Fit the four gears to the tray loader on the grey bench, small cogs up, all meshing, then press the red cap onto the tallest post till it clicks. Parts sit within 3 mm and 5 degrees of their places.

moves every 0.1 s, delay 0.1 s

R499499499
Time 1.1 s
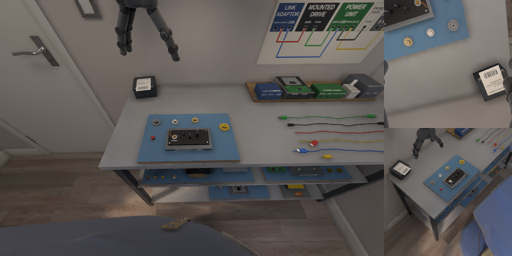C550 R465546373500600500405500531152t500408677i515590678m485590678e559447312

B499499503
B497497512
B494495523
B491492535
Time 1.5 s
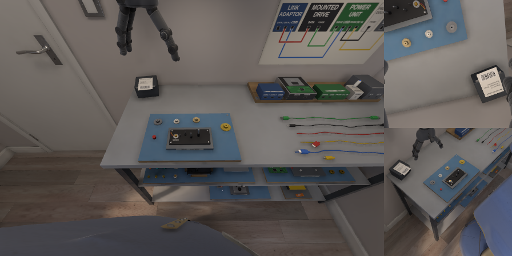C550 R465546373500600499405500531152t500408677i515590678m485590678e560447311

B488489546
B485487556
B484485564
B482483571
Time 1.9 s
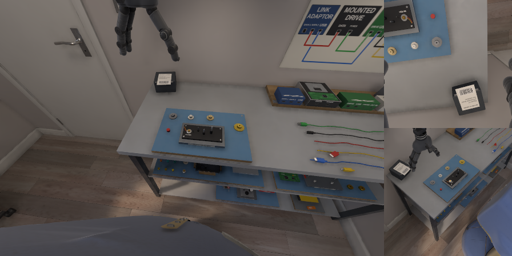C550 R465546373500600499405500531152t500408677i515590678m485590678e559447312

B481482576
B479481580
B479480582
B480480581
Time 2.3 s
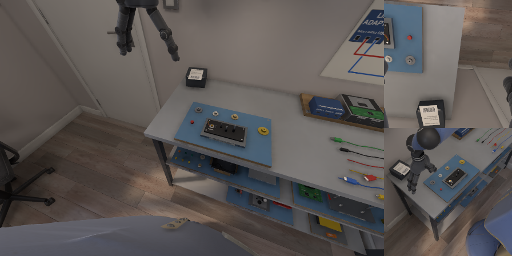C550 R465546373500600499405500531152t500408677i515590678m485590678e562447311

B480481579
B481483574
B482484568
B484485562
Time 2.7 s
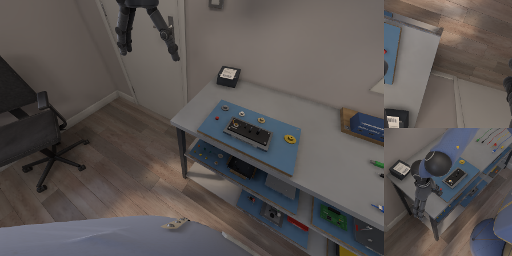C550 R465546373500600499405500531152t500408677i515590678m485590678e561447312

B486487553
B489490542
B492493532
B495496520
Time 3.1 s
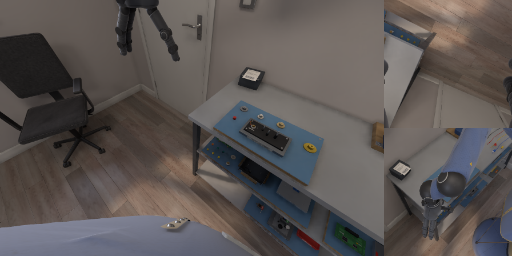C550 R465546373500600500405500531152t500408677i515590678m485590678e560447312

hold
hold
hold
hold
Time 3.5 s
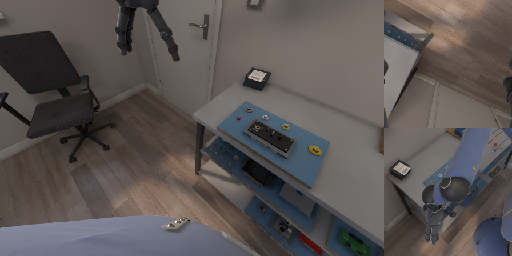C550 R465546373500600500405500531152t500408677i515590678m485590678e559447312

hold
hold
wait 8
R506501499t500505500i500495500m500495500
R514504499t500512500i500488500m500488500
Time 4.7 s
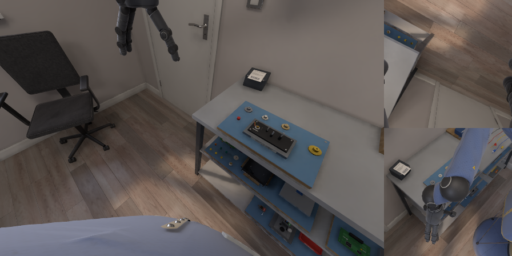C550 R465546373500600500405500531152t500408677i515590678m485590678e559447312

R523506499500501500500t500511500m500489500
R528508499t500510499i500490499m500490499
R533510499500501500500t500507499i500489499m500490499
R538512499500501499500t500506500i500489500m500489500e533504499
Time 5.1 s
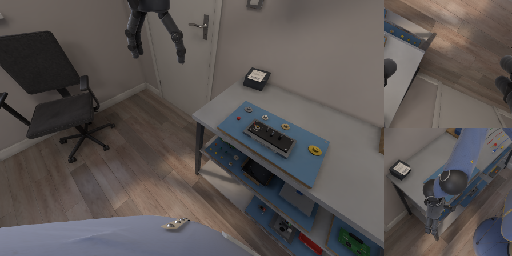C550 R472548373500600500405500532136t500420677i515578678m485578679e568448313

R543514499500502499500t500506500i500488500m500488500e535504497
R545515499t500507500i500487500m500487500e537505497
R547516499500502499500t500508500i500488500m500488500e539508497
R547515499500502499500t500508500i500488500m500488500e537508496
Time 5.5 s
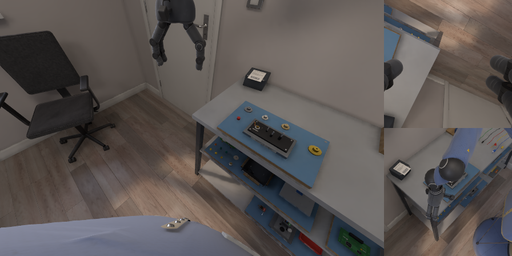C550 R491555373500600500406500534111t500429677i515563678m485563678e583450311

R547516499500502499500t500508500i500488500m500488500e537509495
R546515500500502499500t500509500i500488495m500488496e535508494
R546517499499502499500t500509500i500488490m500488490e534510494
R545517499499502499500t500510500i500487483m500487484e534510493
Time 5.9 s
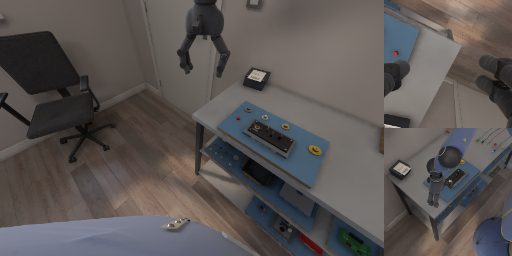C550 R509561373501600500407501536090t500438677i515550678m485550678e599453309

R545518499500502499500t500509500i500488487m500488486e533511493
R545518499500502499500t500511494i500489492m500489492e532511492
R545518500500502499500t500512489i500490498m500490497e531512492
R545519499500502499500t500512485i500494499m500494499e530512492
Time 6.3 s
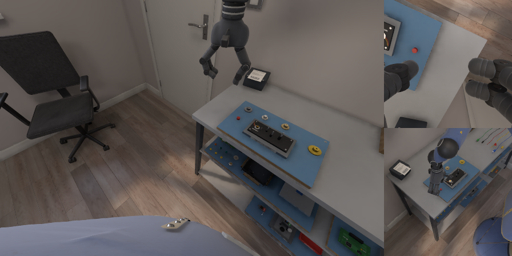C550 R531570373501600499408501539058t500451676i515532661m485532661e614457305

R544519499500502499500t500513487i500496500m500496500
R545521499500503499500t500510492m500498500
R544521500t500507497
R543522500500502498500t500505500e525513491
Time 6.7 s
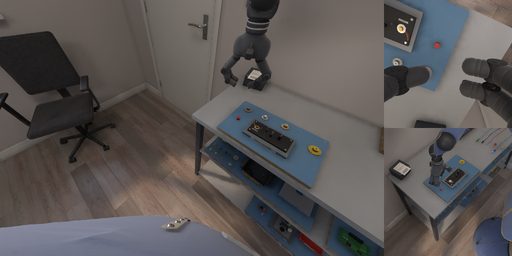C550 R550579373501600499409502542035t500468659i515525660m485525660e627463301

R542523499t500494503i500499500m500499500e523512491
R541524499500502499500t500503500i500500499e525515491
R541526499i500500499
R539528499500501499500i500501500
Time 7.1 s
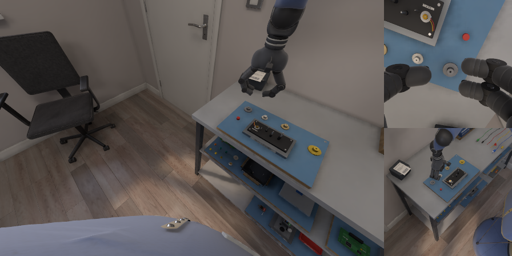C550 R568589373502600498410503544034t500468660i515524660m485524660e638469297

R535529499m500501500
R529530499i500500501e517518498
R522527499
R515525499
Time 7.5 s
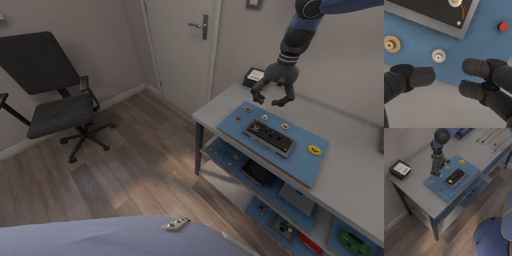C550 R582600373502600498411503545029t500473659i515525660m485524660e647477295

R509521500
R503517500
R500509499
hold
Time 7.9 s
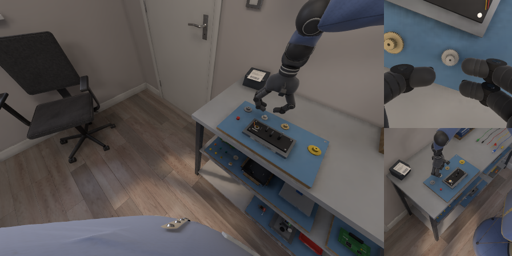C550 R588612373503600498411503545029t500474659i515525660m485525660e650482296

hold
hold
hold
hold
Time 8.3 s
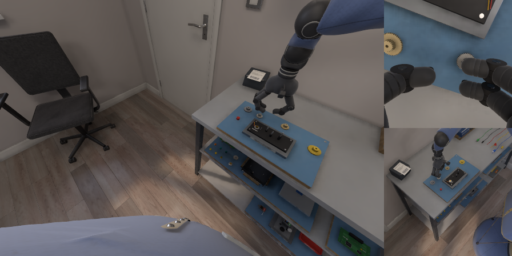C550 R588612373503600498411503545029t500474659i515525660m485525660e650483297

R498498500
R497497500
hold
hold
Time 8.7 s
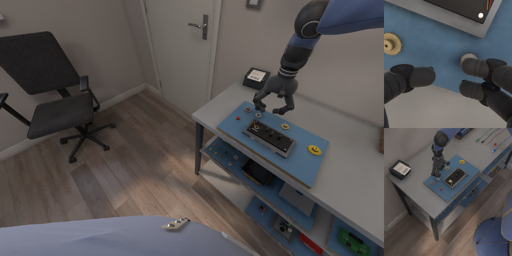C550 R588612373503600498411503545029t500474659i515525660m485525660e650483297

hold
R496495501500492500500
R492491504500484500500e491492503
R488492507500477499500e487490506
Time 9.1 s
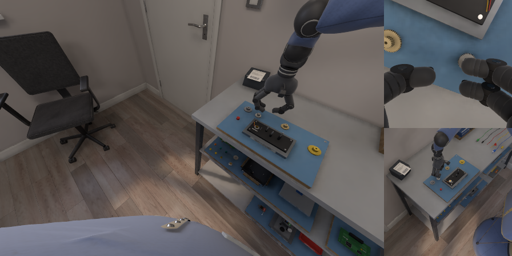C550 R587611373503600498408503538029t500474659i515525660m485525660e649482297

R487497508501474499500e488494508
R488503507501477500500e491499509
R491507505500483500500
R495506502500490500500
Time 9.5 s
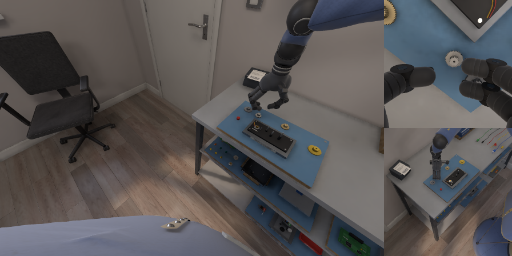C550 R583611377504600500400504506029t500474659i515525660m485525660e644479300

R497501501
hold
hold
R498506496
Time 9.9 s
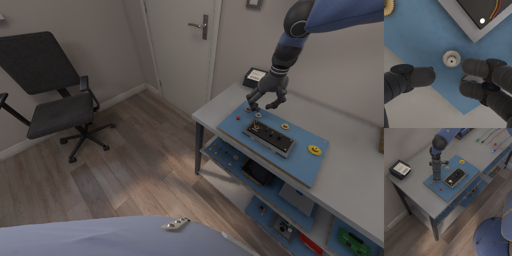C550 R582612377504600500400504500029t500474659i515525660m485525660e643479301

R498514493
R499518494
R499517496
R498513498
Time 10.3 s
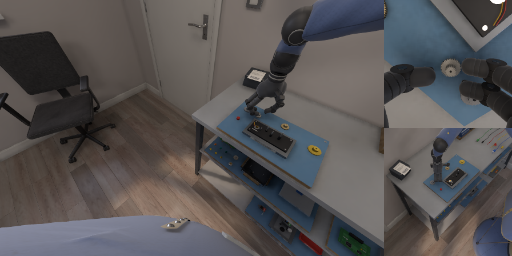C550 R582618375504600500400504500029t500474659i515525660m485525660e644482302

R498510499e507516505
R499506499e510518503
R500504499e509516502
Re505510502
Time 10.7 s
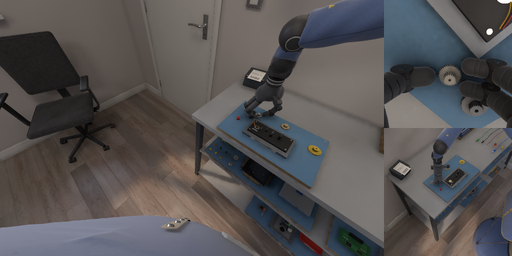C550 R582622375504600500400504500029t500474659i515525660m485525660e647487304

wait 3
R499501499
R499502499
Ri500501500
hold
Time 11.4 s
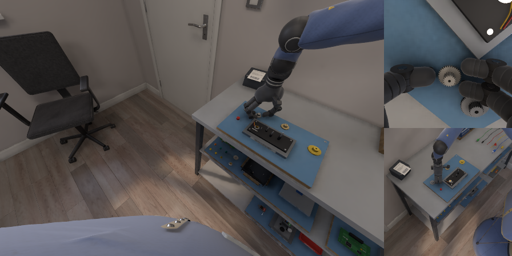C550 R582623375503600500400503500028t500474659i515524659m485525659e648490304

Rm500500501
Ri500501501
hold
Ri500502502
R500500499t500504500i500498501m500497501
Rt500505500i500496501m500496501
Rm500495500
Rt500504500i500495500m500495500
Ri500495500m500495500
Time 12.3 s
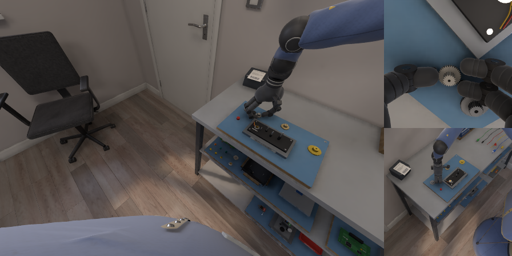C550 R582623375503600500400503500022t500478659i515523660m485522660e648490304

R500500499t500503500i500495500m500495500
Rt500498500i500495500m500499500
Ri500495500m500501500
Ri500495500
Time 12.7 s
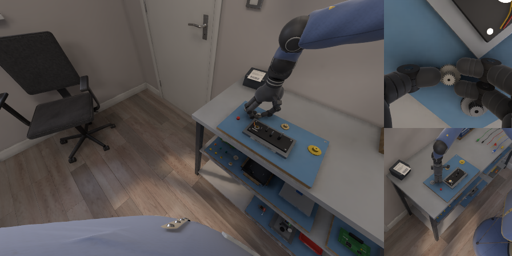C550 R582623375503600500400503500016t500480659i515519660m485519660e648489304

Ri500495500
Ri500495500
Ri500495500
Ri500495500
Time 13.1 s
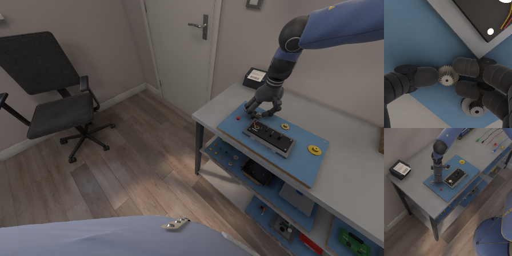C550 R582623375503600500400503500016t500478659i515514660m485519660e648489304

Rt500501500i500499500
Rt500503499m500499500
Rt500505498i500499499m500498499
hold
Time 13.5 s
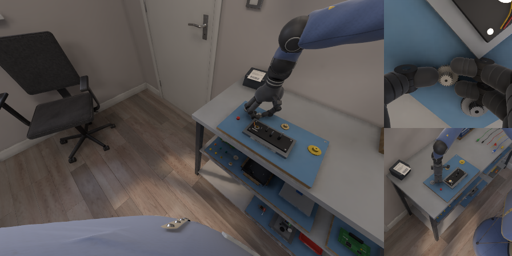C550 R582623375503600500400503500015t500478659i515512660m485519660e648489304

Ri500497499m500497499
Rt500504498
Ri500496499m500496499
Rt500505498
R499498499
R499491499500498500500
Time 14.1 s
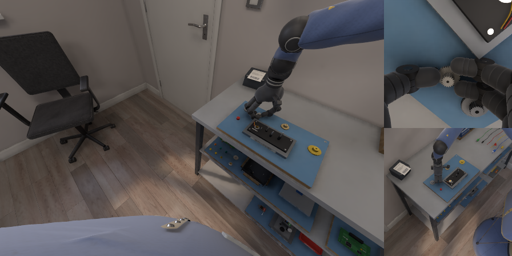C550 R582623375503600500400503500013t500479659i515512660m485519660e648489304

R498481497500494500500
R493472489501484499500
R488468480501474499500e498476483
R485474474501469498500e499477482
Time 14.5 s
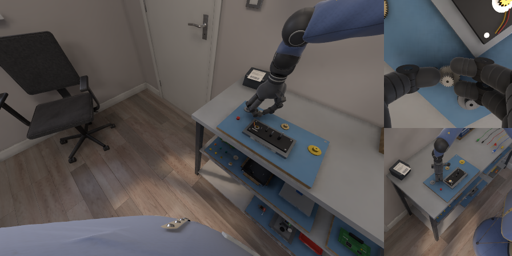C550 R581618374503600501400503494013t500480659i515512660m485519660e648485301

R484483471502467499500e501483483
R483490468501467499500
R482493466501467499500
R482496468501473500500
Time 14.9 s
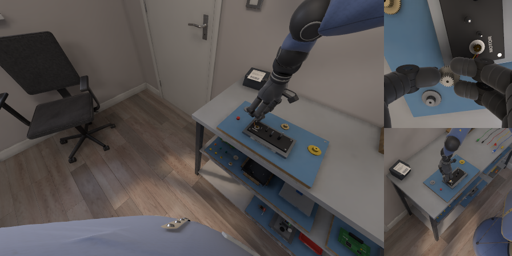C550 R576609363504600505413506450013t500480659i515512660m485519660e648476294

R485497473501480500500e505496489
R491498484500489500500
hold
R498499499
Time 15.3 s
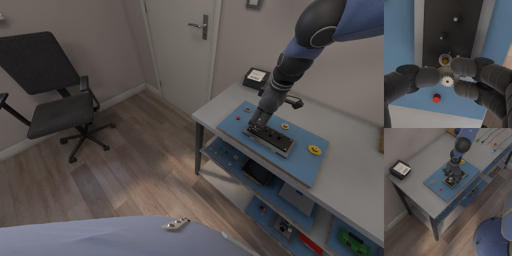C550 R569607351503600509437509423013t500480659i515512660m485519660e649474290

hold
hold
hold
R507500496500503500500
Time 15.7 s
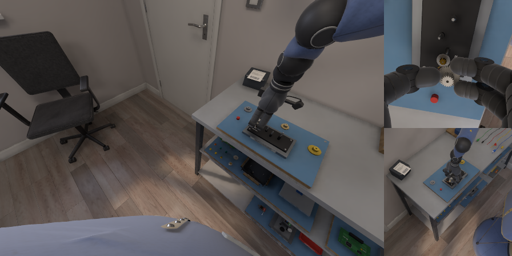C550 R569607351502600508437508423013t500480659i515512660m485519660e649474290

R514502492501506500500
R513506492501506500500
R507509494501504499500
R502509498
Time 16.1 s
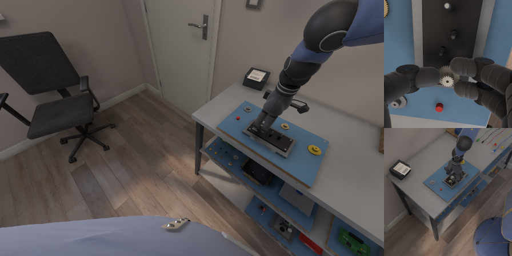C550 R573609349502600509433508427013t500480659i515512660m485519660e652476287

R499505499500501499500
R499503499
R499503499
R499503500e501502501
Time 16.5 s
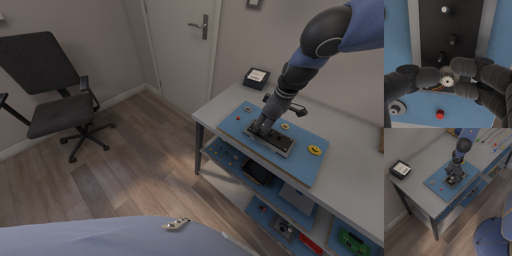C550 R574612348504600509431509428013t500480659i515512660m485519660e653477288

R499503500
hold
Rt500506497i500496498m500495499
hold
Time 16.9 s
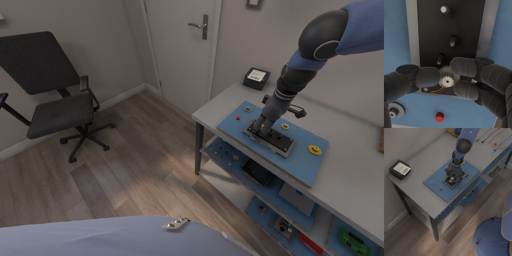C550 R574614348504600509431509428013t500480659i515512660m485519660e652478289

hold
R499501499
R499504499
R499506500
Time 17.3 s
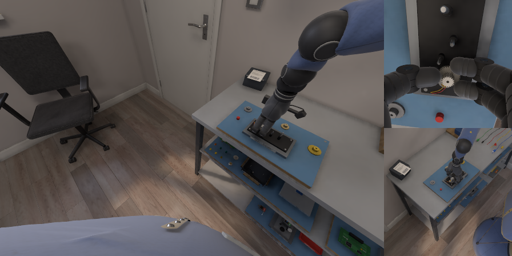C550 R574614348504600509431509428013t500480659i515511660m485518661e652478289

R499505500
R499504499
R499503499
hold
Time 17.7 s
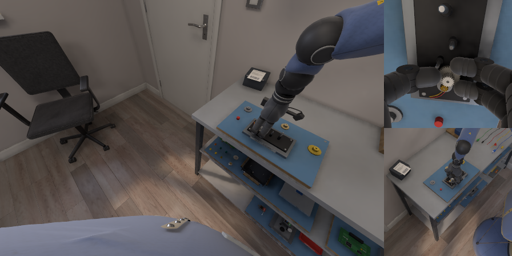C550 R574617348504600509431509428013t500480659i515511660m485518661e653479290

hold
Rt500505498i500497499m500496499
Rt500502499i500499499m500499499
Rt500499500i500501500m500501500
Rt500498500i500502500m500502500
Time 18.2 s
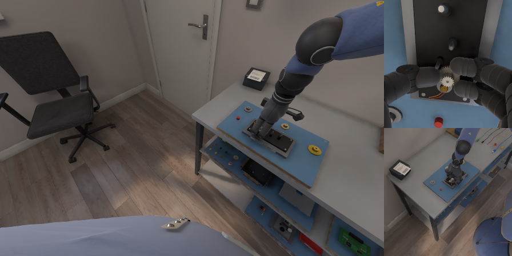C550 R574617348504600509431509428013t500480659i515511660m485519660e653480291

Rt500496500i500504500m500504500
Rt500495500i500506500m500505500
Ri500514500m500508500
Ri500514501m500508501
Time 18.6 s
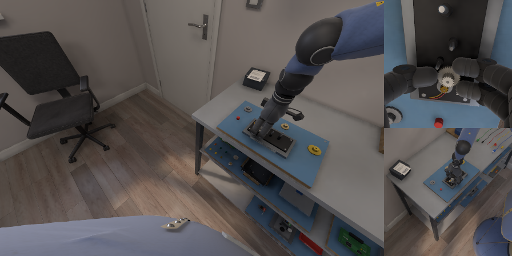C550 R574617348504600509431509428021t500475659i515515659m485522660e653480291

Ri500513501
Ri500509501
R499498499t500497500i500510501m500506500
R499489499500498500500t500496499i500509501m500507500
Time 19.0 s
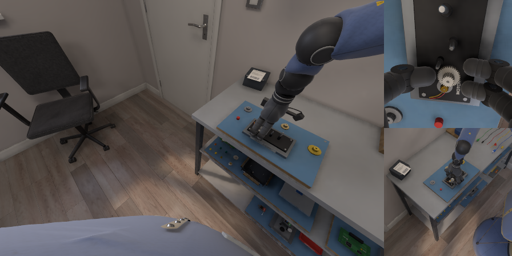C550 R574617348504600509431509428031t500474659i515528659m485528660e653480291

R501479500500494500500t500497500m500504500e503490486
R509474502500483500500i500499501m500497500e509489477
R518475505499472500500i500494500e515494472
R523483506499467500500m500496500e517501474
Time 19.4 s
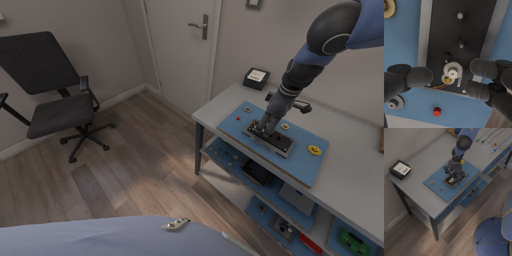C550 R576610349502600509440509421040t500470659i515535660m485532660e654476285

R524490507499467499500e517507480
R523495507499466499500i500498500e522520486
R522497506498467499500e520522490
R523499506499466499500e514514490
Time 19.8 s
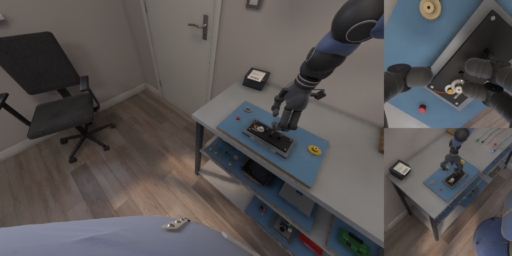C550 R587605352498600507490507401035t500470659i515529660m485529660e661479276

R522500506499466498500e508505491
R522501505500466498500e511513493
R522503506500466498500e515521495
R523509506500467498500
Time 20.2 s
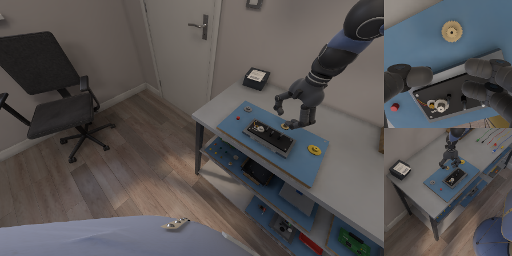C550 R597606354496600504539505408035t500471659i515528660m485528660e666483272

R522514506499468498500
R516520504500473498500
R509522503500480499500
R503516500500489499500
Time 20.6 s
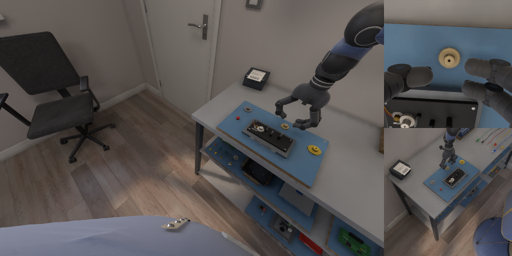C550 R605613357497600502574504432035t500471659i515528660m485528660e670489272

hold
hold
hold
R498503502501502500500
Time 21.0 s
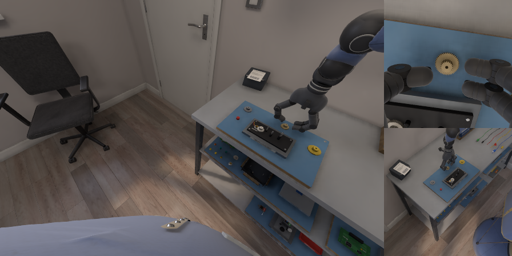C550 R606616357497600502578503437035t500471659i515528660m485528660e670491274

R498508504e504513505
R499511503500502500500e505518507
R499510501e506518505
R499507500e505514503
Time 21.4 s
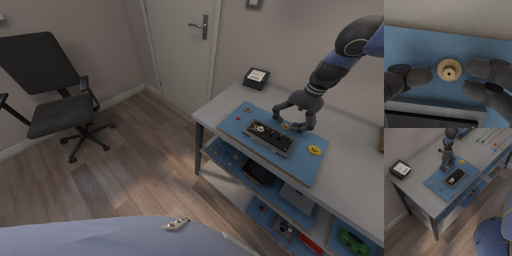C550 R606620358497600502576504435035t500471659i515528660m485528660e671495276

R499505500
R499503499
R499502499
hold
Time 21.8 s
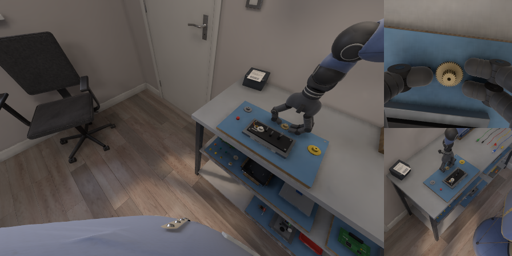C550 R606622358497600502576504435035t500471659i515528660m485528660e672498277

Rt500503500i500496500m500496500
Rt500504500i500495500m500495500
Rm500495500
Rt500503499i500495500m500495500
Rt500503499i500495500m500495500
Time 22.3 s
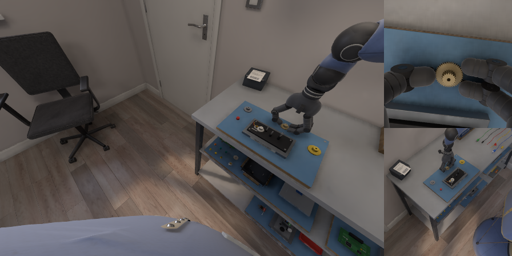C550 R606623358497600502576504435027t500474659i515524660m485524660e672499277

Rt500503500i500495500m500495500
Rt500503500i500495500m500495500
Rt500498500i500499500m500500499
Rt500501499i500499499m500498499
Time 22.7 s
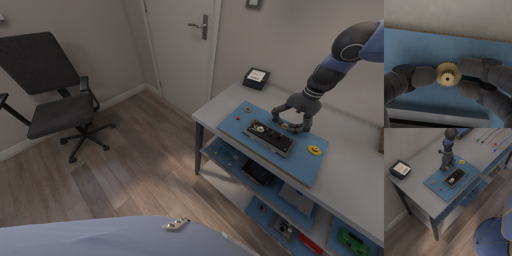C550 R606622358497600502576504435021t500476659i515519660m485520660e672498277

Rt500503498i500499499m500498499
Rt500504498i500498499m500497499
Rt500504498i500497499
Rt500504498m500496499
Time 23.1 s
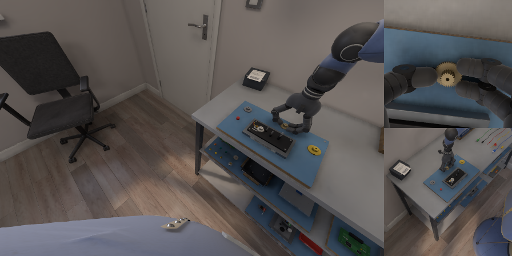C550 R606623358497600502576504435021t500476658i515519660m485520660e672499277

Rt500505498i500496499m500495499
hold
R499497499
R498490499500497500500
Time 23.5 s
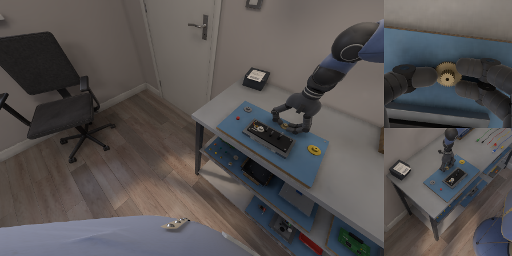C550 R606623358497600502576504435020t500476659i515518660m485520660e672499277

R497481499500493500500
R494475496500483500500
R490473493500473500500e496485493
R486477491500467501500e494484495
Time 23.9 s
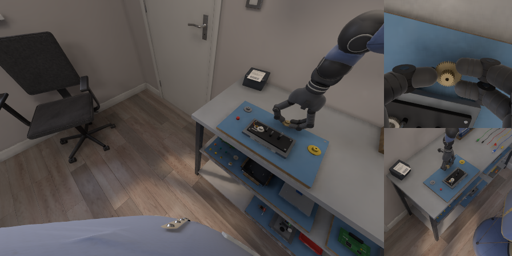C550 R604615357496600502586504449020t500476659i515518660m485520660e671495275

R484482490499466501500
R483487488499467501500
R483489488499467501500
R482492487499467500500e493490503
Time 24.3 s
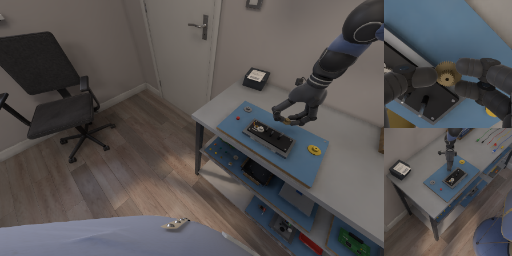C550 R598608353495600499600505496020t500476659i515518660m485520660e669489273

R480494486499467500500e491489505
R479494486499467501500e491490505
R478495485499467501500
R478497484499471501500
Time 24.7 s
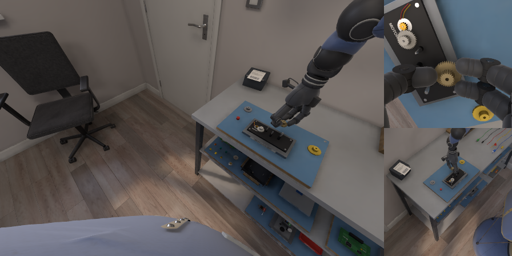C550 R590606347495600496590506543020t500476659i515518660m485520660e665484275

R479498485499476500500
R486498490499486500500
hold
R498499499
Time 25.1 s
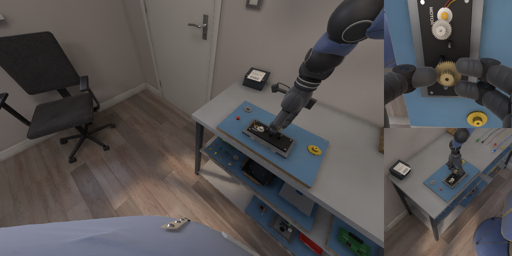C550 R584606342497600494574506567020t500476659i515518660m485520660e662481278

R499499500500500501500
hold
hold
R492500507499498499500
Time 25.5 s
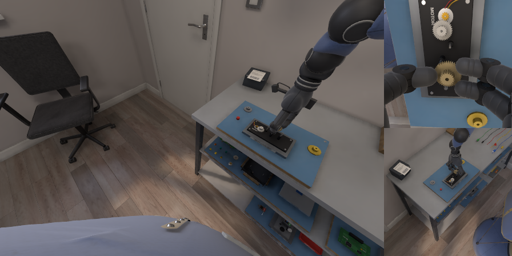C550 R584606342496600494574507567020t500476659i515518660m485520660e662481278

R485502514499496499500e485497521
R485507514499496499500e486499522
R490509509
R496508503
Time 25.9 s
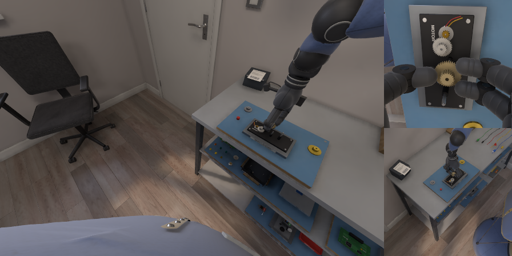C550 R579608347498600492571508570020t500476659i515518660m485520660e657480285

R499505500
R499503499
R498502499
R498503500
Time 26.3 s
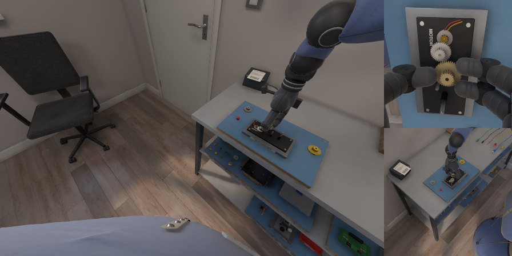C550 R579611348497600492571507570020t500476659i515518660m485520660e656482287

R499503500500499500500
hold
hold
hold
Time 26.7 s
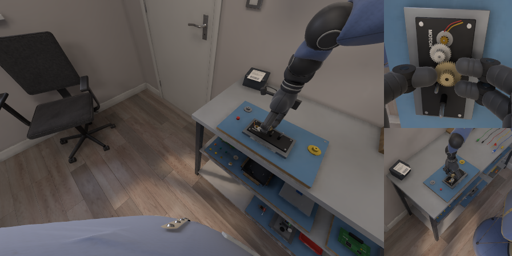C550 R579612348497600492571508570020t500476659i515518660m485519660e657483288

hold
R499501499
R499504499
R499506500
R498505500
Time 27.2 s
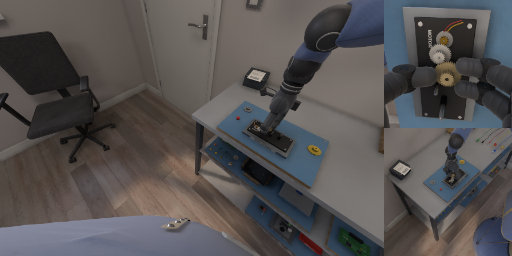C550 R579613347497600492571508570020t500476659i515518660m485519660e657483288

R498504499
R499502499
R499501500t500506497m500495497
hold
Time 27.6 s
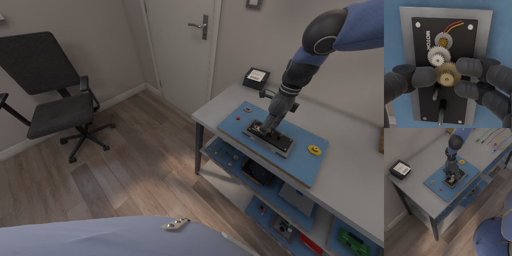C550 R579615347497600492571508570020t500476659i515518660m485519660e657485289

hold
Rt500505498i500498500m500496499
Rt500502500i500499500m500499500
Rt500499500i500501500m500501500
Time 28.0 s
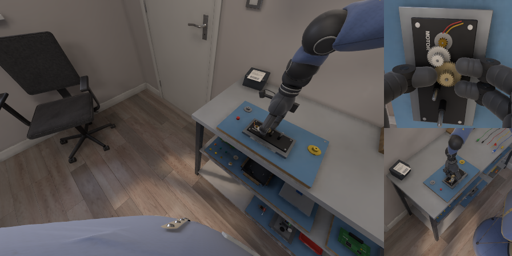C550 R579615348497600492571508570020t500476659i515518660m485519660e657485289

Rt500497500i500502500m500502500
Rt500496500i500504500m500504500
Rt500495500i500505500m500505500
Ri500508500m500506500
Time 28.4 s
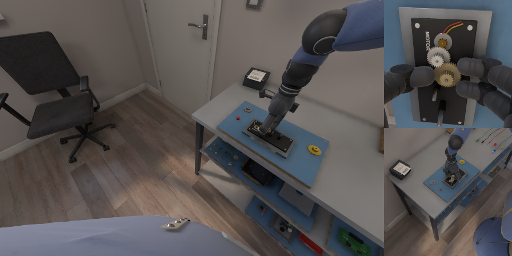C550 R579615348497600492571508570026t500473659i515520660m485522660e657485289

Rt500498499m500505500
Rt500500499
hold
R499497499t500498500i500503500m500503500
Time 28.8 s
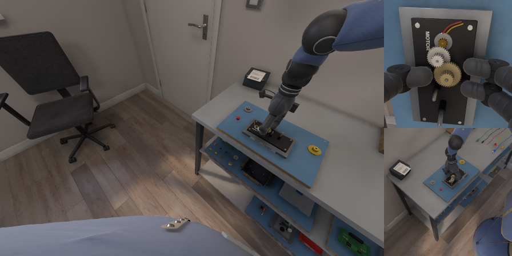C550 R579615348497600492571508570034t500470658i515527660m485527660e657485289

R498488501500503500500t500497500i500504500m500504500
R498480504501507500500
R496481516501517499500e496494500
R494488527501527499500e493500509
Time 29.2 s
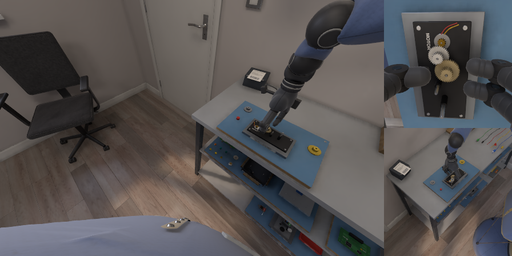C550 R579610349497600493576507565040t500468658i515531660m485531660e657483288

R492495531500533500500e494506514
R493498529501535500500
R494499526501535499500
R494499524502534499500
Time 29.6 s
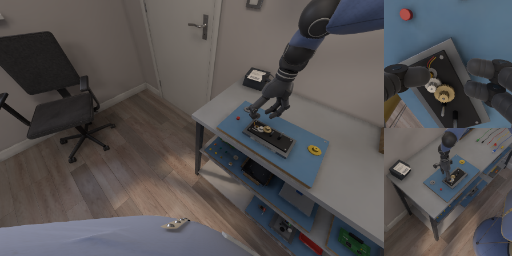C550 R576609361495600495597506523041t500468658i515531660m485531660e654484292

R494498523502534499500
R494499523501534499500e496508512
R494499524501534499500e493507514
R493500525501534499500e491508516
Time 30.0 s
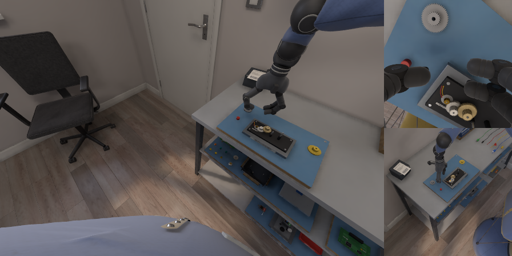C550 R574609372495600499596505473041t500468658i515531660m485531660e652487298

R493503527501534499500e490511519
R493507527501533499500e489513521
R494514522501527499500
R496519515501520499500
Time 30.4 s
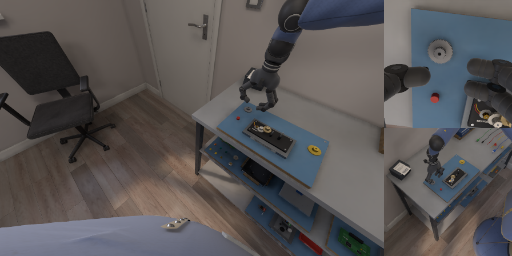C550 R572611383496600501572504431041t500468658i515531660m485531660e648491306

R498514507501511499500
hold
hold
hold
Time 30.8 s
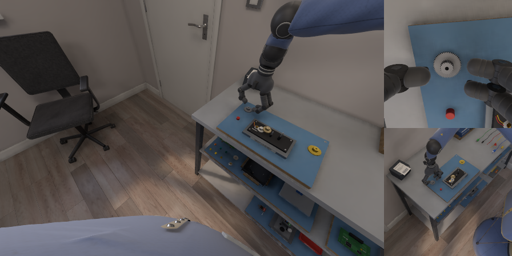C550 R571616386498600502562503422041t500468658i515531660m485531660e646495310

hold
hold
R499504501500498500500
R498508502500497500500
R498511502
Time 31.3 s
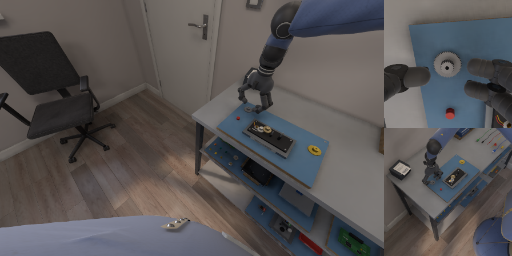C550 R571617386498600503563504423041t500468658i515531660m485531660e646496310

R499510501500499500500
R499508500500499500500
R499506500
R499504499
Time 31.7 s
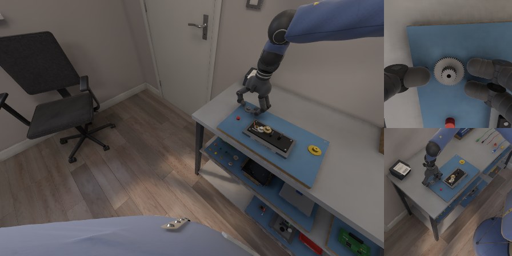C550 R571621387497600502565503424041t500468658i515531660m485531660e646499312

R499502499
hold
Rt500506500i500496500m500496500
Rt500507500m500495500
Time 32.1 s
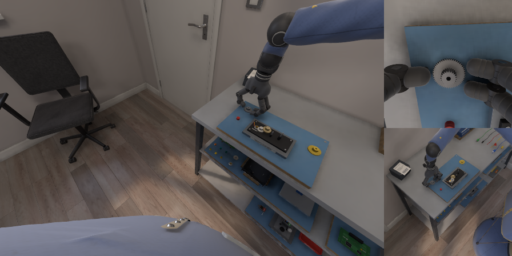C550 R571623387497600502565503424041t500468658i515531660m485531660e646499312

Ri500495500
Ri500496500m500496500
Ri500496501m500496501
Ri500496501m500496501
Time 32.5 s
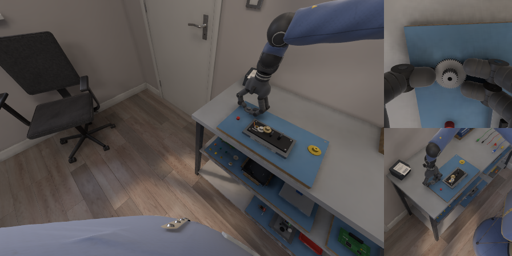C550 R571623387497600502565503424029t500474658i515526659m485526660e646499313

Rt500499500i500496500m500495500
Rt500498500i500495500m500495500
Rt500500499i500499500m500499500
Rt500503498i500499499m500500499
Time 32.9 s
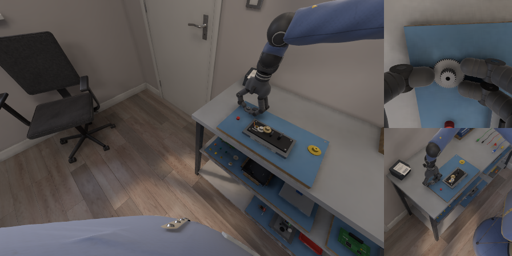C550 R571623387497600502565503424028t500472659i515523660m485523660e646499313

Rt500506498i500499499m500499499
Ri500498499m500498499
Ri500497499m500497499
Rt500505498i500496499m500496499
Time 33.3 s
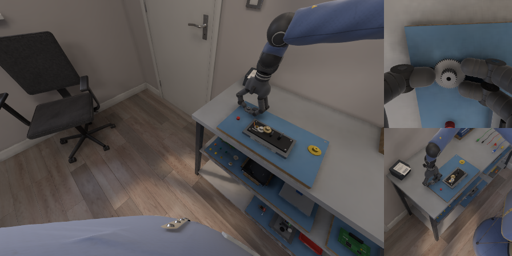C550 R571623387497600502565503424027t500474658i515524660m485524660e646499313

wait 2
R499490499500502500500
R499479497500507500500
R500469488501517500500e507487485
R501467477501527500500e511486480
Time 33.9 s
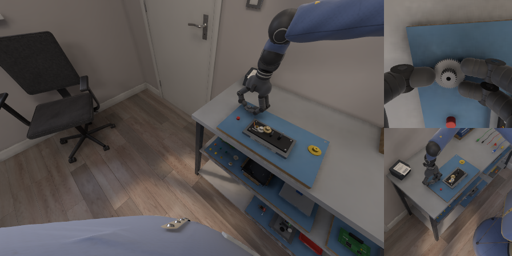C550 R571621387497600502564503423027t500474659i515523660m485524660e646498311

R502473470500532500500e515492479
R502481468500534500500e516498481
R502487468500535501500e511490480
R502490467499535501500e507482479
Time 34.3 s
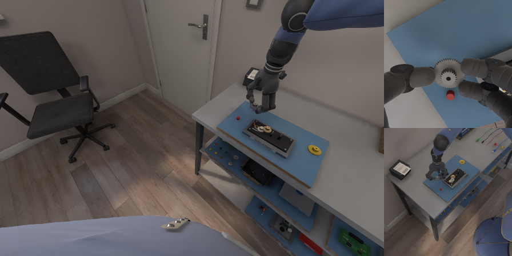C550 R572608376499600505523505403027t500474659i515523660m485524660e652493302

R502492466499535500500e509488481
R501495465499535500500e512499484
R502496463500536500500e514502483
R503497461500534500500e510492480
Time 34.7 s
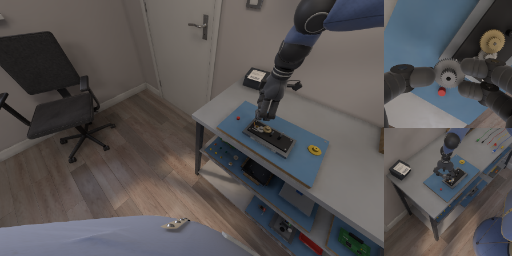C550 R574605362501600505472505404027t500474659i515523660m485524660e656488294

R502497463500528500500e505483479
R501497467499521500500e504487482
R500498481499512500500
R500500493
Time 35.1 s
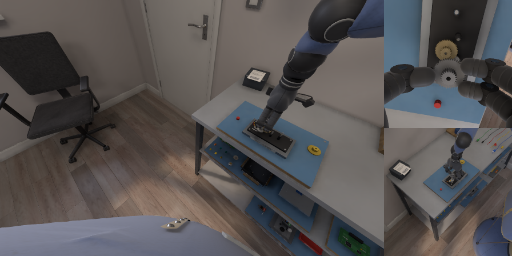C550 R575604347503600506436506423027t500474659i515523660m485524660e658483286

hold
R499499500
R500498498
R508499492
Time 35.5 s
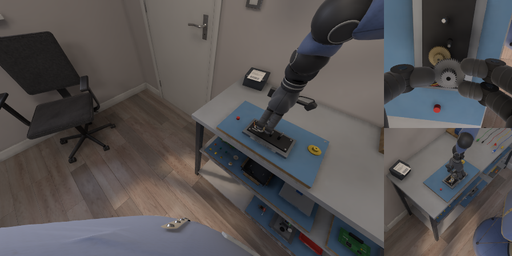C550 R575605345503600505433506426027t500474659i515523660m485523660e658483285

R515502487
R515506488
R509509492
R503508496
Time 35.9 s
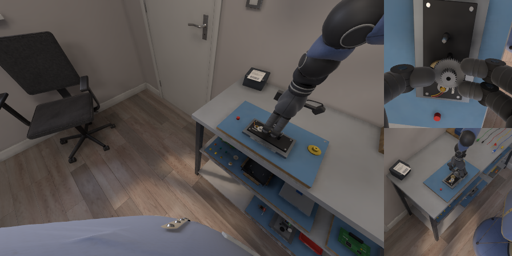C550 R580606342503600505433506426027t500474659i515523660m485523660e663485281

R499505499
R498503500e501502501
R499503499e501501500
R499503499
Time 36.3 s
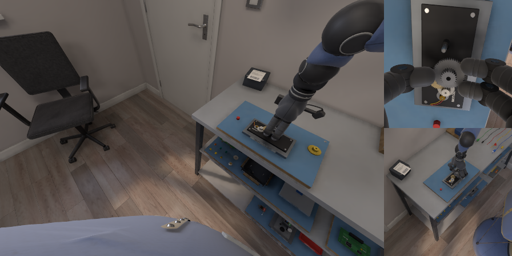C550 R581609341503600505433505426027t500474659i515523660m485523660e664487281

R499503499
hold
hold
hold
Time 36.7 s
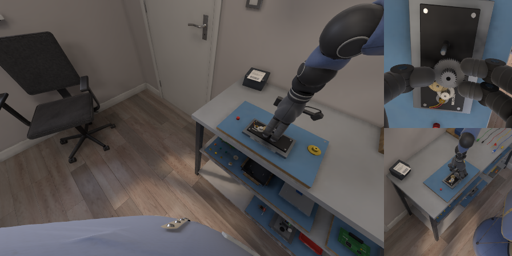C550 R581611341503600505433505426027t500474659i515523660m485523660e664487281

R499501499
R499504499
R499506499
R499505500
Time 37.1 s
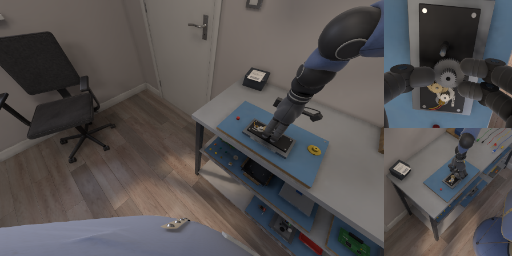C550 R581612341503600505433505426027t500474659i515523660m485523660e664488282

R499503500
R499502499
hold
hold
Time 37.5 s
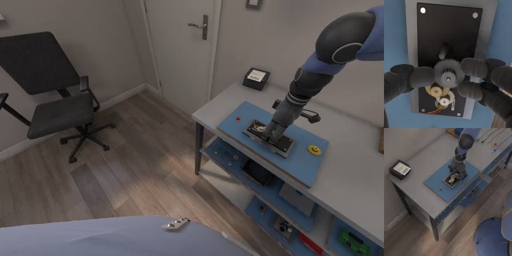C550 R581614341503600505433506426027t500474659i515523660m485523660e664489283

Ri500498500m500498500
Rt500502499i500499500m500499500
Rt500499500i500501500m500501500
Rt500497500i500502500m500502500
Rt500496500i500504500m500504500
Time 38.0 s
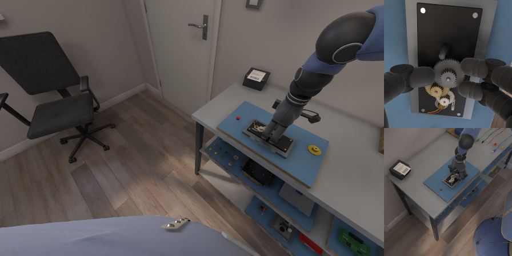C550 R581614341503600505433505426028t500473659i515524660m485524660e664489283

Rt500495500i500505500m500505500
Rt500496500i500506500m500506500
hold
hold
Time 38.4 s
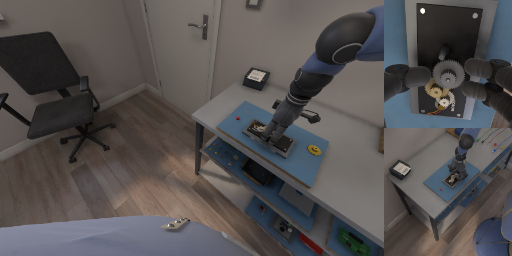C550 R581614341503600505433505426039t500468659i515529660m485529660e664489283

hold
R499497500t500497500i500503500m500503500
R500489499
R503481498
R517481492500499500500e513496472
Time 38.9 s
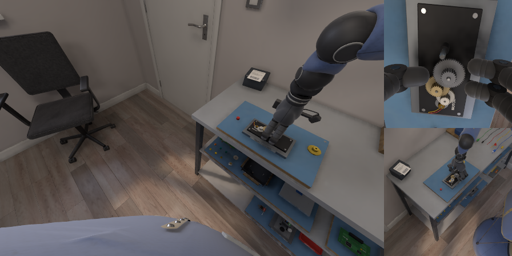C550 R581613341503600505433505426044t500466659i515533660m485533660e664489282

R533488486e522504460
R543494483499499500500e529513454
R546498482499498500500e528517453
R547500482e526518453
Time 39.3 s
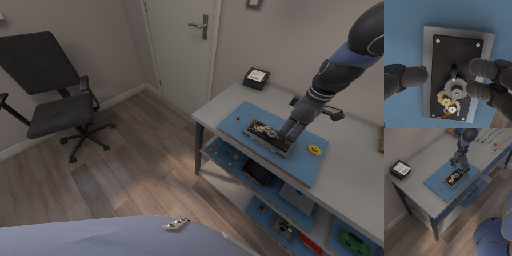C550 R591607337502600505434505425046t500465659i515533660m485534660e672489267

R547501482499498499500e524519454
R544505482e522523458
R540512484499499499500e519525464
R528519488e514522477
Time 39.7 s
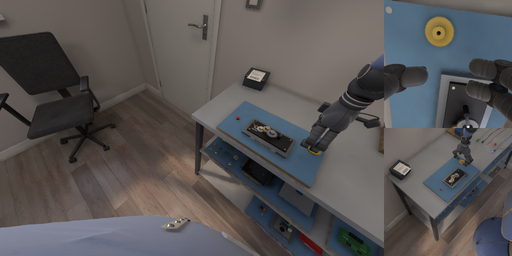C550 R613608329501600504436504423046t500465659i515534660m485534660e682497248

R514521493499499499500e508516492
R504514498
R500504500500500499500
hold
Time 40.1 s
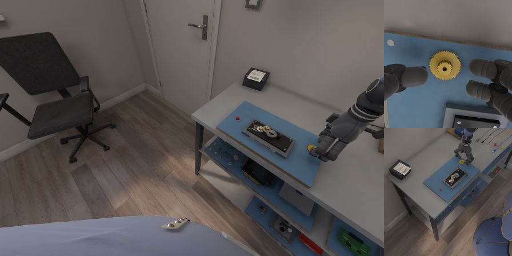C550 R621616326501600503437503422046t500465659i515534660m485534660e686504242

hold
R500503500500499500500
R501508502500498500500
R500510502
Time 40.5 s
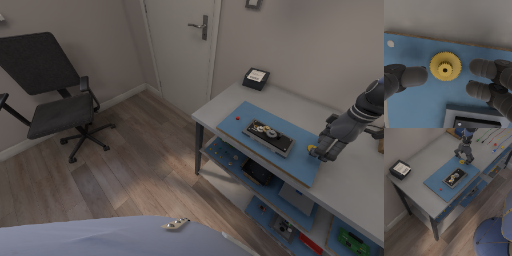C550 R622617326502600503437503422046t500465659i515534660m485534660e686504243

R499509501
R499507500
R499506499
R499504499
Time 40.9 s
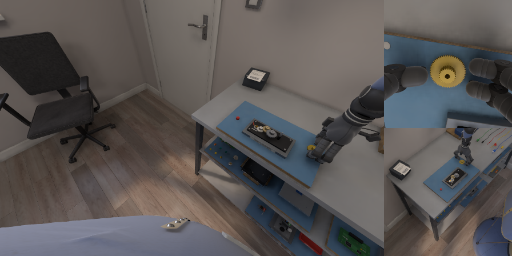C550 R622621327502600503438503421046t500465659i515534660m485534660e686506244

hold
R499501500t500503500i500496500m500496500
Rt500504500m500495500
Ri500496501
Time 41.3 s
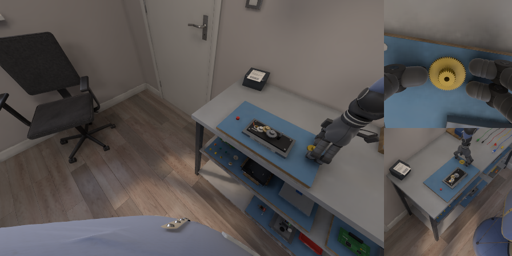C550 R622623326502600503438503421045t500465659i515533659m485533659e687507245

Rt500506500i500496501m500496501
Ri500496501m500496501
Rm500496501
Rt500497500i500495500m500500501
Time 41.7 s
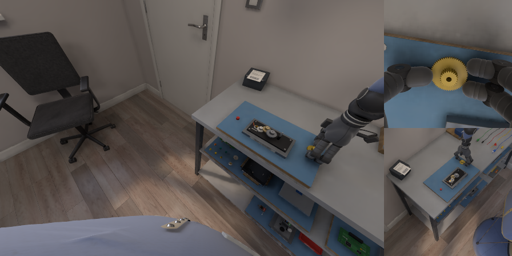C550 R622623326501600502438503421036t500471659i515530660m485529660e687507245

Ri500495500
Rt500499500i500499500m500499500
Rt500503499i500500499m500497500
Rt500506498i500499499m500495499
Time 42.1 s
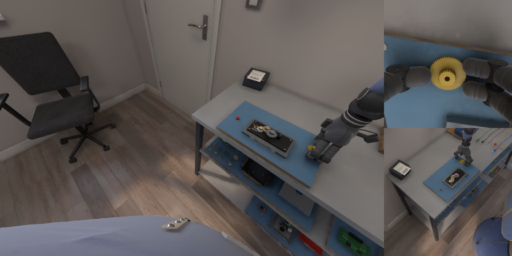C550 R622623327501600502438503421036t500469659i515526660m485529660e687507245

Ri500498499
hold
Ri500497499
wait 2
R499490500
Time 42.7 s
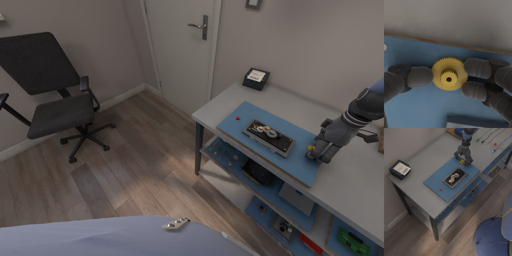C550 R622623327501600503438503421034t500471658i515527659m485528659e687507245

R497480500e498491494
R490469503e494483498
R480463506500499500500e491479506
R468465511e487476518
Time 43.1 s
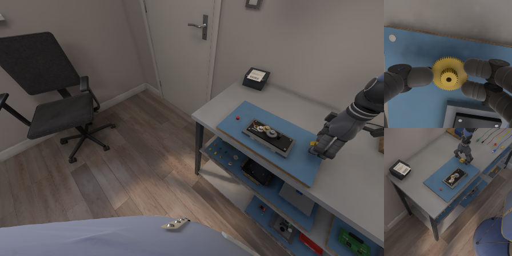C550 R619614327502600503438504421034t500471659i515527659m485528660e685503244

R459472515500499500500e483475529
R454482516500498500500e480478536
R452487517e479481538
R451491517501499501500e477484539
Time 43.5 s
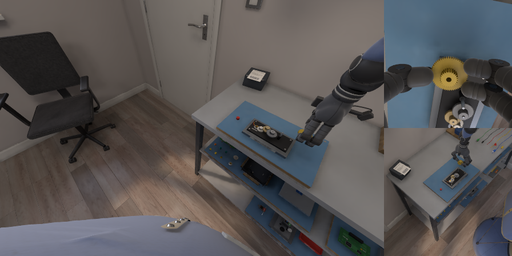C550 R605604333502600503440504420033t500471659i515527659m485528660e677492256

R452494516e478487537
R459496513501499501500e481491532
R469498510
R483498505
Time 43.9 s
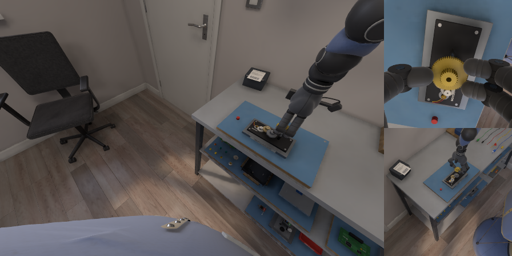C550 R585602340502600504441504419033t500471659i515527659m485528660e667484272

R493499501
hold
hold
R508500494501501501500
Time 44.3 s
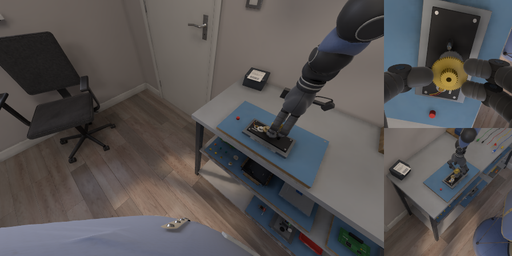C550 R582602341501600504441504419033t500471659i515527659m485528660e665484276

R515502490501503502500
R515506489501503502500
R509509492501502501500
R503508497
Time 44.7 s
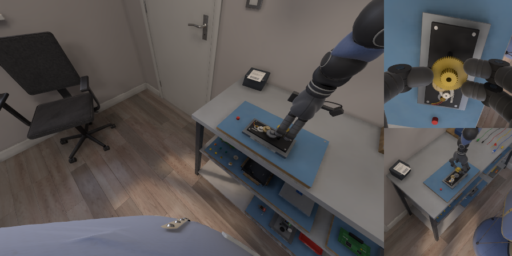C550 R588604338499600506438504421033t500471659i515527659m485528660e670488269

R500505499
R499503499
R499503499e500501500
R499503499
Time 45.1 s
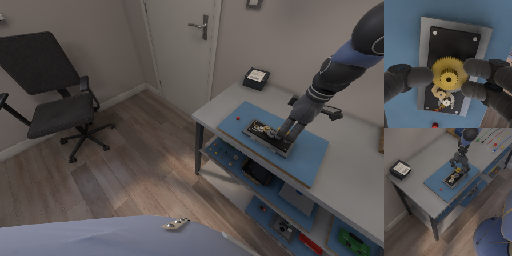C550 R588606337499600506438504422033t500471659i515527659m485528660e672490269

R498502500
hold
R499500499
R499499499
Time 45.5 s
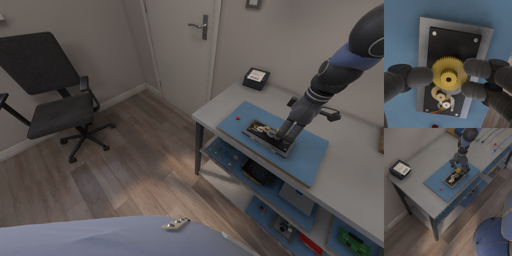C550 R588608337499600506438504422033t500471659i515527659m485528660e671490269

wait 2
R499502499
R499506499
R499508500
R499507500
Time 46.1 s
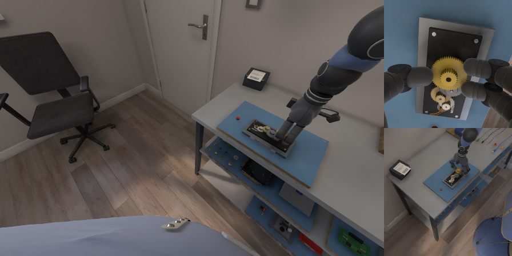C550 R588609337499600506438504422033t500471659i515527659m485528660e672491270

R499505499t500505498i500497500m500496499
R499504499
hold
hold
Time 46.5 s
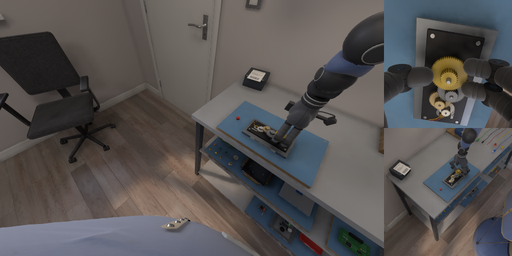C550 R588612337499600506438504422033t500471659i515527659m485528660e672492271

hold
Rt500504499
Rt500501500i500499500m500499500
Rt500499500i500501500m500501500
Rt500498500i500502500m500503500
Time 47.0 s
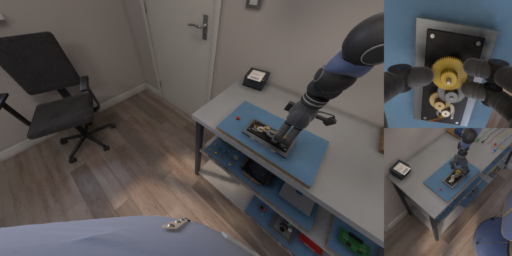C550 R588612337499600506438504422034t500471659i515527660m485528660e672492271

Rt500496500i500504500m500504500
Rt500495500i500505500m500505500
Ri500505500
hold
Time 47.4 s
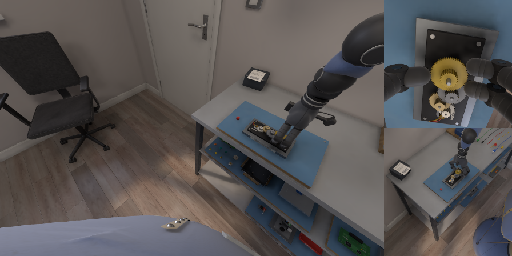C550 R588613337499600506438504422040t500468659i515530660m485531660e672493271

R498497499t500501500i500496500m500495500
R498487500t500510500i500488500m500488500
R496478503
R484478515500500499500t500505500i500495500m500495500e485484513
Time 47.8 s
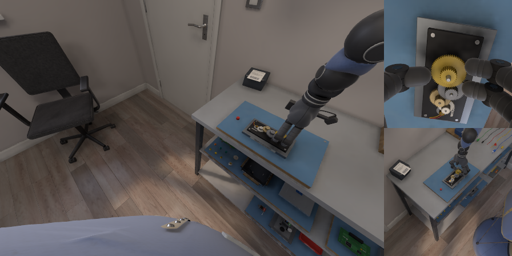C550 R588610337499600506438504422032t500471659i515526660m485526660e672492270

R470485529t500502500i500497500m500497500e472484535
R461493538499499499500e465486547
R459498539498498499500t500502500
R460500539t500500499
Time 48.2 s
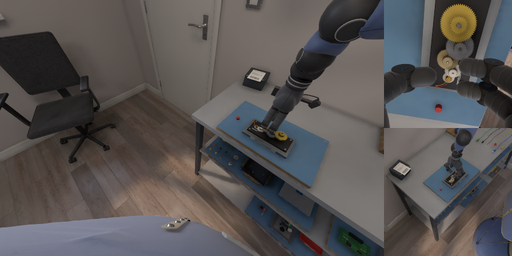C550 R578605347500600505439504421024t500475659i515522660m485522660e661484283

R460503539500499499500t500502498i500498499m500497499e463499546
R462509537500499499500t500500499i500499500m500499500e463503544
R464516534500498499500t500502499i500498499m500498499e466509542
R475523524t500501501i500501501m500501500e479516532
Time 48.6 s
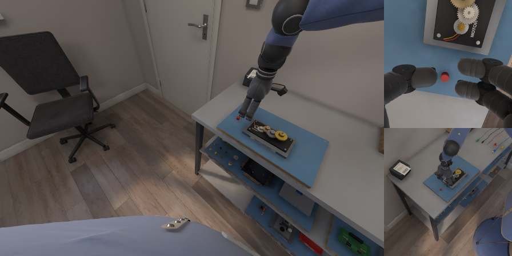C550 R560607365502600502440503420021t500476658i515520659m485520660e644483303

R487525513e491517521
R496517503t500501501
hold
hold
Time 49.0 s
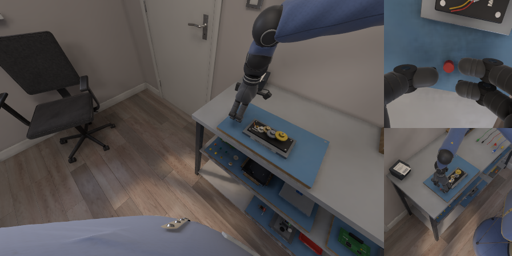C550 R555616370502600502441503419021t500477658i515521660m485520660e638488313

hold
R500504500
R500509501
R500511501
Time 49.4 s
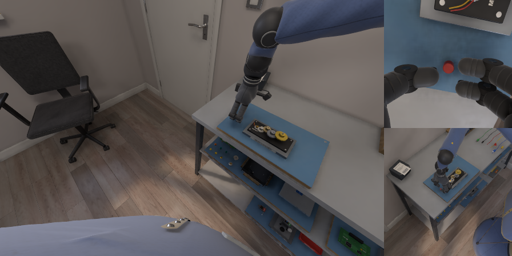C550 R555617371502600503441504419020t500478658i515521660m485521660e638489313

R500509500
R499508499
R499506499
R499504500
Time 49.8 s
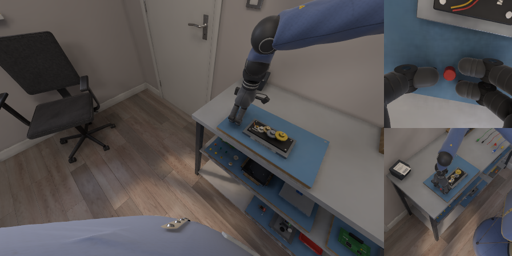C550 R556621371502600503441504419020t500478658i515521660m485521660e638492315

R499501500
hold
Rt500505500i500495500m500496500
hold
Rm500495500
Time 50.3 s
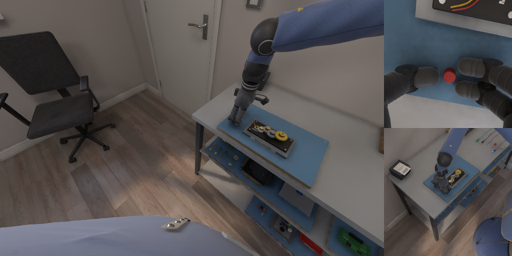C550 R556623371502600503441504419019t500479658i515521660m485520660e638493315

Rt500503500i500495500m500495500
Rt500503500i500495500m500496500
Rt500503500i500495500m500495500
Rt500504500i500495500m500495500
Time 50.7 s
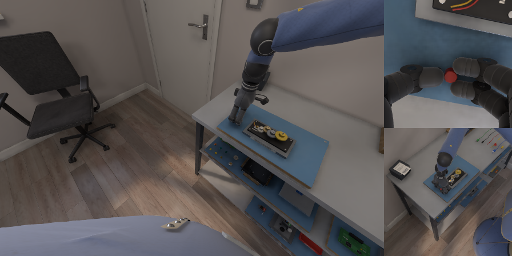C550 R556623371502600503441504419008t500484659i515515660m485514660e638493315

Rt500501500i500495500
Rt500498500i500501500m500495500
Rt500501499i500500499m500499500
Rt500504498i500499499m500499499
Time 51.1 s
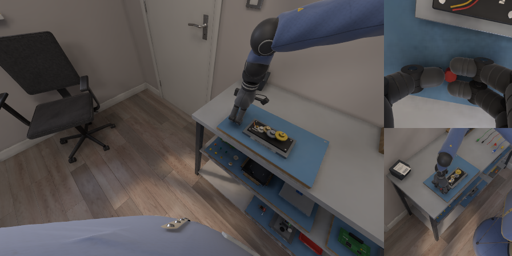C550 R556623371502600503441504419004t500484659i515512660m485510660e638493315

Rt500505497i500497498m500498498
Rt500503498i500497499m500498498
Rt500503499
hold
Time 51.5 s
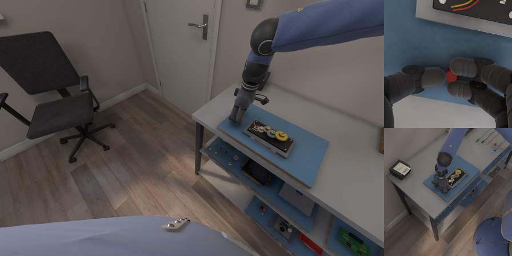C550 R556623371502600503441504419002t500486658i515511659m485510660e638493315

Rm500498499
hold
R499494499i500497499m500497499
R499486499t500504498
R503474495e504485487
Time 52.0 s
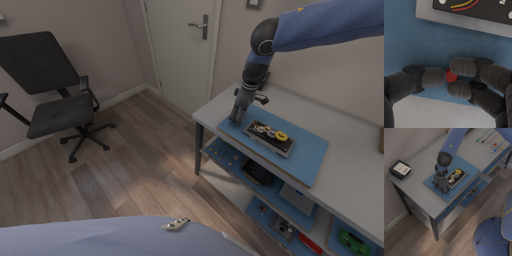C550 R556622371502600503441504419002t500486659i515511660m485510659e638492315

R509465488i500497499e510479477
R517464479
R525470470501500500500t500504498m500497499
R531478465501500499500i500496498
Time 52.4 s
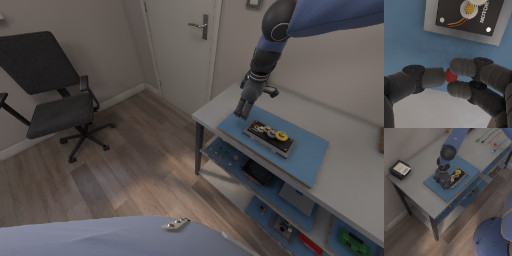C550 R560610366502600504441504419001t500486658i515511660m485510660e643484306

R533484462t500505497e532494457
R533489461500500499500e532498456
R533493462m500496498e532502456
R531496464e530506459
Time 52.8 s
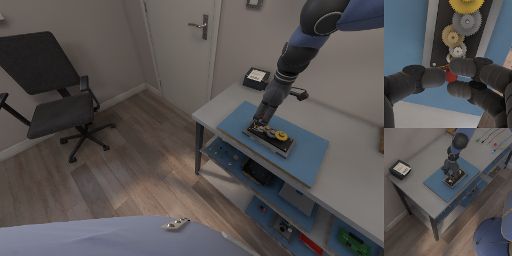C550 R572603353502600506441506419001t500486658i515510659m485510660e656481288

R525498471e524507467
R516499481e516506478
R506499491
hold
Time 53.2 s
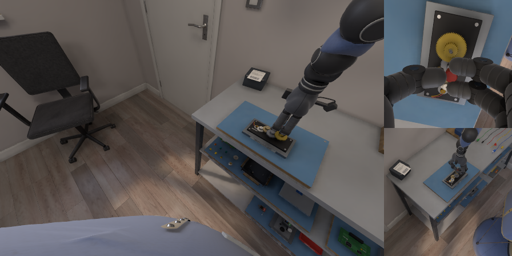C550 R584602340502600506441506419001t500487658i515510659m485509660e666483274

R498499500500500499500
hold
hold
R506500497502500498500
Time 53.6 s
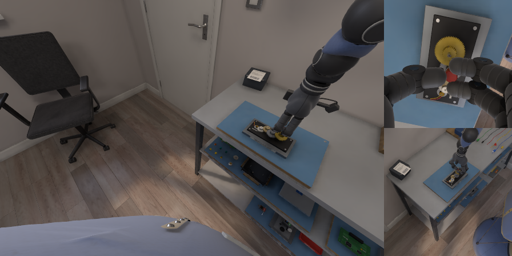C550 R585602339503600506441507419001t500487658i515510659m485509660e666483273

R511503495504500497500
R509506495505500497500
R504508497
R500507499502500499500
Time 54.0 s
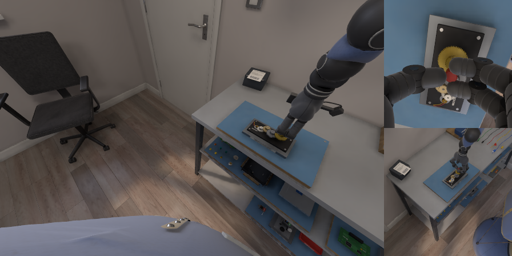C550 R588603338506599510442512420001t500487658i515510659m485509660e668484271

R499504500
R499502499
R499502499
R499503499
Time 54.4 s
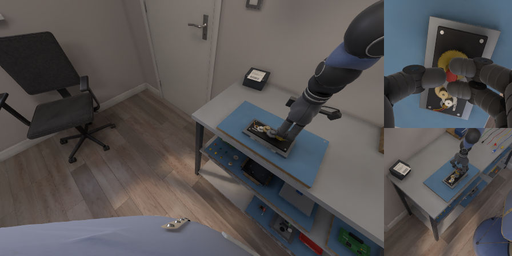C550 R589606338507599512442514420001t500487658i515510659m485509660e668486272

R499503500
hold
hold
hold
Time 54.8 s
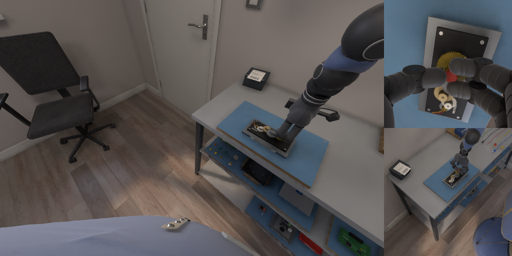C550 R589608338507599512442514420001t500487658i515510659m485509660e668487272

R499500499
R499502499
R499504499
R499504499e499501501
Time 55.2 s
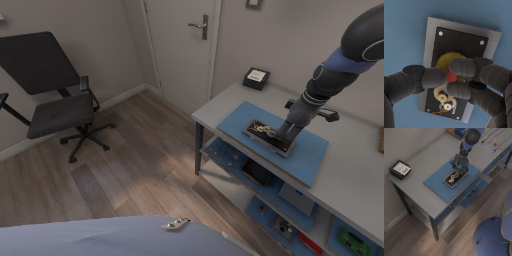C550 R589608338507599512442514420001t500487658i515510659m485509659e669487273

R499504499e499501501
R499504499e500505502
R499504499
R499505499
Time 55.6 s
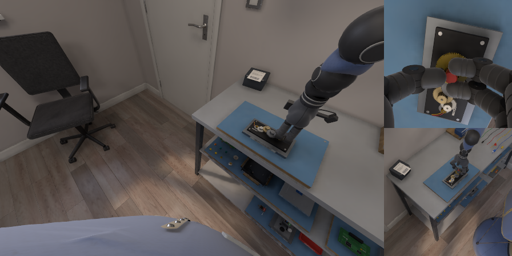C550 R589609338507599512442514420000t500486658i515510658m485509659e668487273

hold
hold
R499501499
R499498499
R499497499
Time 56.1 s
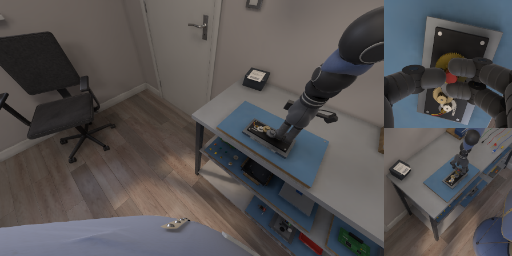C550 R589609338507599512442514420000t500486657i515509658m485509658e668487273

R499496499
hold
hold
hold
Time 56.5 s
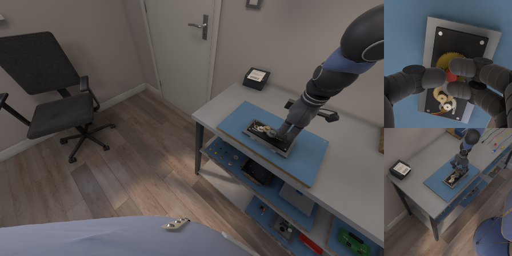C550 R589608338507599512442514420001t500487658i515510659m485509660e668487272

Rt500504498i500498499m500498499
Rt500499500i500502500m500503500
Rt500494500i500507500m500508500
Rt500493500i500509500m500509500
Rt500494500i500508500m500509500
Ri500504501m500505501
Rm500502500
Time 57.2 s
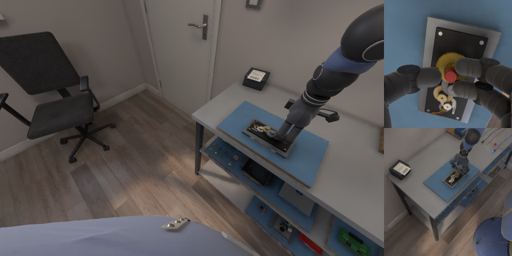C550 R589608338507599512442514420013t500481658i515517659m485517660e668487272

hold
R499494500t500492501i500507500m500507500
R498485499t500486502i500514500m500513500
R497474498
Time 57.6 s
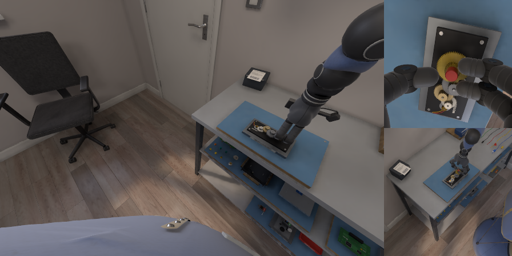C550 R589607338507599512442514420025t500475659i515523660m485523660e668486272

R496463496m500508500e497482483
R494456494e495477479
R491452491t500499499e494477479
R490458489e492477479
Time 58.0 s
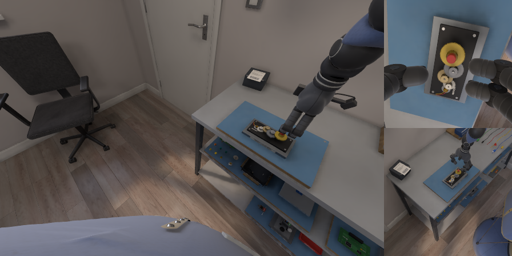C550 R587591336507599513442514420046t500465660i515533660m485533660e667479266

R490468488t500500499e488473479
R492478490e489478483
R495489495e494489491
Re500500498
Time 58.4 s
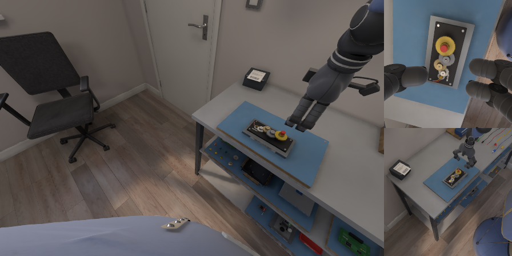C550 R584579332507599512442514420046t500465659i515534660m485534660e662468258

hold
hold
hold
hold
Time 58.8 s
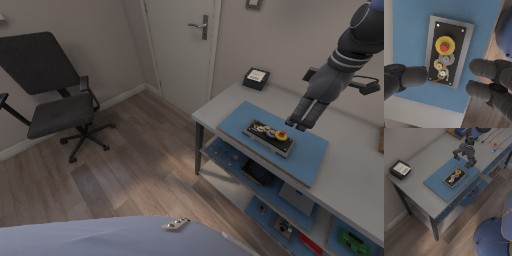C550 R584579332507599512442514420046t500465659i515534660m485534660e661467257

R498498498
hold
hold
hold
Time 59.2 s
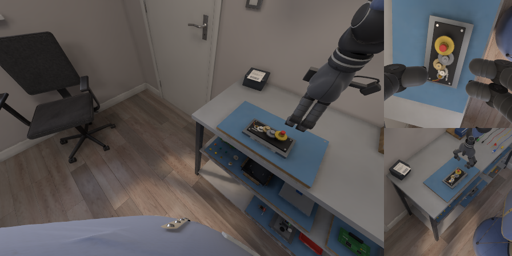C550 R584579332507599512442514420046t500465659i515534660m485534660e661467257

hold
hold
hold
hold
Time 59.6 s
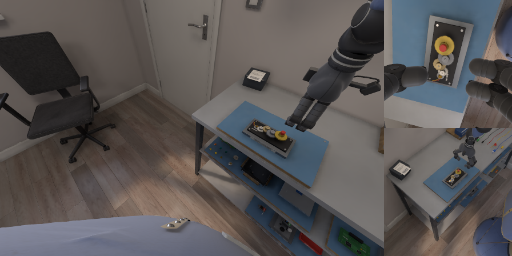C550 R584579332507599512442514420046t500465659i515534660m485534660e661467257

hold
hold
hold
hold
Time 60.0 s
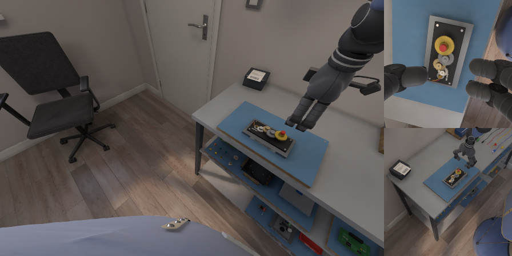C550 R584579332507599512442514420046t500465659i515534660m485534660e661467257

done
